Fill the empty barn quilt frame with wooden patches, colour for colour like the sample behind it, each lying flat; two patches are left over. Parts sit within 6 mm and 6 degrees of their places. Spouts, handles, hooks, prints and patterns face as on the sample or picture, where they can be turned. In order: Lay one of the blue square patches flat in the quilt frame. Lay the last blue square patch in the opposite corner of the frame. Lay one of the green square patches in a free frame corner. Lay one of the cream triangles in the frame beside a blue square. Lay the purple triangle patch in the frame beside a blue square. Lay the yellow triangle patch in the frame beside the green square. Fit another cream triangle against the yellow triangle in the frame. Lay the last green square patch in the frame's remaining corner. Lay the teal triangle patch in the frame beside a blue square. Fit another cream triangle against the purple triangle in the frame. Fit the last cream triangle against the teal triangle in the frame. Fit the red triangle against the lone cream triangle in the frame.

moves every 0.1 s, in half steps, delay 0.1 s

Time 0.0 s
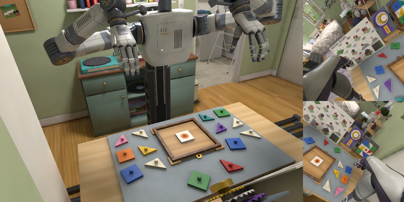C530 R479560419500600500534500406096t515488623i521606624m504606625r487607622l472604602e401554459 L579556425500600500465500594096t515512623i521394624m504394625r487393622l472396602e634532497

hold
B500496500
B500485500
B500469500
B500455500
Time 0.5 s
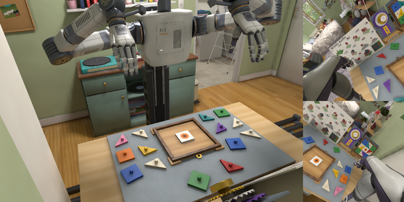C530 R476560418499600500534500406096t515488623i521606624m504606625r487607622l472604602e396554457 L576557423499600500465500594096t515512623i521394624m504394625r487393622l472396602e629532495

B500444500
B500439500
B500440500
B500444500
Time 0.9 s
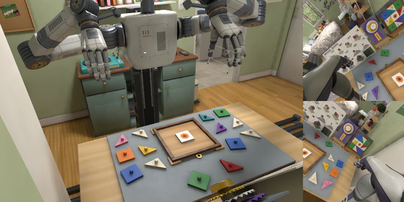C530 R451560409500600500534500406096t515488623i521606624m504606625r487607622l472604602e373554449 L551556414500600500465500594096t515512623i521394624m504394625r487393622l472396602e606532487

B500454500
B500466500
B500481500
hold
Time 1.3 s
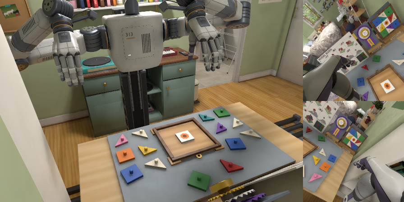C530 R436561403501600500534500406096t515488623i521606624m504606625r487607622l472604602e358554444 L536556409501600500465500594096t515512623i521394624m504394625r487393622l472396602e592532482

hold
hold
hold
hold
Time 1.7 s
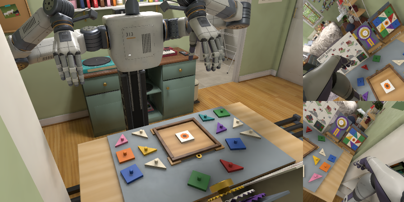C530 R438560404500600500534500406096t515488623i521606624m504606625r487607622l472604602e359554444 L538556410500600500465500594096t515512623i521394624m504394625r487393622l472396602e592532482

hold
hold
hold
hold
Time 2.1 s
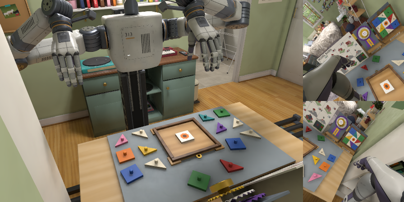C530 R437560404500600500534500406096t515488623i521606624m504606625r487607622l472604602e359554444 L537556409500600500465500594096t515512623i521394624m504394625r487393622l472396602e592532482

Li499500500m500507500r500502500
Li497500500m500533494r500520501l501508504
Li495500500m501556473r501552487l503537506
Li495500500m502552456r502563458l507561486
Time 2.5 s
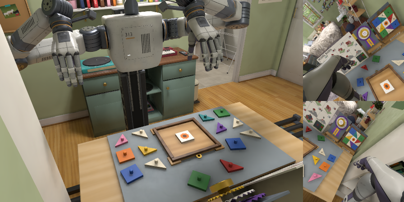C530 R437560404500600500534500406096t515488623i521606624m504606625r487607622l472604602e359554444 L537556409500600500465500594086t515512623i518395624m505427619r488416622l473407607e592532482

Lm501530460r502544447l507556457
Lr502516459l505528452
Lm501502492r501502485l501504470
Lm501500494r500500498l500499493
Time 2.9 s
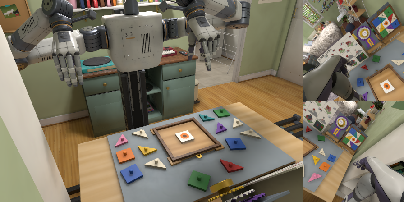C530 R437560404500600500534500406096t515488623i521606624m504606625r487607622l472604602e359554444 L537556409500600500465500594072t515512623i515395624m506457579r490460569l479461562e592532482

Lr500500498l500500498
Lm500500497r500500498l500500498
Ri499500500m500495500r500499500 Lr500500498l500500498
Ri497500500m500471496r500482501l500495503 Lr500500498
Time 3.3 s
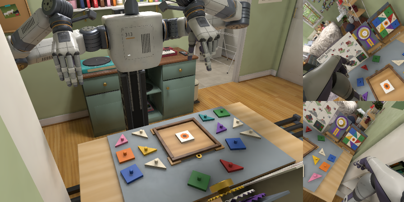C530 R437560404500600500534500406096t515488623i521606624m504605625r487607622l472604602e359554444 L537556409500600500465500594072t515512623i515395624m506456574r490460568l479461560e592532482

Ri495500500m501446477r501452490l503467506
Ri495500500m502446460r502437461l507440489
Rm502467455r502454449l507441460
Rm501489470r502480458l502468454
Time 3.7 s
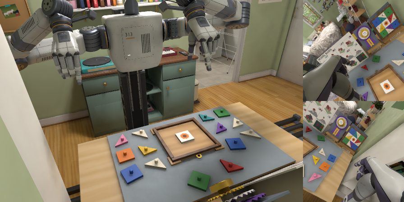C530 R437560404500600500534500406073t515488623i516605624m506546588r489542588l478545593e359554444 L537556409500600500465500594072t515512623i515395624m506456574r490460566l479461560e592532482

Rm500499488r501497482l501493468
Rm500499496l501501491
Rr500501495l501501496
Rr500501496
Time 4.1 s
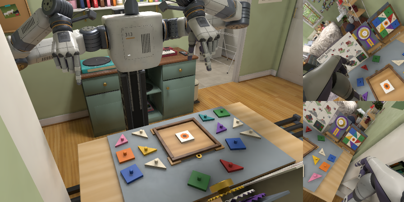C530 R437560404500600500534500406072t515488623i515605624m506544575r490540570l479538562e359554444 L537556409500600500465500594072t515512623i515395624m506456574r490460566l479461560e592532482

Rr500500498
Rr500500499l500500499
Rt500503501i500494501 Lt500497501i500506501
R503506496t500512502i500483502 L502504498t500488502i500517502
R510514492t500511501i500483501 L504510499500502500500t500489501i500517501
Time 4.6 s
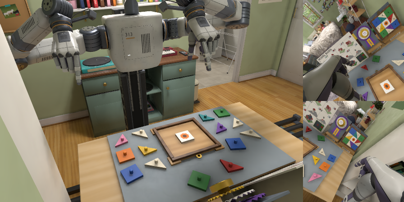C530 R437560404500600500534500406065t515491624i515598625m506543575r490540566l479539560e359554444 L537557409500600500465500594065t515509624i515402625m506456574r490460566l479461560e592532482

R522536478t500513500i500486500 L515530495500504500500t500487500i500514500
R539558464500502500500t500509500i500489500 L528552489500508500500t500491500i500511500
R549578452500504500500t500511500i500487500 L544578484500512500500t500489500i500513500
R556586447500506500500t500513500i500488500 L552594481500520500500t500487500i500512500
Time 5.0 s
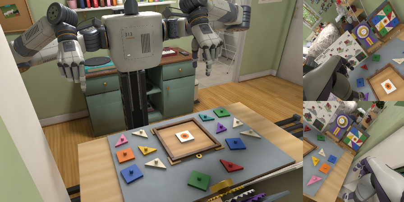C530 R444571398500600500533500406041t515506625i515581625m506543575r490540566l479539560e363558440 L542566408500600500470500596041t515494625i515419625m506456574r490460566l479461560e596538485

R556590447500508500500t500511500i500488500 L556602482500526500500t500489500i500512500
R558590448500510500500t500510500i500489500 L556602482500530500500t500490500i500511500e535558543
R556588447498510500500t500509500i500495500 L554600481498534500500t500491500i500505500e529548542
R557590445498510500500t500510500i500495500 L557604480498538502500t500490500i500505500
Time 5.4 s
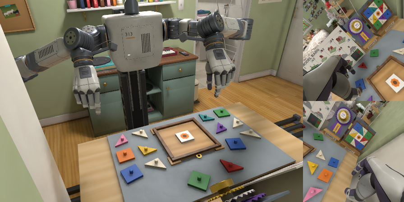C530 R455588387500600501527501404022t515519625i515568625m506543574r490540566l479539560e372566433 L553586404500600500490500600022t515481625i515433625m506457574r490460566l479461560e602550493

R556590447498510500500t500503500i500499500 L557604480500538502500t500497500i500501500
R557586445498510500500t500499500i500496500m500500499r500500499l500500499 L557602480500534500500t500501500i500504500m500500499r500500499l500500499
R556590447500510500500t500502500i500499500m500501500r500500499l501500500 L557602480498530500500t500498500i500501500m500499500l500499500
R554588447498508500500t500503499i500498499m500500499l500500499 L552600481498526500500t500497499i500502499m500500499l500500499
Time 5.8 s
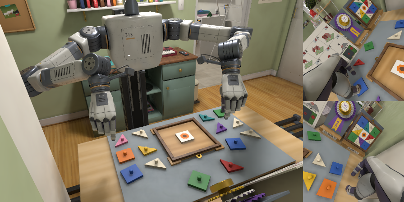C530 R466606376500600501521501402017t515522625i516565626m506543574r490540566l479539559e384576427 L564607400500600500515500599017t515478625i516435626m506456574r490460566l479461559e605560498

R554586449498506500500t500504500i499500500m500500501r500500501l500500501 L550590483498520500500t500496500i499500500m500500501l500500501
R550580450498504500500i500498500m500500499r500501500l500499500 L541578485500514500500i500501500m500501500l501500500e494526499
R537558464t500501500i500499500r500500499l500500499 L528550489500508500500t500499500m500500499r500499499l500500499
R522534480498502500500t500503500i500501500m500500501r499500500l501500500 L515528495t500497500i500499500m500500501r500500501l501500500
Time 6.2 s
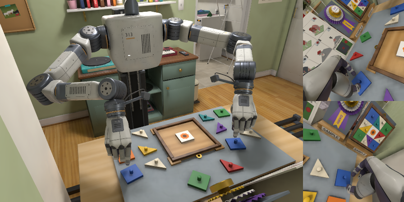C530 R476622367500600500518501402013t515526625i515564625m506543573r490541566l479539559e395582425 L573622397500600501525500597013t515474625i515436625m506457574r490460565l479461559e604566498

R508514491m500500501r500500501 L504510499498502500500m500500501r500500501
Rr500500501l500500501 Lm500500501r500500501l500500501
hold
L500500500
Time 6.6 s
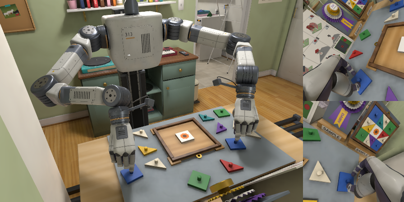C530 R477624366500600500517500402011t515529624i515566625m506543574r490540566l478539560e397583424 L573624396500600500526500597011t515471624i515434625m506457574r490460566l479461560e604567498

hold
L500502500
L500508498
L500516498
L500522498
L500524498t499495500i500505500
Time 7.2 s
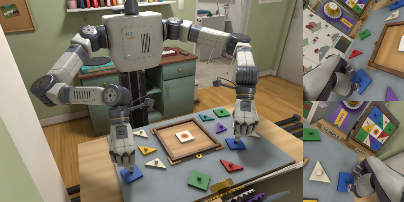C530 R477624366500600500517500401011t515529624i515566625m506543574r490540566l478539560e397583425 L573626396500600500526500597011t515471624i515434625m506457574r490460566l479461560e603568498

L500518500
L500512500t500495500i500505500
Lt500495500i500505500
Lt500495500i500505500
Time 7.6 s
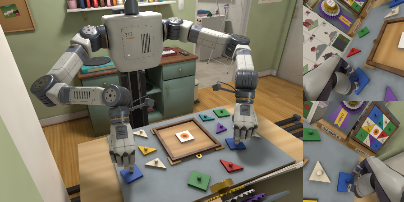C530 R477624366500600500517500401011t515529624i515566625m506543574r490540566l478539560e397583425 L573629396500600500526500597004t515466625i515439626m506457574r490460566l479461560e603569497

Lt500495500i501506500
Lt500499499i500502499m500500499r500500499l500500499
hold
Lm500500498r500500498
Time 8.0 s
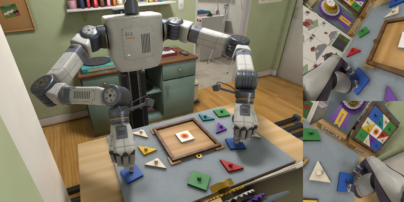C530 R477624366500600500517500401011t515529624i515566625m506543574r490540566l478539560e397583424 L573629396500600500526500597002t515465625i516441626m506457574r490460566l478461559e603569497

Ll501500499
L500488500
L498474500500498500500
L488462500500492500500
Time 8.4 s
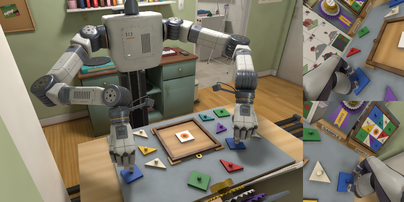C530 R477624366500600500517500401011t515529624i515566625m506543574r490540566l478539560e397583425 L573628396500600500526500597002t515466624i516441625m506456573r490460564l479461558e603569498

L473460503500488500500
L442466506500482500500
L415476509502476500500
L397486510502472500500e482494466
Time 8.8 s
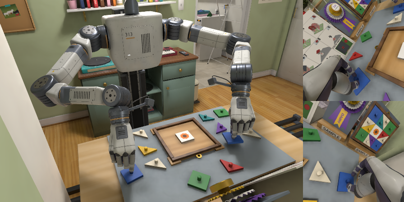C530 R477624366500600500517500401011t515529624i515566625m506543574r490540566l478539560e397583425 L566621397500600500516500599002t515466624i516441625m506456573r490460564l479461558e603566496

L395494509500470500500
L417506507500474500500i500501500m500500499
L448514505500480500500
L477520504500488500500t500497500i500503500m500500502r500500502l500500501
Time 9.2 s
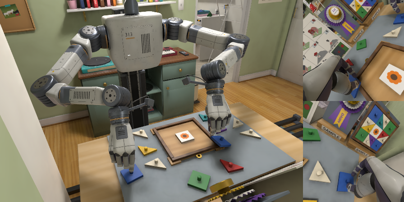C530 R477624366500600500517500401011t515529624i515566625m506543574r490540566l478539560e397583424 L547620398500600500498500600000t515464624i516443625m506456572r490460564l479461558e598568489

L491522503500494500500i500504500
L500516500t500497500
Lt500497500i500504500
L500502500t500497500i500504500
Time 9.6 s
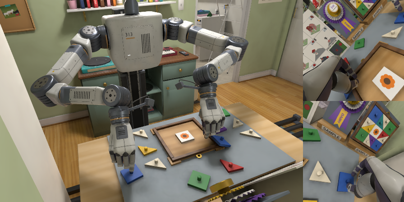C530 R477624366500600500517500401011t515529624i515566625m506543574r490540566l478539560e397583424 L546624399500600500493500600000t515462624i516446625m506457574r490460566l479461559e597569488

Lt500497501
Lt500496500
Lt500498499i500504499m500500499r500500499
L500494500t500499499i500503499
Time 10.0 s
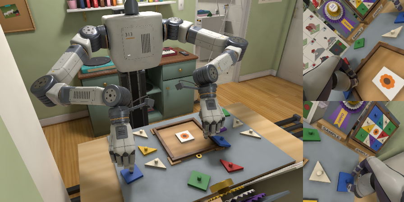C530 R477624366500600500517500401011t515529624i515566625m506543574r490540566l478539560e397583424 L546624399500600500494500600000t515460625i516448626m506457574r490460566l479461559e597569488

L502482500t500504499i499497500
L504476501498502502500t500509500i499489500m500500501r500500501
L510484500495504505500t500510500i498487500r500500501
L518496501494508511500i499489500
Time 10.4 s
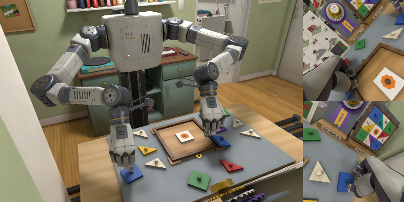C530 R477624366500600500517500401011t515529624i515566625m506543574r490540566l478539560e397583424 L546621399500600499495501600001t515465624i516443626m506457574r490460566l479461559e598568489

L526502503491512515500
L534502502489516518500t500502500
L540500503486520524500
L544500502485522528500
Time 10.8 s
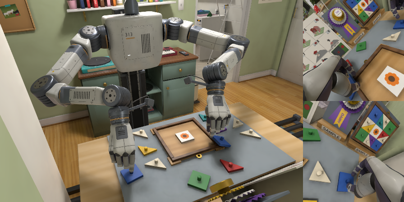C530 R477624366500600500517500401011t515529624i515566625m506543574r490540566l478539560e397583424 L551621399489599493503507600011t515471624i515435626m507456575r490460566l479461559e603570498

L546502502484522530500
L547502500487520528500
L543502500489518525500
L533500498490516521500
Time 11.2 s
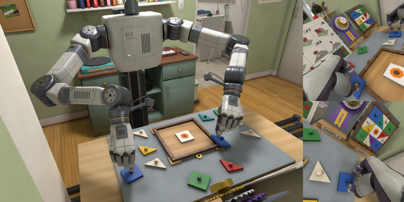C530 R477624366500600500517500401011t515529624i515566625m506543574r490540566l478539560e397583424 L559621399468594487515519597011t515472624i515435626m507456575r490460566l479461559e606572506

L522502500493512515500
L514504501496508509500
L508506501497504506500
L502506500
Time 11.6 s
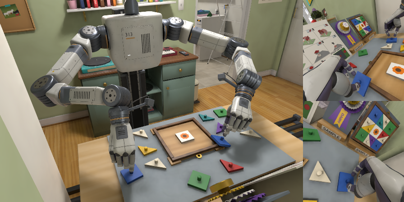C530 R477624366500600500517500401011t515529624i515566625m506543574r490540566l478539560e397583424 L563621399458590486520524595011t515472624i515435626m507456575r490460566l479461559e606576508

hold
hold
hold
L498506498
L498512498
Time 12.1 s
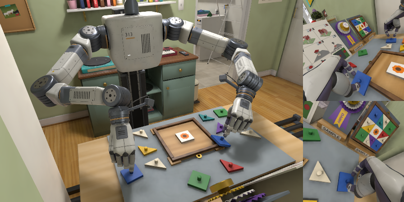C530 R477624366500600500517500401011t515529624i515566625m506543574r490540566l478539560e397583424 L563622399458589485520525595011t515472624i515435626m507456575r490460566l479461559e606576508

L494518497e497502493
L492520497t500494500i500506500
L492516499
L494512499i500506500
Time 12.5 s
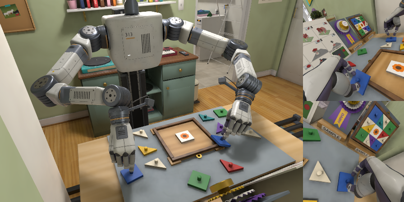C530 R477624366500600500517500401011t515529624i515566625m506543574r490540566l478539560e397583424 L562625398458589485520525595008t515469624i515437626m507456574r490460566l479461559e605577507

L496506499t500495500i501507500
Lt500496500i501506500
Lt500499499i500503499
L500502500502502500500t500499499m500500499r500500499
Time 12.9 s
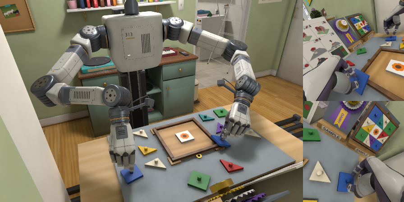C530 R477624366500600499517500401011t515529624i515566625m506543574r490540566l478539560e397583424 L562626398458589485520525595001t515466625i516442627m506456574r490460566l479461559e605578507

Lm500500498l500500499
L500500500500500500500r500499498
hold
hold
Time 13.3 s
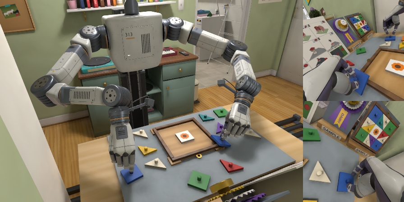C530 R477624366500600500517500401011t515529624i515566625m506543574r490540566l478539560e397583424 L562626398458589486521525595002t515466624i516442626m507456573r490460565l479461558e605578507

L500486500500500498500
L498472500503500496500
L490462498504500491500
L478466500507500483500
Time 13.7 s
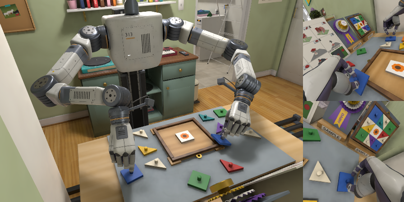C530 R477624366500600500517500401011t515529624i515566625m506543574r490540566l478539560e397583424 L562623398459590486521524595002t515466624i516442626m507456573r490459564l479461558e605575506

L457478500509502473500
L439490499512502466500
L431498500513500462500
L435500498513500462500e475464438
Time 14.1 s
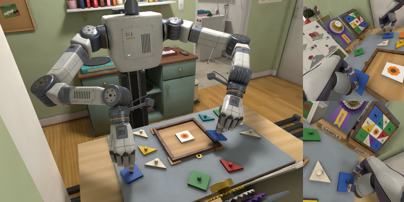C530 R477624366500600500517500401011t515529624i515566625m506543574r490540566l478539560e397583424 L553620399477597493525513596002t515466624i516442626m507456573r490459564l479461558e604567498

L453506500510500467500
L472512499507500475500
L488520500505500485500
L496522499503500492500
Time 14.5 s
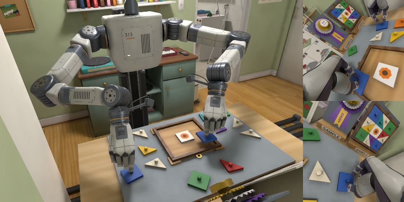C530 R477624366500600500517500401011t515529624i515566625m506543574r490540566l478539560e397583424 L545621399498600499526501596002t515466624i516442626m507456573r490459564l479461558e599564490

L500516500
hold
hold
hold
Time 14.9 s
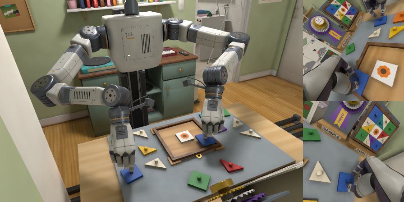C530 R477624366500600500517500401011t515529624i515566625m506543574r490540566l478539560e397583424 L545624399500600500526500596002t515466624i516442626m507456573r490459564l479461558e599564489

R498506498 L500502500500498500500
R499514496 L502506500500496500500
R499522496 L500512500500496500500
R500524500t500505500i500495500 L500516500
R500520500 L500514500
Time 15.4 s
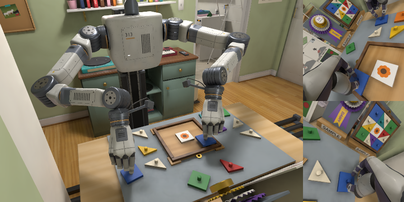C530 R477627365500600500517500401011t515529624i515566625m506543574r490540566l478539560e397584425 L545625399500600500524500597002t515466624i516442626m507456573r490459564l479461558e599565489

R500514500t499505500i500495500 L502508498t501498500m500500499
Rt500505500i501495500 L502504498t500499500i500501500m500500499
Rt500505500i501495500 L500504500t500501500i500499500m500500501
Rt500505500i501495500 Lt500503500i500497500m500500501
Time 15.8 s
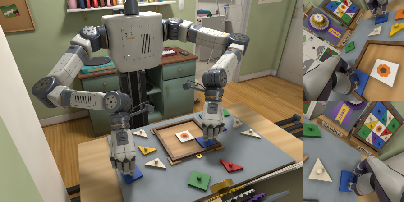C530 R477629365500600500517500402002t515535625i516559626m506543574r490540566l478539560e397585425 L546627398500600500524500597003t515467625i516442626m507456572r490459564l479461558e599566489

R500500500t500502499i500498499r500500499 L500502500t500506500i499495500
Rm500500499l501500499 Li499493500r500500501l500500501
Rm500500498r500500498 Lt500503500m500500501
Rl500500498
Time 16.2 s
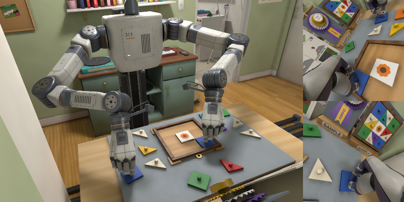C530 R477629365500600500517500401002t515535624i516559625m506544574r490540565l479539559e397585425 L546628398500600500524500597011t515472625i515436626m507456573r490459565l478461559e599566489

Lr500501501
R500492500 L500492500
R500478500 L500478500
R503464505 L502466502
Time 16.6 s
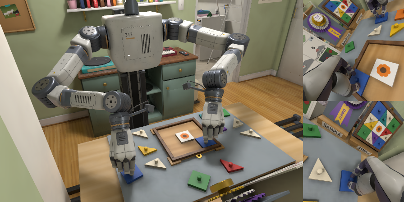C530 R477627365500600500517500401002t515535624i516559625m506544573r490540564l478539558e397584425 L546626398500600500524500597012t515472625i515435626m507456574r490460566l478461559e599566489

R508460514502502500500 L504464509
R522464535502504500500 L514474523500498500500
R538474560500506500500 L525488539
R552484583500508500500 L536498559500496500500e536490559
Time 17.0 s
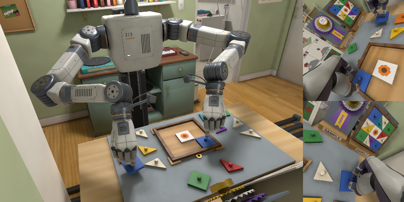C530 R481620371500600500515500401002t515535624i516559625m506544573r490540564l478539558e399582424 L548620402500600500523500597012t515472625i515435626m507456574r490460566l478461559e602563494

R558492594500510500500 L548500580e543486579
R563498601500512500500e554512492 L557500592500496500500
R565500601500512500500e560488482 L559500598500496500500
R563500601502512500500e566466473 L561502603500496500500
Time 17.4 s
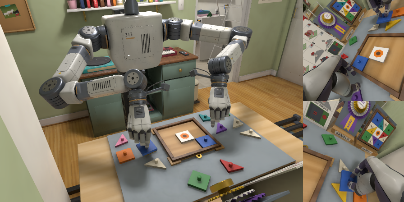C530 R493620391501600500507500400002t515535624i516559625m506544573r490540564l478539558e408584422 L559620420500600499521500598012t515472625i515435626m507456574r490460566l478461559e610561511

R561498599502512500500e574456473 L561502603502496500500
R558500596502512500500e580454476 L559502598
R555498587502510500500e582454482 L556502594500498500500
R542504569502508502500e567464488 L550508582500498500500
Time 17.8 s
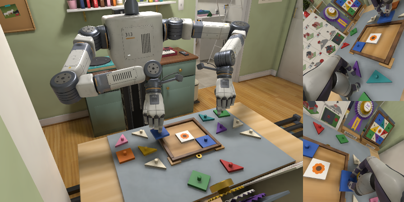C530 R505620410500600500499500400002t515535624i516559625m506544573r490540564l478539558e423575417 L570621439500600499519500598012t515472625i515435626m507456574r490460566l478461559e614558535

R528510546e547482496 L539514564
R513520521500502500500e521490498 L525516541502498500500
R503522507e508494499 L513512521
R500518498e502494498 L504508509
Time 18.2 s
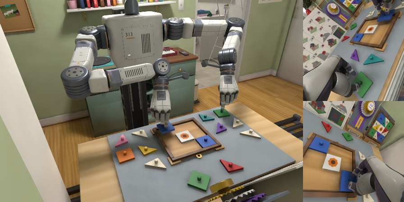C530 R508623416500600500497500400002t515535624i516559625m506544573r490540564l478539558e430572416 L576623449500600500517500599012t515472625i515435626m507456574r490460566l478461559e614556546

L502504502
hold
hold
L500500500
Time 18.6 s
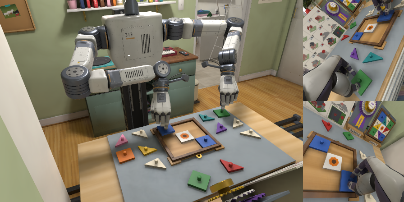C530 R509624416500600500497500400002t515535624i516559625m506544573r490540564l478539558e430572416 L577624450500600500517500599012t515472625i515435626m507456574r490460566l478461559e614556547

R498502500500502500500 L500502500
R500504500e502492498 L500506500
R500508500e504490499 L500514498
R500512500e504490499 L500520498
R500516500e504492499 L500522498t500494500i501507500
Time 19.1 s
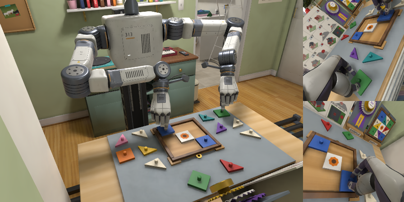C530 R508625416500600500496500400002t515535624i516559625m506544573r490540564l478539558e430570416 L577626450500600500517500599012t515472625i515435626m507456574r490460566l478461559e614556546

R500514500e503486496 L500518500
R498508502t500501500i500499500e503484496 L500514500t500494500i501507500
R498506502e500490498 Lt500495500i500507500
Rt500499500i500501500 Lt500495500i500506500
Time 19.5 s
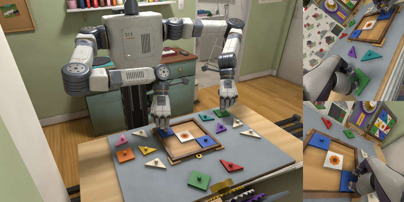C530 R508627416500600500496500400002t515534625i516559626m506544573r490540564l478539558e431568415 L577629449500600500517500598003t515467625i516441626m507456574r490460566l478461559e614557545

Rt500497500i500503500 Lt500498499i500504499
Rt500495500i499505500 Lm500500499r500500499
R500500500t500494500i499506500m500500501r500500501l500500501 Ll501500499
Rt500496500i499504500 Lm500500498r500499498
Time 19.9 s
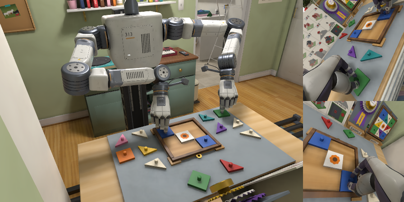C530 R508628416500600500496500400007t515531625i515562626m506543573r490540564l478539558e431568415 L577629449500600500517500599002t515467625i516443626m507456574r490460566l478461559e614557545

Rr500500502
R500492500m500500501r500500501l501500501e504490499 L500492500
R500478500e507468495 L500478500
R500468498500502500500e505456493 L494466497500498500500
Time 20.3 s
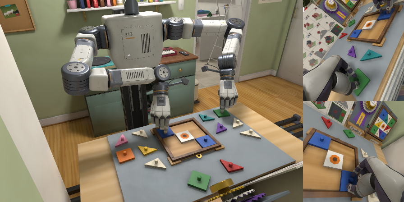C530 R508627416500600500496500400011t515528625i515565626m506544574r490540566l479539559e431565415 L577628449500600500517500599002t515467624i516443626m507456572r490459564l479461558e614557546

R497466493500506500500 L485460493
R493474482500508500500 L465464479500496500500
R490486464500512500500 L441472465500492500500
R486498441500516500500 L418484450500490500500
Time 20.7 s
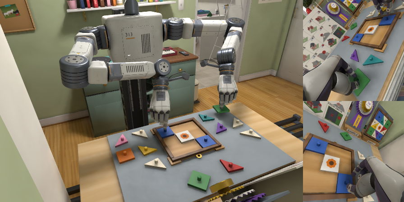C530 R507621414500600500492500400011t515528625i515565626m506544574r490540566l479539559e430560414 L572621447500600500515500599002t515467624i516443626m507456572r490459564l479461558e615557541

R480502421502520500500 L404494444500488500500
R474500406500520500500 L397498441500488500500
R472500395500520500500 L397500443500488500500e474526373
R471500393500520500500 L401500443500488500500e468518376
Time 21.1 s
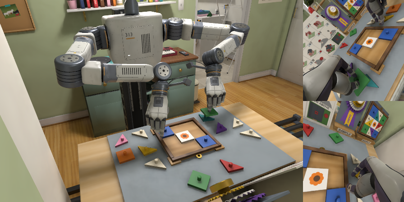C530 R503621398500600500479500402011t515528625i515565626m506544574r490540566l479539559e426559414 L553620436500600500507500600002t515467624i516443626m507456572r490459564l479461558e612563517

R473502402500518500500 L410498447500490500500
R478508421498514500500 L432504461500492500500
R484514440498510500500 L456510476498494502500
R491516462498506500500 L480518488
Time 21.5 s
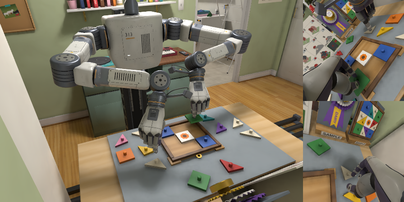C530 R498622379500600501468501405011t515528625i515565626m506544574r490540566l479539559e425559414 L537620426500600500500500600002t515467624i516443626m507456572r490459564l479461558e605566500

R495512481500504500500 L492522497500498500500
R499508492 L500518500
hold
hold
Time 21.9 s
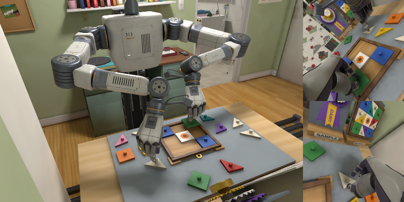C530 R497624375500600501466501406011t515528625i515565626m506544574r490540566l479539559e425560414 L535624426500600500499500600002t515467624i516443626m507456572r490459564l479461558e604568498

hold
R500506500498500500500 L500504500500498500500
R500512500 L498508500
R500520500 L498512500500498500500
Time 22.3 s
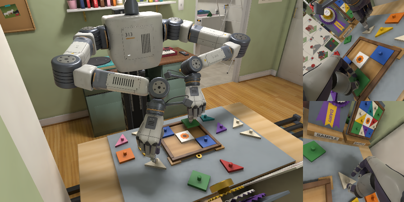C530 R497625375500600500466500406011t515528625i515565626m506544574r490540566l479539559e425561414 L536624426500600500498500600002t515467624i516443626m507456572r490459564l479461558e603569498

R502520500t500506500i500494500 L500514500
R502518500 L502514502
R502514500t500506500i501494500 L502510502t501498500i500502499
Rt500505500i501494500 Lt500499500i500501500
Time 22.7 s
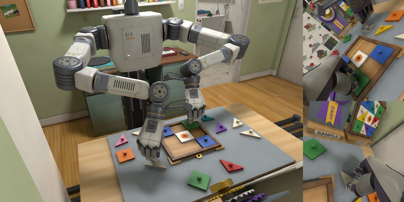C530 R498628375500600500466500406004t515533625i515560626m506544574r490540566l479539559e426562414 L535627426500600500498500600002t515467624i516443626m507456572r490459564l479461558e603570499

Rt500505500i501494500 L500504500t500501500i500499500
Rt500502499i500497499 Lt500503500i500497500
Rm500500499r500500499 Lt500505500i500495500
Rl500500499 Lt500507500i499491500m500500501r500500501l500500501
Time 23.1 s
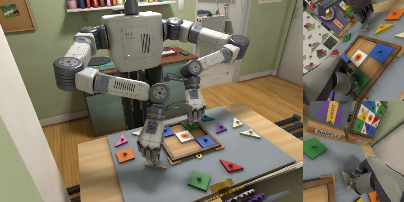C530 R498629375500600500466500406002t515534625i516558626m506544574r490540566l479539559e426563414 L536627426500600500498500600005t515469625i516441626m507456572r490459564l479461558e603570499

Rm500500498 Lt500502500i499493500
Rr500500499 Li499496500m500500502r500500502
hold
R500492500500498500500 L500492500
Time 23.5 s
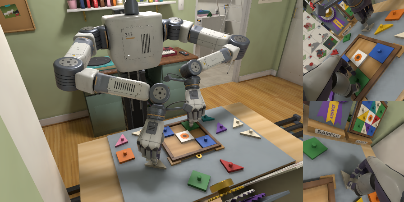C530 R498629375500600500466500406002t515534624i516558626m506544572r490540565l479539558e426563414 L535627426500600500498500600012t515472625i515434626m507456574r491459565l479461559e603570499

R500478500500492500500 L500478500500498500500
R500466502500484500500 L502468500500496500500i500501499
R499460504500472500500 L506466499500494500500
R501464506500462500500 L514474499500490500500
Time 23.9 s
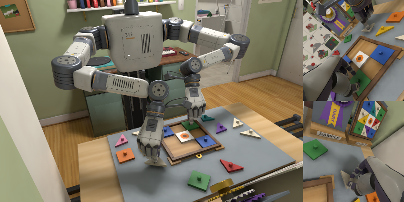C530 R498624375500600500473500404002t515534624i516558626m506544572r490540564l479539558e423559414 L536623426500600500496500600011t515472625i515435626m507456574r491459566l479461559e604568498

R506472511500458500500 L527486495500484500500e505486505
R508486522500458500500 L544496492500480500500
R513494531500458500500 L561500489500476500500
R517500540500458500500 L574502487500472500500
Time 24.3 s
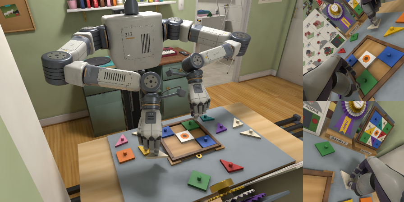C530 R499620379500600500501500400002t515534624i516558626m506544572r490540564l479539558e416556414 L542620425500600500485500599011t515472625i515435625m507456574r491459566l479461559e605566501

R522500549500458500500 L580500486500472500500
R523500555500458500500 L584502487500474500500
R524500559502458500500 L575504487500478500500
R524500559502458500500 L563508489500480500500e507492516
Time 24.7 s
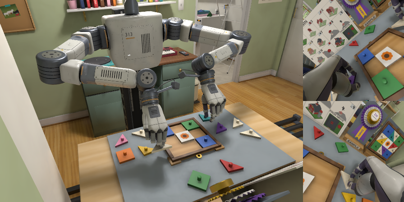C530 R503620388500600499530499405002t515534624i516558626m506544572r490540564l479539558e413555414 L558621422500600500467500594011t515472625i515435625m507456574r491459566l479461559e608566507

R524500557500458500500 L547512490500486500500
R521500551500458500500 L532514494500490500500
R518500544500458500500 L517514497
R514500533500458500500 L506508499
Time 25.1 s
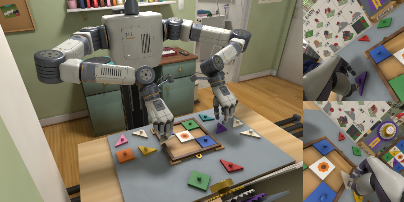C530 R508620400499600500557500418002t515534624i516558626m506544572r490540564l479539558e412555414 L567623420499600500458500591011t515472625i515435625m507456574r491459566l479461559e609565508

R510500524500458498500 L502504500
R507504516502458498500
R503512509502458500500
R502518502500464500500
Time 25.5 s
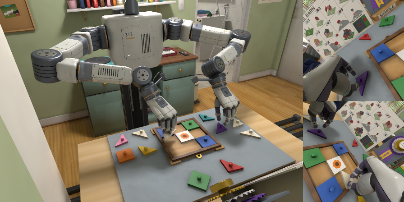C530 R510620404500600500578500438002t515534624i516558626m506544572r490540564l479539558e409554415 L567624420500600500458500591011t515472625i515435625m507456574r491459566l479461559e609566509

R500520500500476500500
R500518500500488500500
hold
hold
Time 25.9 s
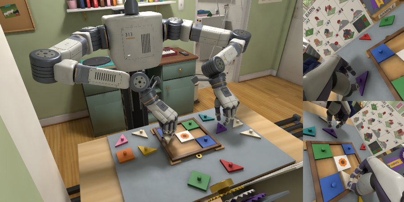C530 R510624404500600500587500450002t515534624i516558626m506544572r490540564l479539558e408555415 L567624420500600500458500591011t515472625i515435625m507456574r491459566l479461559e609566509

hold
R500504500 L498506498
R500508500 L498514498
R500514500 L500520498500500498500
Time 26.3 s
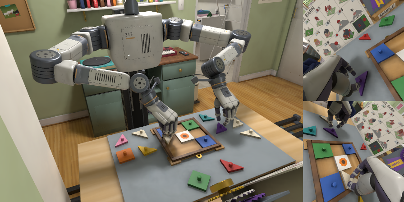C530 R510624404500600500587500450002t515534624i516558626m506544572r490540564l479539558e408556415 L567625420500600500458500591011t515472625i515435625m507456574r491459566l479461559e608566508

R500516500 L500522500t500494500i500504501
R498514500 L500518500
R496508501t501502500i500499500 L500514500t501494500i501505500
R496504501t500501500 Lt500494500i501508500
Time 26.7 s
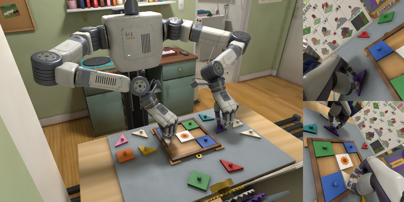C530 R510627404500600500587500450002t515534624i516558626m506544572r490540564l479539558e408557415 L567629420500600500458500591004t515466625i515439626m507456574r491459566l479461559e608568508

R498504502t500499500i500501500 Lt500495500i501507500
Rt500496500i500503500 L500500500t500498499i500503499
Rt500494500i500505500 Lt500498499i500503498m500500499r500500499
Ri499507500m500500501r500500501l500500501 Ll500500499
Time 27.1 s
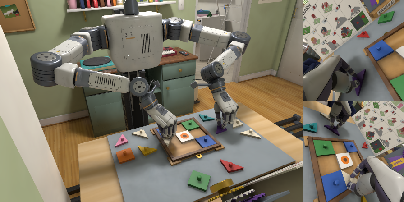C530 R509628404500600500587500450007t515531625i516561626m506544572r490540564l479539558e408557415 L567629420500600500458500591002t515465625i516442626m507456574r491459566l479461559e608568508

Rt500497500i499505500 Lm500500498r500500498
Rm500500502
R500492500r500500501 L500492500500504500500
R500478500 L500478500500512500500
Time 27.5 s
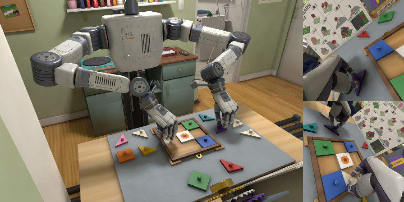C530 R509627405500600500587500450012t515528624i515565626m506544574r490540566l478539559e408557415 L567629420500600500459500591002t515465625i516442626m507456572r491459564l479461558e608568508

R498468498 L500466500500524500500
R494464497 L498460502500534500500
R485474491 L492464501500540500500
R475486483 L484474499500542502500
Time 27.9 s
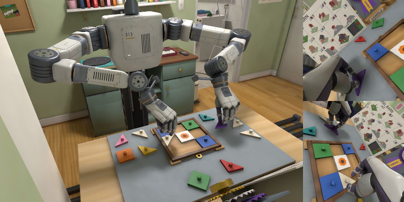C530 R508621404500600499587500450012t515528624i515566626m506544574r490540566l478539559e406554415 L567622420501600500478500598002t515465625i516442626m507456572r491459564l479461558e610564512

R460498472 L474484497500544502500
R448500464 L462492497500542500500e501488496
R440502459 L448498497500542500500e497488483
R438504460 L436500496500542500500
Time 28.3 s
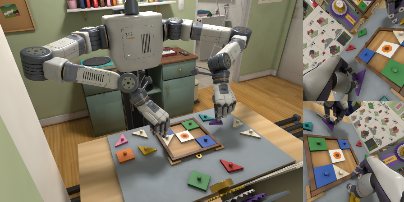C530 R499621397500600500587500450012t515528624i515566626m506544574r490540566l478539559e397552418 L559620420500600500508500600002t515465625i516442626m507456572r491459564l479461558e610561511

R446508464 L425500497500542500500
R458512472 L418500495500542500500
R471516481502500500500 L414500494500542502500
R484514489 L411500496500542502500
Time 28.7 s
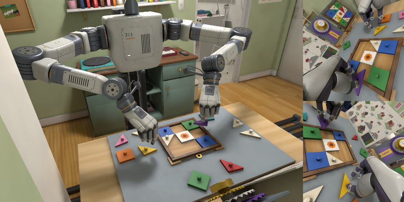C530 R490623392500600500587500450012t515528624i515566626m506544574r490540566l478539559e390553420 L543620419500600500537500593002t515465625i516442626m507456572r491459564l479461558e607562503

R493508495 L415500497500542500500
L421500496500542500500
L434500496500542500500
L443500498500542502500e477496461
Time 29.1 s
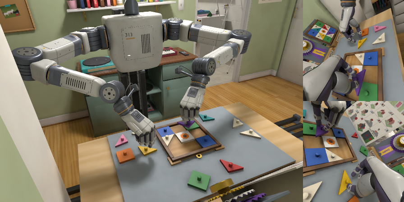C530 R489624391500600500587500450012t515528624i515566626m506544574r490540566l478539559e390553421 L527620418500600500562500578002t515465625i516442626m507456572r491459564l479461558e602563493

L458500498500542500500
L470500499500540500500
L480504498500542500500
L490512498500542500500
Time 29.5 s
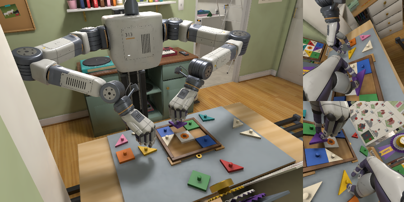C530 R489624391500600500587500450012t515528624i515566626m506544574r490540566l478539559e390553421 L520620418500600500582500557002t515465625i516442626m507456572r491459564l479461558e598563488

L496518499500538500500
L500522500500530500500
L500518500500520502500
L500510500500510500500
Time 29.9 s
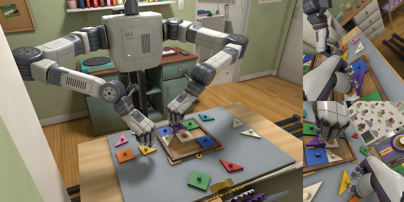C530 R489624391500600500587500450012t515528624i515566626m506544574r490540566l478539559e390553421 L520624417500600500592500538002t515465625i516442626m507456572r491459564l479461558e596567486

hold
hold
R498508500 L502502500500500500500
R498514500498500500500 L502506500
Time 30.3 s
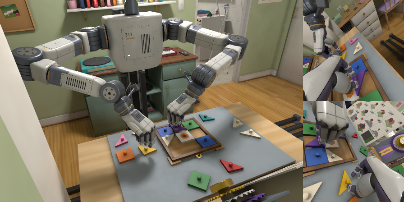C530 R489624391500600500587500450012t515528624i515566626m506544574r490540566l478539559e390554421 L520624418500600500593500537002t515465625i516442626m507456572r491459564l479461558e596567486

R498520500 L502512500
R500522500t501506500i501493500 L502516500
R500520500 L500514498
R500514500t500505500i501493500 L499510496t501498499i500501499
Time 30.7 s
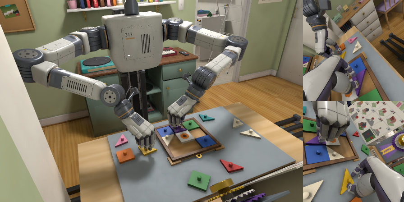C530 R488628391500600500587500450006t515532625i516561626m506544574r490540566l478539559e390556420 L520627418500600500593500537002t515465625i516442626m507456572r491459564l479461558e595569486

Rt500505500i501493500 L498506498t500499500i500501500
R500502500t500505500i501493500 L498504500t500501500i500499500
Rt500501500i500497499 Lt500504500i500497500
Rt500501499i500496498m500500499r500500499 Lt500506500i500495500
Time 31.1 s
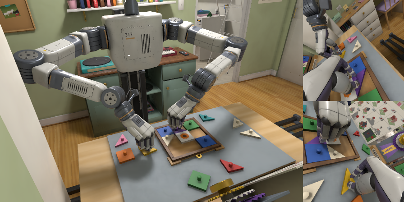C530 R489629391500600500587500450002t515534625i516558627m506544574r490540566l478539559e390556420 L520627417500600500593500537004t515467625i516440626m507456572r491459564l479461558e595569486

Ri500497498m500500498l500500499 Lt500506500i499493500m500500501r500500501l500500501
Ri500499499r500500498 Li499496500
Ri500500499 Lt500501500m500500502r500500502
hold
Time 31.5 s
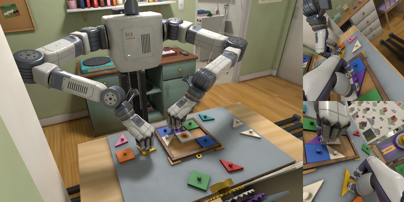C530 R489629391500600500587500450003t515531625i516554626m506544572r490540564l478539558e390556420 L520628417500600500593500537012t515472625i515435626m507456574r491460566l479461559e595569486

R500494500500504500500 L500492500
R500480500500512500500 L500478500
R500466500500522500500 L502468500500496500500
R502458502500532500500 L506466499500490500500e509472504
R508464503500540500500 L516474499500480500500e514472511
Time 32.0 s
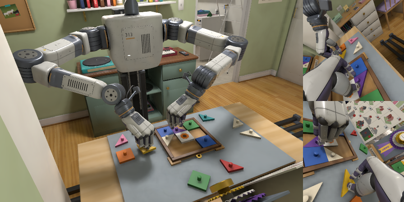C530 R488624391500600500579500439003t515531625i516554626m506544572r490540564l478539558e390555421 L520622417500600500592500539011t515472625i515435626m507456574r491459566l479461559e596566486

R515472505500542500500 L531486496500472500500e518484522
R523484510500542500500 L552498495500466500500e525490533
R532492514500542500500 L574500493500462500500
R541500522500542500500 L591500492500460500500
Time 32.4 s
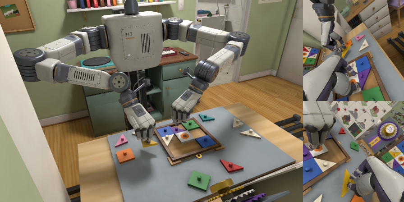C530 R492620392500600500561500421003t515531625i516554626m506544572r490540564l478539558e396555418 L528621416500600500583500556011t515472625i515435626m507456574r491459566l479461559e601563492

R552500526500542500500 L604500488500458500500
R564500530500542500500 L612500488500458500500
R573500534500542500500 L618500487500458500500
R579500537500542500500 L620500487500458500500e522488547
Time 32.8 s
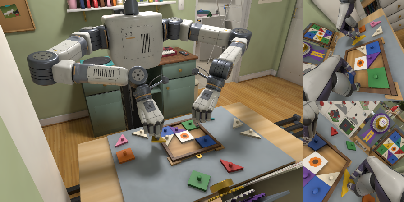C530 R503620397501600500535500406003t515531625i516554626m506544572r490540564l478539558e414558414 L549620414500600500563500577011t515472625i515435626m507456574r491459566l479461559e607562503

R580500539500542500500 L618500489500458500500e519486542
R582500539500544500500e629508507 L618498489500456498500e517488540
R578500539500542502500 L612500490500458498500e511492528
R575498536500542502500 L606500487500460498500
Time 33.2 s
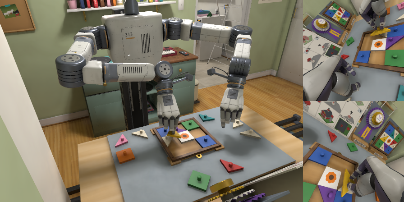C530 R519620405501600500506500400003t515531625i516554626m506544572r490540564l478539558e438560415 L572620412500600501538500593011t515472625i515435626m507456574r491459566l479461559e610560510

R567500533500542500500 L596504489500462500500
R556500526500542500500 L577508492498468500500
R545500522500542500500e579506533 L554512494498476500500
R534500516500542500500e570502531 L533514496500484498500
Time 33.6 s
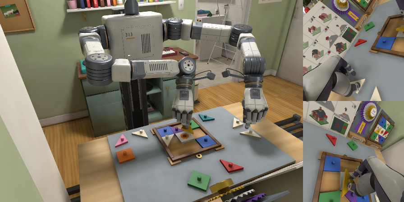C530 R531619411500600500477500403003t515531625i516554626m506544572r490540564l478539558e458562421 L590621410500600500515500599011t515472625i515435626m507456574r491459566l479461559e611560513

R525500511500542500500e560500529 L519514497
R515506507500542500500e544498524 L506510499
R509510504500542500500
R504518501500538500500
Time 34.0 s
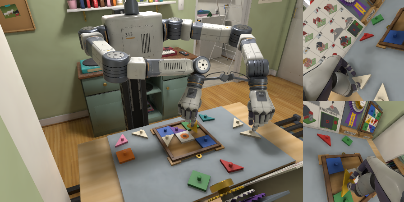C530 R536620414500600500450500414003t515531625i516554626m506544572r490540564l478539558e468562427 L594624409500600501509499600011t515472625i515435626m507456574r491459566l479461559e611560513

R500522502500528500500
R498518500500518500500
hold
R500502500
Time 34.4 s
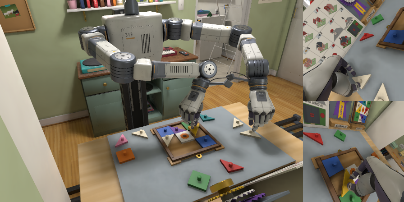C530 R536624414500600500435500424003t515531625i516554626m506544572r490540564l478539558e471565429 L594624409500600500510500600011t515472625i515435626m507456574r491459566l479461559e611560513

hold
hold
R500502498500502500500 L500506502
R502506498500504500500 L500514502
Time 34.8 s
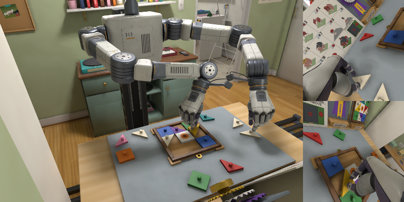C530 R536624414500600500435500424003t515531625i516554626m506544572r490540564l478539558e471565429 L594624409500600500510500600011t515472625i515435626m507456574r491459566l479461559e611560513

R502512498500504500500 L500522502500500502500
R500516500 L500522500t500493500i501506500
R498514500 L500520500
R496510501t501504499 L500514498t500493500i501506500
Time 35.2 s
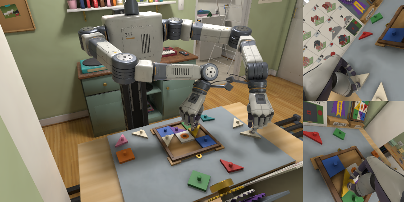C530 R536626414500600500433500426003t515531625i516554626m506544572r490540564l478539558e472566430 L594628410500600500510500600007t515469625i515437626m507456574r491459566l479461559e611562513

R496506501t500501500 Lt500494500i500506500
Rt500499500i500501500 L500502500t500499500i500506500
R500502500t500497500i500504501 Lt500497499i500502499
Rt500495500i499507501 Lm500500499r499500499l500500499
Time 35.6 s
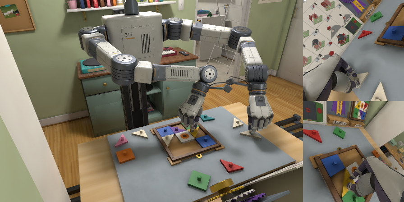C530 R536627414500600500433500426005t515529625i516553626m506544572r490540564l478539558e471567430 L594629410500600500510500600002t515466625i516442627m507456574r491459566l479461559e610563513

Rt500492499i498518499m500500501r500500501l500500501 Lm500500498r499500498
Rt500496499i498517500
Rt500502499i499508498r500500502
Rt500505500i500500499m500500501l501500501
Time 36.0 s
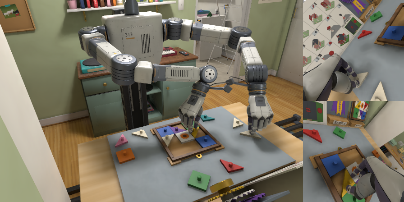C530 R536627414500600500433500426018t515524624i515569626m506544573r490540565l478539559e471567430 L594629410500600500510500600001t515465625i516441626m507456573r490460564l478461558e610563513

R500492500 L500492500500506500500
R500478500 L500478500498516500500
R500468498500498498500 L498464498498528500500
R499466496500492500500 L496460499500538500500
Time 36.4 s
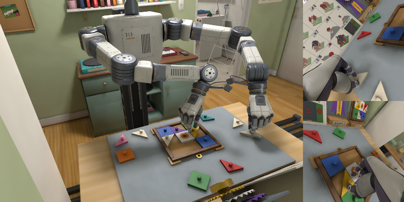C530 R536625414500600500433500426012t515528625i515566625m507544574r490540566l479539560e471565429 L594626410500600500517500599001t515465625i516441626m507456572r490460564l478461558e611562513

R499474486500486500500 L488466500500542500500
R497488471500482500500 L478474500500542500500e496496487
R496498453500474500500 L464486499500542500500e494498479
R493500436500468500500 L449492501500542498500
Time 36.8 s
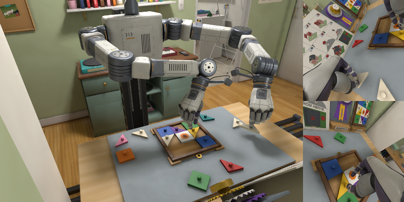C530 R536621410500600500441500419012t515528625i515566625m507544574r490540566l479539560e468561426 L590620410500600499543501590001t515465625i516441626m507456572r490460564l478461558e610561510

R491500417500462500500 L433498502500544498500
R490500401498460500500 L416500501500544500500
R489500390498458500500 L406502501502542500500
R490500386500458498500 L400502502502540500500
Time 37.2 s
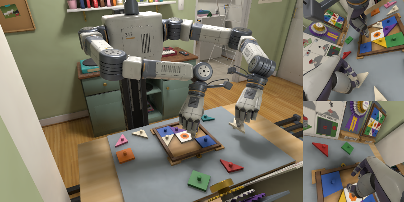C530 R534621393500600500464500407012t515528625i515566625m507544574r490540566l479539560e460558422 L576619410500600499568500573001t515465625i516441626m507456572r490460564l478461558e607563505

R490500386500460498500e464502485 L400500500500542500500e479506458
R490500388498462498500 L404500501500542500500e476504453
R490502399498464500500 L414500501500542500500e474504453
R492502411498468500500 L425500501500542500500e472510454
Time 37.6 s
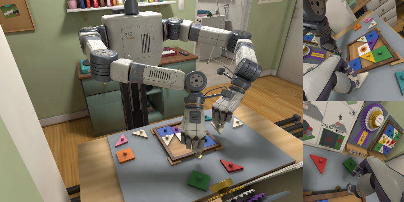C530 R532621370500600500491500400012t515528625i515566625m507544574r490540566l479539560e455559420 L557620410501600500586499550001t515465625i516441626m507456572r490460564l478461558e603564495

R496508432500476498500 L443500502500542502500e473508458
R497514451500484498500 L459500503502542502500
R499516471498490500500 L475504502500542500500
R501514486498494500500 L486510499500542500500
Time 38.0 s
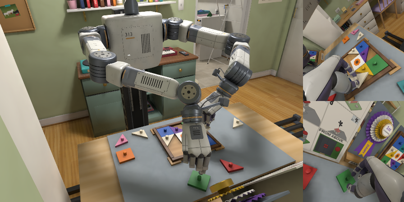C530 R531622357500600501507501400012t515528625i515566625m507544574r490540566l479539560e455560420 L546620410500600500597500523001t515465625i516441626m507456572r490460564l478461558e597566488

R501508494 L494518499500538500500
L498522500502534500500
L498518500500526500500
R500502500 L500510500
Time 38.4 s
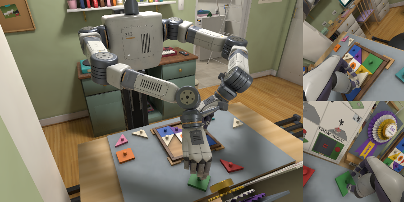C530 R531624356500600500508500400012t515528625i515566625m507544574r490540566l479539560e456561420 L544623410500600500600500497001t515465625i516441626m507456572r490460564l478461558e592569482

hold
hold
hold
R500506500 L500504500500500498500
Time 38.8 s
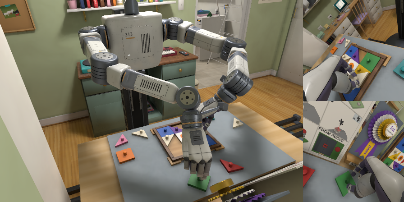C530 R531624356500600500508500400012t515528625i515566625m507544574r490540566l479539560e456561420 L544624410500600500600500494001t515465625i516441626m507456572r490460564l478461558e592569482

R500512500 L502508502
R500520500 L500512502
R500522500t500505500i500495500 L502516500
R500520500 L500514500
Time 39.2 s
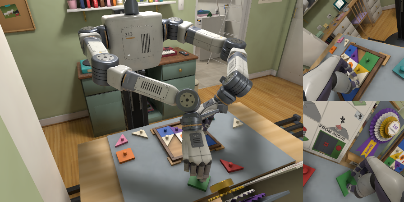C530 R531627356500600500508500400011t515528625i515565626m507544574r490540566l479539560e456563421 L545626411501600500600499494001t515465625i516441626m507456572r490460564l478461558e592570482

R500514498t500505500i500494500 L500510500t500499499
Rt500505500i501494500 L500504500500502500500t500499500i500501500
Rt500505500i501494500 L500504500t500501500i500499500
Rt500505500i501494500 Lt500503500i500496500
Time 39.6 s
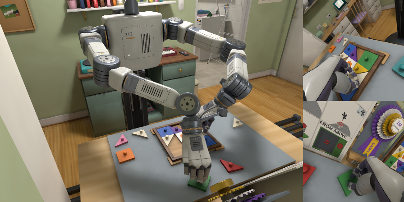C530 R531629356500600500508500400002t515534625i516559626m507544574r490540566l479539560e457564421 L545627411501600500600499493002t515465625i516440626m507456572r490460564l478461558e592570482

Rt500502499i500497499r500500499l500500499 Lt500505500i499494500
Rm500500499 Lt500507500i499494500m500500501r500500501l500500501
Rr500500498 Lt500505500i499497500
Ri500498499m500500498l500500499 Li500499500
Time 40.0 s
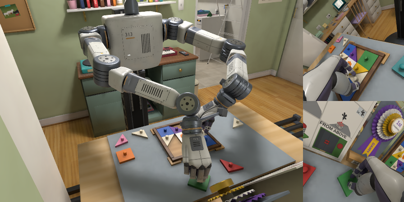C530 R531629356500600500508500400002t515534625i516558626m507544573r490540565l479539559e457564421 L545628411501600500600499493011t514471625i515435626m507456573r490460565l478461559e591570482

R500492500500498500500 L500492500t501501500m499500501r500500501
R500478500500492500500 L500478500e504484499
R497464506500482500500 L502466502500504500500e505478497
R493460515500472500500 L503464509500510500500l501500500
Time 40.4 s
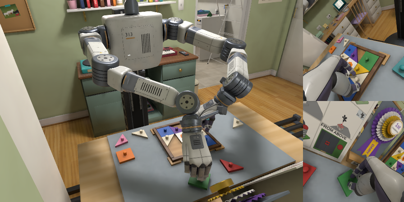C530 R531625356500600500514500401002t515534624i516558626m507544572r490540564l479539558e454562420 L545624411501600500600499492012t515472625i515435626m506456574r490460566l478461559e592568482

R485464536500464500500 L506474521500516500500
R476474563500458500500 L514486537500524500500
R468482586500456500500 L522496557502530500500
R463492603502458500500 L525500574502534500500
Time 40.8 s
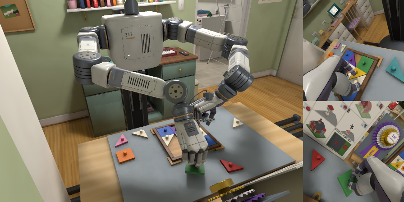C530 R527620367500600499540499408002t515534624i516558626m507544572r490540564l479539558e438558415 L547620417500600500597500477012t515472625i515435626m506456574r490460566l479461559e595567484

R461498605502458500500 L529502585500534500500
R464500597502456500500 L531504587500534500500e537494553
R472506574502456500500 L528508578502528500500e530496546
R483512548502458500500 L521514563502522500500e523498539
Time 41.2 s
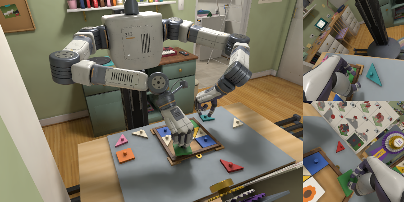C530 R520619386500600499565499424002t515534624i516558626m507544572r490540564l479539558e422556414 L553621434500600499590499456012t515472625i515435626m506456574r490460566l479461559e602566494

R492522523502466500500 L515516541502514500500
R497524508502476500500 L508512522
R498520502500486500500 L504508509
hold
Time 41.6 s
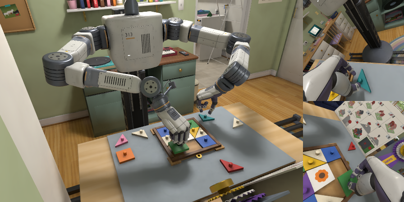C530 R518624389500600500578500437002t515534624i516558626m507544572r490540564l479539558e418558414 L555624440500600500587500450012t515472625i515435626m506456574r490460566l479461559e604567498

L500502500500502500500
hold
L500500500500500500500
L500500500
R502504500502502500500 L500506500
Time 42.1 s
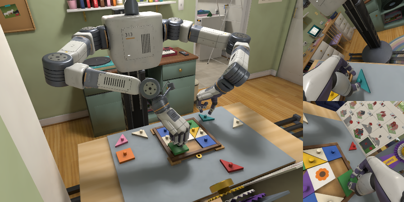C530 R518624389500600500578500437002t515534624i516558626m507544572r490540564l479539558e418558414 L555624440500600500587500450012t515472625i515435626m506456574r490460566l479461559e604567498

R502508500 L500512500
R500512500500502500500 L500520500
R500516500 L500522500t500494500i501506500
R498514500 L500520500
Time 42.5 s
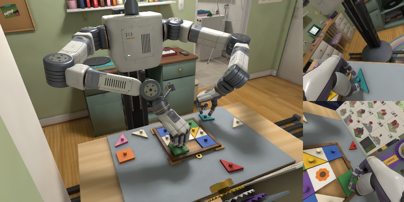C530 R519626389500600500577500436002t515534624i516558626m507544572r490540564l479539558e419559414 L555627440500600500587500450011t515472625i515435626m506456574r490460566l479461559e603568498

R498510498t501502500i500499500 L500514500t500494500i501506500
Rt500501500 Lt500495500i500506500
R500504498t500499500i500501500 Lt500495500i500506500
Rt500496500i500503500 Lt500499499i500504499
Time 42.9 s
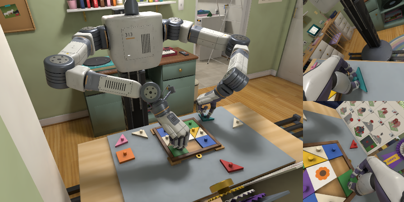C530 R518627388500600500577500436003t515533625i516558626m507544572r490540564l479539558e419560414 L555629440500600500587500450002t515466625i516442626m506456574r490460566l479461559e603569498

Rt500494500i499505500 Lt500498499m500501499r500500499
Ri499507500m500500501r500500501l500500501 Ll500500499
Rt500497500 Li500501499m500500498r500500498
Ri500503500m500500502
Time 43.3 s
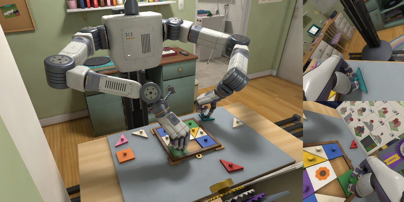C530 R519628388500600500577500436011t515528625i515564626m507544573r490540565l479539559e419560414 L555629440500600500587500450002t515467625i516443626m506456573r490460565l479461559e603569498

Rr500500501 L500500500
R500492500 L500492500500498500500
R500478500 L500478500500492500500
R498468502 L500466500500482500500
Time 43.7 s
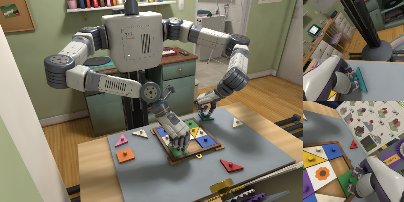C530 R518626388500600500577500436012t515528625i515565626m507544574r490540566l478539559e419559414 L555627440500600500588500452002t515466625i516442625m506456572r490460564l478461558e604569499

R495466505500498500500 L500460500500470500500
R488474510500494500500 L500464500500462502500
R479486516500492500500 L498472498500458502500e518484534
R464498528502490500500 L498486498500458500500e516486533
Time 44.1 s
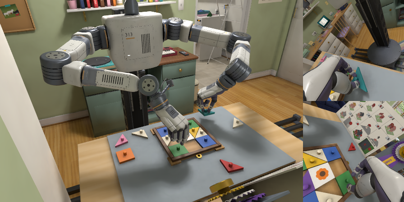C530 R516620390500600500579500439012t515528625i515565626m507544574r490540566l478539559e415556414 L555620440500600500597500474002t515466625i516442625m506456572r490460564l478461558e607566505

R450502542502488500500 L497492495500458500500
R436500551500486500500 L497498493500458500500
R426500562500486500500 L497500493500458500500
R419500567500484500500 L496500491500458500500
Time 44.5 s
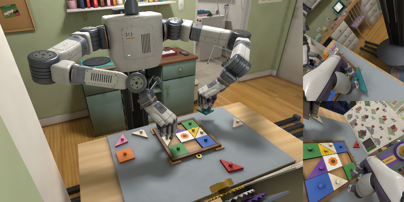C530 R504620400500600500584500446012t515528625i515565626m507544574r490540566l478539559e402556416 L554620439500600500600500503002t515466625i516442625m506456572r490460564l478461558e609565510

R419502567502484500500 L494500489500458502500
R424502561502486500500 L491500484500458502500
R433504553502490500500 L491500482500458500500
R447508543500492500500 L491500480500458500500e503486505
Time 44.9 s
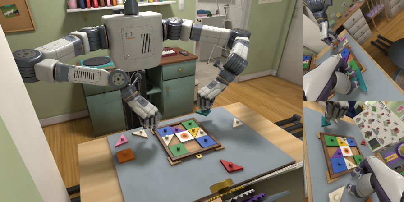C530 R489621412501600500589500454012t515528625i515565626m507544574r490540566l478539559e386555423 L553620436499600501595500532002t515466625i516442625m506456572r490460564l478461558e610565514

R462514532500494500500 L490500478500458500500e503488505
R476516520502496500500 L489500474500458500500
R486514510 L485500471498458500500
R495510503 L485500469498458500500
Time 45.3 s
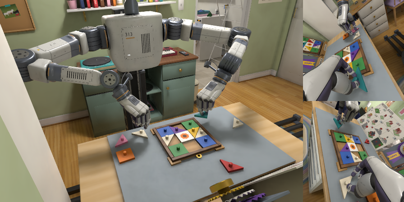C530 R483623417501600500590500457012t515528625i515565626m507544574r490540566l478539559e380557426 L551620431500600500581500558002t515466625i516442625m506456572r490460564l478461558e611563514

L483500469500458500500
L484500467500458500500
L482500466500458500500
L482500464500456500500
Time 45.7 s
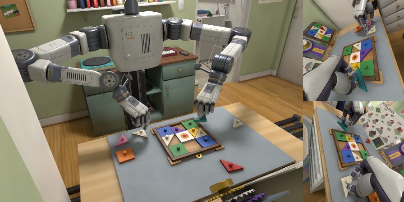C530 R483624417500600501590500457012t515528625i515565626m507544574r490540566l478539559e380557426 L547620424500600500561500579002t515466625i516442625m506456572r490460564l478461558e609563510

L481500462500458500500
L481498462500458500500e485500461
L481498462500458500500
L482500462500456500500
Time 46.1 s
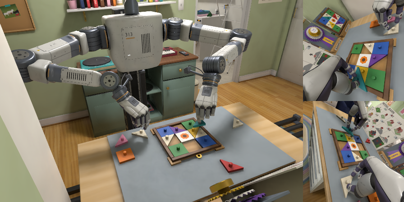C530 R483624417500600501590500457012t515528625i515565626m507544574r490540566l478539559e380557426 L544620417500600500536500593002t515466625i516442625m506456572r490460564l478461558e606563502

L482500462500456500500
L482500464500458500500
L482500466500458500500
L483500469500458500500
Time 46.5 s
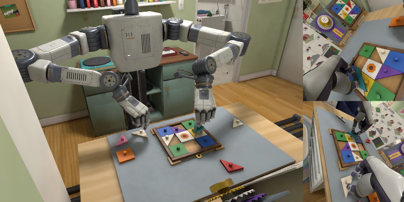C530 R483624417500600501590500457012t515528625i515565626m507544574r490540566l478539559e380557426 L540620409500600500507500600002t515466625i516442625m506456572r490460564l478461558e601566493

L485500469500456500500
L485500471500456500500
L487502473500458500500e464504455
L488500477500458500500
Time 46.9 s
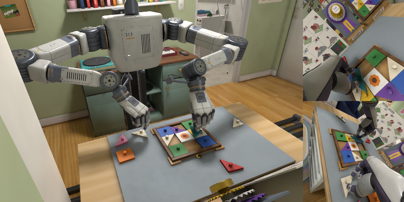C530 R483624417500600501590500457012t515528625i515565626m507544574r490540566l478539559e380557426 L537620403499600500477500597002t515466625i516442625m506456572r490460564l478461558e594568484

L489500480500458500500
L489500482500458500500
L493500484500458498500
L492500486500458498500
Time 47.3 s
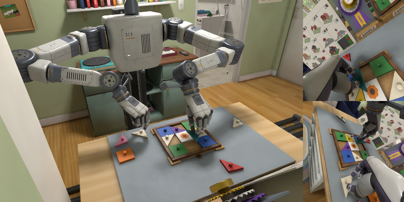C530 R483624417500600501590500457012t515528625i515565626m507544574r490540566l478539559e380557426 L535620400499600500450500586002t515466625i516442625m506456572r490460564l478461558e586570476

L494500489500458500500
L496500491500458500500e463502471
L497500493500458500500e464502473
L497500495500458500500
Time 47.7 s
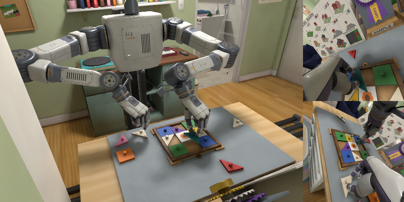C530 R483624417500600501590500457012t515528625i515565626m507544574r490540566l478539559e380557426 L534619398499600500427500568002t515466625i516442625m506456572r490460564l478461558e579571471

L498502498502458500500
L498504498502458498500
L500512498500460498500
L500518500500466500500e470506484
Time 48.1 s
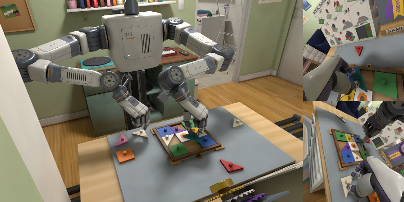C530 R483624417500600501590500457012t515528625i515565626m507544574r490540566l478539559e380557426 L534620397500600500410500544002t515466625i516442625m506456572r490460564l478461558e571573466

L500522500500476500500e480500488
L500516500500486500500e487496492
hold
hold
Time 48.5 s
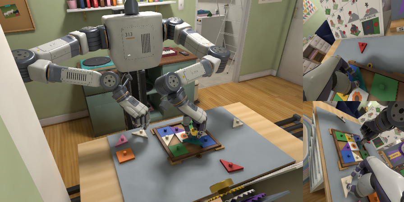C530 R483624417500600501590500457012t515528625i515565626m507544574r490540566l478539559e380557426 L534624397500600500405500533002t515466625i516442625m506456572r490460564l478461558e569573465

hold
R500506500 L500504502
R500512500498500502500 L498508502500502500500
R498520500 L498514500
R500520500t500506500i500493500 L500516500
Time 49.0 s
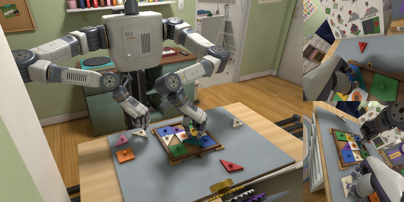C530 R483626417500600500590500457012t515528625i515565626m507544574r490540566l478539559e380558426 L534625398500600500406500534002t515466625i516442625m506456572r490460564l478461558e569574465

R500518500 L502514502
R500514500t501506500i501493500 L501510504
R500508500t500506500i501493500 L502506502t500499500i500501500
Rt500505500i501493500 Lt500501500i500499500
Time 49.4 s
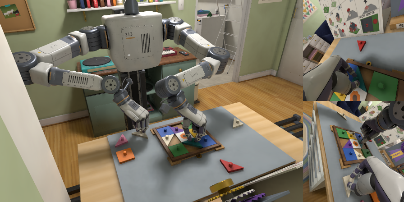C530 R483629417500600500590500457003t515533625i516559626m507544574r490540566l478539559e381559426 L534627398500600500406500534002t515466625i516442625m506456572r490460564l478461558e569575465

Rt500502499i500496499 Lt500504500i500497500
Rm500500499r500501499 Lt500506500i499495500
Rm500500498l501500499 Li499493500m500500501r500500501l500500501
Lt500503500
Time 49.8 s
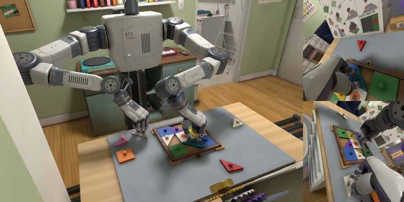C530 R483629417500600500590500457002t515533625i516557626m507544574r490540565l478539559e381559426 L534628398500600500406500534008t515471625i516439626m506456572r490460564l478461558e569575465

Li500497500r500500502
Lm500501501
R500492500 L500492500
R500478500 L500480500500502500500
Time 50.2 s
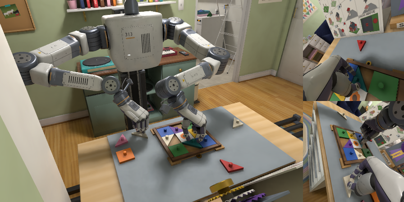C530 R483629417500600500590500457002t515533624i516557626m507544572r490541565l479539558e381559426 L534627398500600500406500534012t515472625i515435626m506456574r490460566l478461559e569575465

R504466501 L506468503500504500500t500499500
R511460504 L517466509500508500500
R530464505 L539472521500514500500
R553472510 L567486536500520500500e579484549
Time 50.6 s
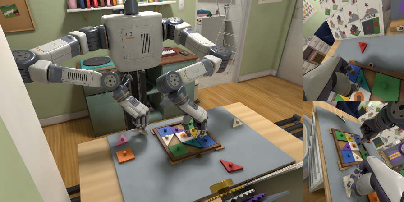C530 R484622418500600500590500457002t515533624i516557626m507544572r490541565l479539558e382556425 L536622399500600500407500537011t515472625i515435626m506456574r490460566l478461559e574572468

R579484514e578496461 L589498549500526500500e597484570
R600494518e601500457 L602502555500532500500e602486588
R612498520500502500500 L605500558500536500500e603482604
R612500520 L604500555500536500500e592480610
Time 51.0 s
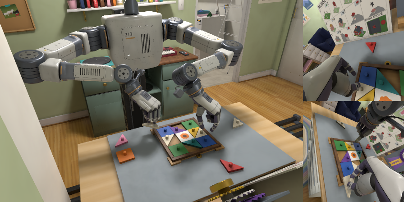C530 R501620421500600500590500457002t515533624i516557626m507544572r490541565l479539558e401556417 L554621409500600500416500555011t515471625i515435626m506457574r490460566l478461559e594569484

R602500519 L602500555500534500500e580478616
R589500516 L603502557500530500500e569482622
R563504511 L598506554500524500500e553480611
R537510507 L591512549500518500500
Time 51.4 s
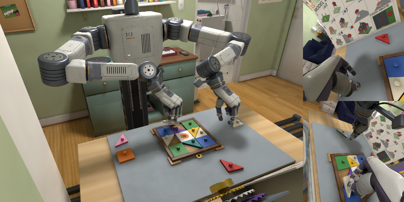C530 R520620424500600500590500456002t515533624i516557626m507544572r490541565l479539558e420558414 L575621420500600500431500572011t515471625i515435626m506456574r490460566l478461559e608565508

R516518503 L570514539500510500500
R504522501 L544514524500506500500
R500518500500502498500 L519508509
R498508498 L506504503
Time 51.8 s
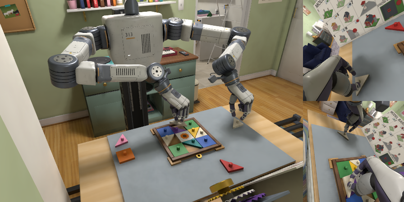C530 R524623425500600500590500456002t515533624i516557626m507544572r490541565l479539558e422561414 L587624427500600500436500577011t515471625i515435626m506456574r490460566l478461559e612564519

hold
hold
hold
R500504500500498502500 L500506498
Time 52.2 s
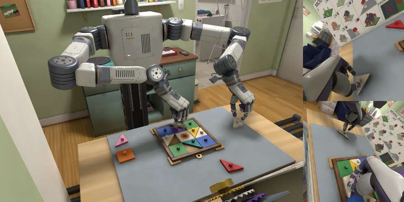C530 R524624425500600500590500455002t515533624i516557626m507544572r490541565l479539558e422561414 L587624427500600500436500577011t515471625i515435626m506456574r490460566l478461559e612564519

R500510498 L500514498
R500514498 L500520500
R500516500 L502522500t500494500i500505500
R500514502 L500520500
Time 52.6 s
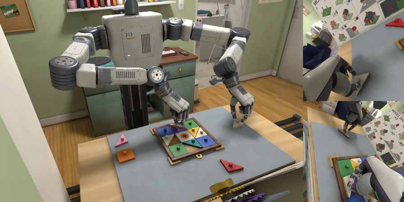C530 R524626424500600500590500456002t515533624i516557626m507544572r490541565l479539558e422562414 L588627427500600500436500577009t515471625i516436626m506457574r490460566l478461559e612565519

R500510502t501502500i500498499r500500499 L500514500t500494500i500506500
Rt500501500i500499500 L500506500t500494500i501506500
R500504500t500499500i500501500r500500501 Lt500494500i501506500
Rt500497500i500503500r500500501 Lt500497499i500502499
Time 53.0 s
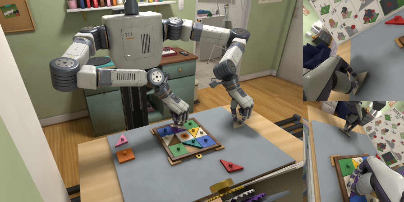C530 R524627425500600500590500456003t515533625i516558626m507544572r491541564l479539558e422563414 L588629427500600500436500577001t515465625i516441626m506457574r490460566l478461559e611566519

Rt500495500i500505500 L500502500m500500499r500500499l501500499
Rt500493499i499509499m500500501l500500501 Lr500500498
Rt500497500i499506500 Lt500498499m500500498
Rm500500502r500500501
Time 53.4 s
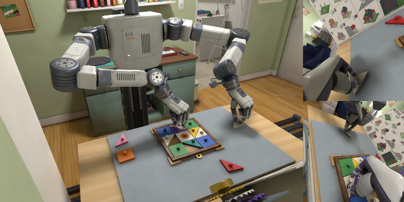C530 R524628425500600500590500456013t515527624i515565626m507544573r491541565l479539559e423563414 L588629427500600500436500577001t515465625i516441625m506456573r490460565l479461558e611566519

Ri500501500
R500492500t500501500 L500492500500504500500
R500478500 L500478500500512500500
R498466500 L498466498500522500500
R496464499 L496460497500532500500
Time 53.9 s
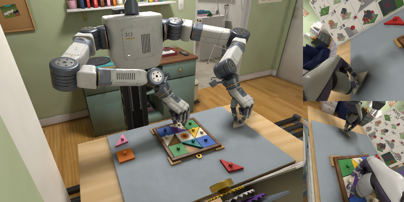C530 R524625425500600500590500456012t515528625i515566626m507544574r491541566l479539559e422561414 L588627427500600500440500580002t515465625i516441625m506456572r490460564l479461558e612564521

R486474497500502500500 L489464494500540500500
R473486493 L480472486500542500500
R453496487500502500500 L465484477500542500500e500488490
R436500482500504500500 L449492466500542500500e495492471
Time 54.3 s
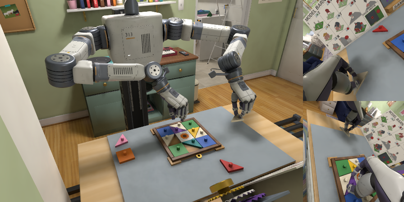C530 R520620424500600500589500455012t515528625i515566626m507544574r491541566l479539559e417559414 L585620425500600500463500593002t515465625i516441625m506456572r490460564l479461558e613561522

R418498479 L433498457500542500500
R405488477500504500500 L418500447500542500500
R399476475500504500500 L409500441500542502500
R397464475500504500500 L404500438500542502500
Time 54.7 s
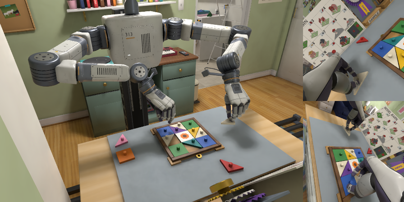C530 R503619420500600499588500453012t515528625i515566626m507544574r491541566l479539559e398556418 L571620416501600500492500600002t515465625i516441625m506456572r490460564l479461558e610562510

R407462477502504500500 L404500438500542500500e466500417
R418466479 L402500437498542500500
R434474484500502500500 L404500436498542500500
R452480487500502500500 L407500440500542500500
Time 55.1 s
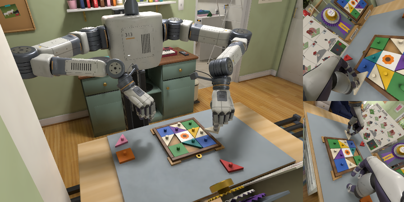C530 R485612415500600500587500451012t515528625i515566626m507544574r491541566l479539559e380552426 L551620404500600500522500598002t515465625i516441625m506456572r490460564l479461558e602563493

R469488492 L418500447500542500500
R485494495 L427500452500542502500
R494498499 L446500464500542502500
L460500474500542500500
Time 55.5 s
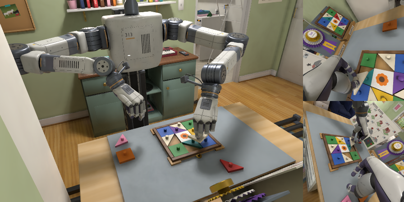C530 R480610414500600500587500450012t515528625i515566626m507544574r491541566l479539559e376551428 L535620393500600501549499587002t515465625i516441625m506456572r490460564l479461558e592565481

R500500500 L475504483498542500500
L488512490498542500500
L495518495498538500500
L498522500500530500500e485512491
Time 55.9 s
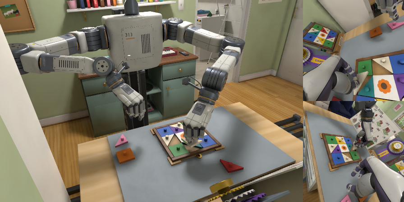C530 R479610414500600500587500450012t515528625i515566626m507544574r491541566l479539559e376551428 L530622390500600500574500567002t515465625i516441625m506456572r490460564l479461558e587568476

L500518500500518500500
hold
hold
hold
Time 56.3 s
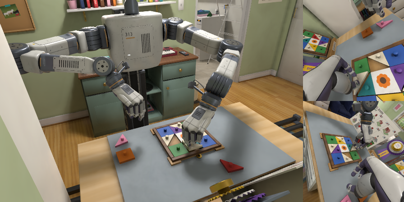C530 R479610414500600500587500450012t515528625i515566626m507544574r491541566l479539559e376550428 L530624390500600500579500561002t515465625i516441625m506456572r490460564l479461558e586569476

L502504500
L502508500
L502514502
L500516500
L500514500
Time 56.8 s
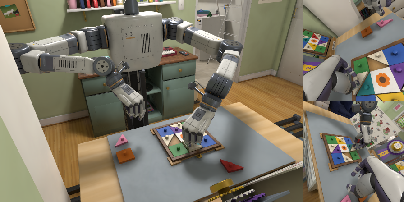C530 R480610414500600500587500450012t515528625i515566626m507544574r491541566l479539559e376550428 L530626390500600500579500561002t515465625i516441625m506456572r490460564l479461558e586570476

L498508500t501498500
L498504500t500499500i500501500
Lt500501500i500499500
L500502500t500503500i500497500
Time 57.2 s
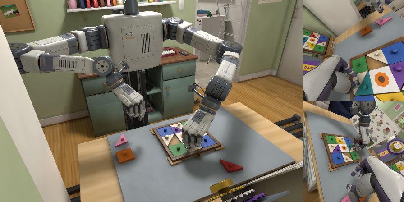C530 R480610414500600500587500450012t515528625i515566626m507544574r491541566l479539559e376550428 L530628390500600500579500561002t515465625i516441626m506456572r490460564l479461558e585571476

Lt500505500i500495500
Lt500506500i499494500m500500501r500500501l500500501
hold
Li499498500m500500502
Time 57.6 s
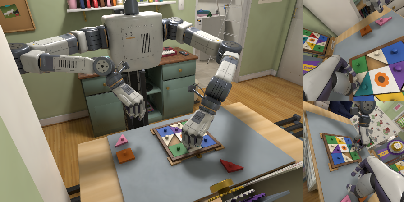C530 R480610414500600500587500450012t515528625i515566626m507544574r491541566l479539559e376550428 L530628390500600500579500561010t515471625i515436626m506456573r490460565l479461559e585571476

Lr500500501
L500492500
R498500500 L500478500
R492498497500502500500 L505466495500496500500
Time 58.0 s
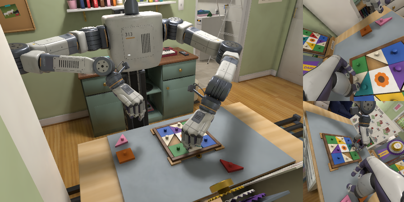C530 R479610414500600500587500450012t515528625i515566626m507544574r491541566l479539559e376550428 L530626390500600500579500561012t515472625i515435626m506456574r490460566l479461559e586570476

R483494495500506500500 L514464488500490500500
R475492491500508500500 L533474474500484500500
R468492488500508500500 L559488456500478500500
R468492488500508500500 L578498439500476500500
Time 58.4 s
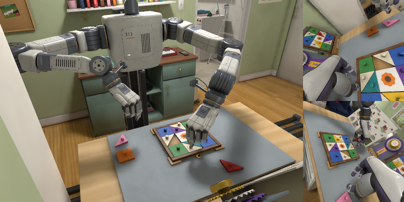C530 R475608412500600500584500446012t515528625i515566626m507544574r491541566l479539559e372550431 L537621385500600500573500569012t515472625i515435626m506456574r490460566l479461559e586568475

R472492489500508500500 L588504431500474500500e477492480
R479494492500506500500 L586508432500476500500
R487496494 L580512437500480500500
L562516452500486500500
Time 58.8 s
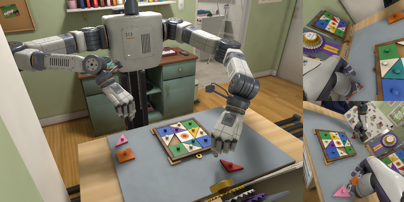C530 R470607410500600500582500443012t515528625i515566626m507544574r491541566l479539559e368550434 L554622372499600501561500580012t515472625i515435626m506456574r490460566l479461559e579567470

L540516471
L517510487498496498500
hold
R500500502 L502500500
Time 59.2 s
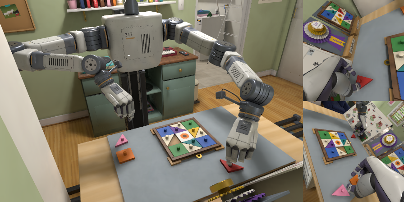C530 R470607410500600500582500443012t515528625i515566626m507544574r491541566l479539559e368550434 L559624368500600500557500582012t515472625i515435626m506456574r490460566l479461559e575568467

L502500500
hold
hold
L500506500
L500512500
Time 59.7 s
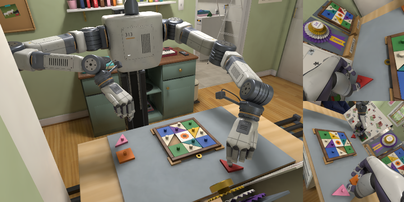C530 R470607410500600500582500443012t515528625i515566626m507544574r491541566l479539559e368550434 L559624368500600500557500582012t515472625i515435626m506456574r490460566l479461559e575568467

L500520500
L500522500t500493500i501506500
L500518500
L500514500i501506500
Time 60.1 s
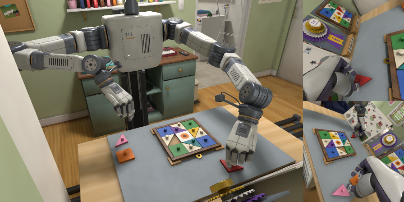C530 R470607410500600500582500443012t515528625i515566626m507544574r491541566l479539559e368550434 L559628368500600500557500582008t515470625i515437626m506456574r490460566l479461559e574570467

Lt500494500i500506500
Lt500494500i500506500
Lt500497499i500503499
Lm500500499r500500499
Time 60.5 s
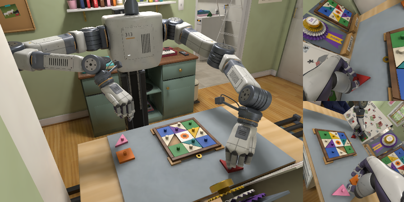C530 R470607410500600500582500443012t515528625i515566626m507544574r491541566l479539559e368550434 L559629368500600500557500582001t515465626i516442627m506456574r490460566l479461559e573570466

Lm500500498l500500499
Lr500500498
hold
L500492500500498500500
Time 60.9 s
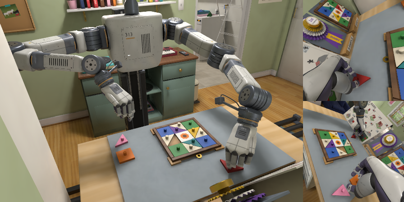C530 R470607410500600500582500443012t515528625i515566626m507544574r491541566l479539559e368550434 L559629368500600500557500582002t515465625i516441626m506456573r490460564l478461558e573570466

L500478500500492500500
L500464500500482500500
L498460502500470500500
L493464505500462500500e539466521
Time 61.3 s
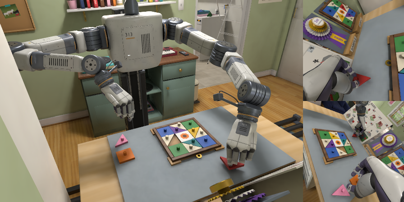C530 R470607410500600500582500443012t515528625i515566626m507544574r491541566l479539559e368550434 L559623368500600500547500588002t515465625i516441626m506456573r490460564l478461558e578567469

L488472508500458500500e535464521
L483484515500456500500e531466518
L474494522500456502500e524472513
L462498528500458502500
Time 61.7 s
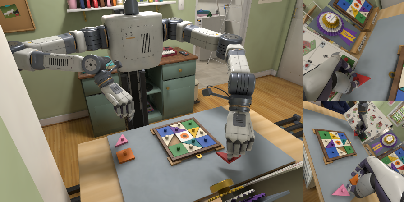C530 R470607410500600500582500443012t515528625i515566626m507544574r491541566l479539559e368550434 L556620371500600500520500598002t515465625i516441626m506456573r490460564l478461558e584561472

L453498536500458502500
L443500545502456500500
L438500550502456500500
L430500552502456500500
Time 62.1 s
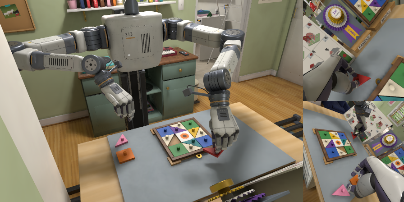C530 R470607410500600500582500443012t515528625i515566626m507544574r491541566l479539559e368550434 L545620379500600500491500600002t515465625i516441626m506456573r490460564l478461558e586557473

L429500554500456500500
L427500556500456500500e475496479
L429502556500458500500e468498474
L436500551502458500500e461502470
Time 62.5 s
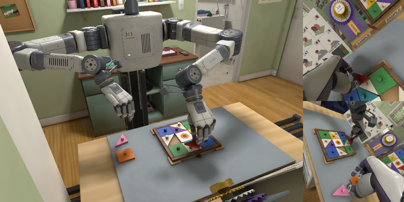C530 R470607410500600500582500443012t515528625i515566626m507544574r491541566l479539559e368550434 L531620390501600499462501593002t515465625i516441626m506456573r490460564l478461558e582557470

L441500546502458500500e457508470
L450500538502458500500e453508469
L458502531502458500500e452512471
L469500523502456500500e458510476
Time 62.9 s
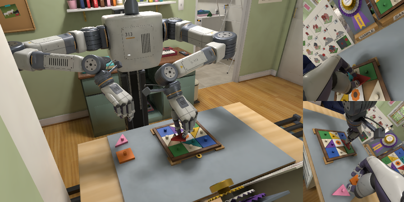C530 R470607410500600500582500443012t515528625i515566626m507544574r491541566l479539559e368550434 L520620398500600500437500578002t515465625i516441626m506456573r490460564l478461558e573559464

L479500516500458500500e459508478
L486504512500458500500
L493512505500458500500
L498518502500464500500
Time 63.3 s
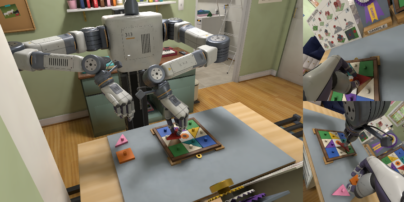C530 R470607410500600500582500443012t515528625i515566626m507544574r491541566l479539559e368550434 L517620401500600500417500556002t515465625i516441626m506456573r490460564l478461558e565562460

L498522500502474500500
L500518500502484500500
hold
hold
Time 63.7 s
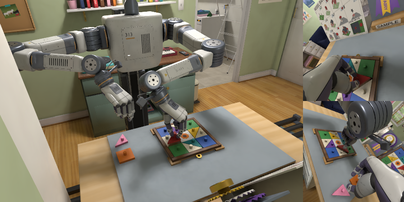C530 R470607410500600500582500443012t515528625i515566626m507544574r491541566l479539559e368550434 L517624401500600501410500544002t515465625i516441626m506456573r490460564l478461558e562565459

hold
L500504500498500500500
L500508500
L502514500
L502516500
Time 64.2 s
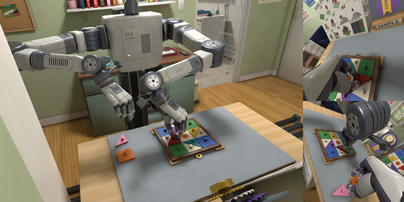C530 R470607410500600500582500443012t515528625i515566626m507544574r491541566l479539559e368550434 L517625401500600500410500544002t515465625i516441626m506456573r490460564l478461558e562565459

L502514500
L500508500t500498499i500501499
L500504500t500499500i500501500
L500504500t500501500i500499500
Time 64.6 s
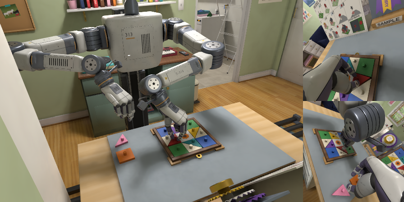C530 R470607410500600500582500443012t515528625i515566626m507544574r491541566l479539559e368550434 L518627401500600500410500544002t515465625i516441625m506456573r490460564l478461558e562567460

Lt500503500i500497500
Lt500505500i499495500
Lt500506500i499493500m500500501r500500501l500500501
Li499495500
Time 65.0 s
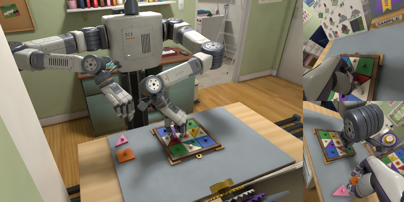C530 R470607410500600500582500443012t515528625i515566626m507544574r491541566l479539559e368550434 L518628401500600500410500544007t515469625i515438626m506456573r490460564l478461558e562567460

Li500498500r500500502
Lt501500500m500500501l501500501
L500492500
L500478500
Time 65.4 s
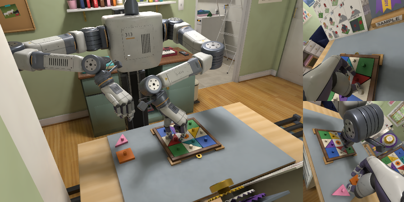C530 R470607410500600500582500443012t515528625i515566626m507544574r491541566l479539559e368550434 L518627401500600500410500544011t515472625i515435626m506456574r490460566l479461560e562567460

L504468503e508476499
L513466506
L532474514
L556488526500502500500
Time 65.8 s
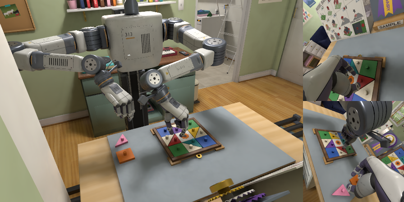C530 R470607410500600500582500443012t515528625i515566626m507544574r491541566l479539559e368550434 L520621402500600500410500544011t515472625i515435626m506456574r490460566l479461560e565563460

L579496537500504500500
L594496543500506500500e588488553
L601488547e591480561
L601474549502504500500e589474569
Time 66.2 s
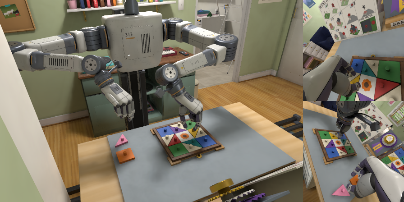C530 R470607410500600500582500443012t515528625i515566626m507544574r491541566l479539559e368550435 L538620410500600499412501547011t515472625i515435626m506456574r490460566l479461560e582560470

L601466549502504500500e586472577
L601462549500504500500e579472581
Re502494498 L594466543500504500500e567476579
L584470540e555480575
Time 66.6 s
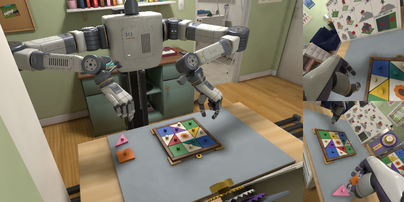C530 R470607410500600500582500443012t515528625i515566626m507544574r491541566l479539559e368550435 L557613420500600499413500549011t515472625i515435626m506456574r490460566l479461560e598555487

L560478527
L536488517
L515494507
hold
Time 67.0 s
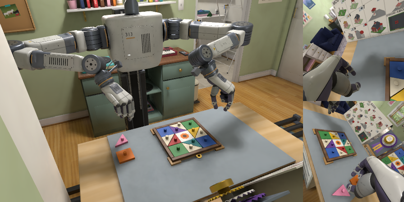C530 R470607410500600500582500443012t515528625i515566626m507544574r491541566l479539559e368549434 L566610424500600500413500550011t515472625i515435626m506456574r490460566l479461560e604553495

hold
hold
hold
hold
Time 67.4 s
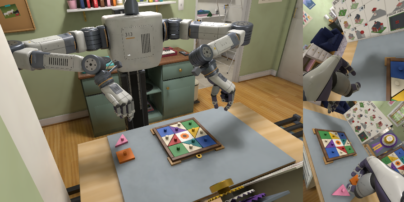C530 R470607410500600500582500443012t515528625i515566626m507544574r491541566l479539559e368549434 L566610424500600500413500550011t515472625i515435626m506456574r490460566l479461560e604553495

hold
hold
hold
hold
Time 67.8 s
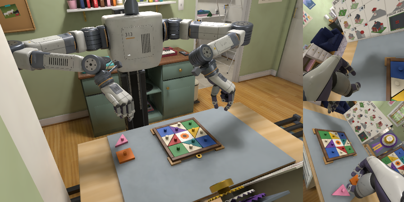C530 R470607410500600500582500443012t515528625i515566626m507544574r491541566l479539559e368549434 L566610424500600500413500550011t515472625i515435626m506456574r490460566l479461560e604553495

done
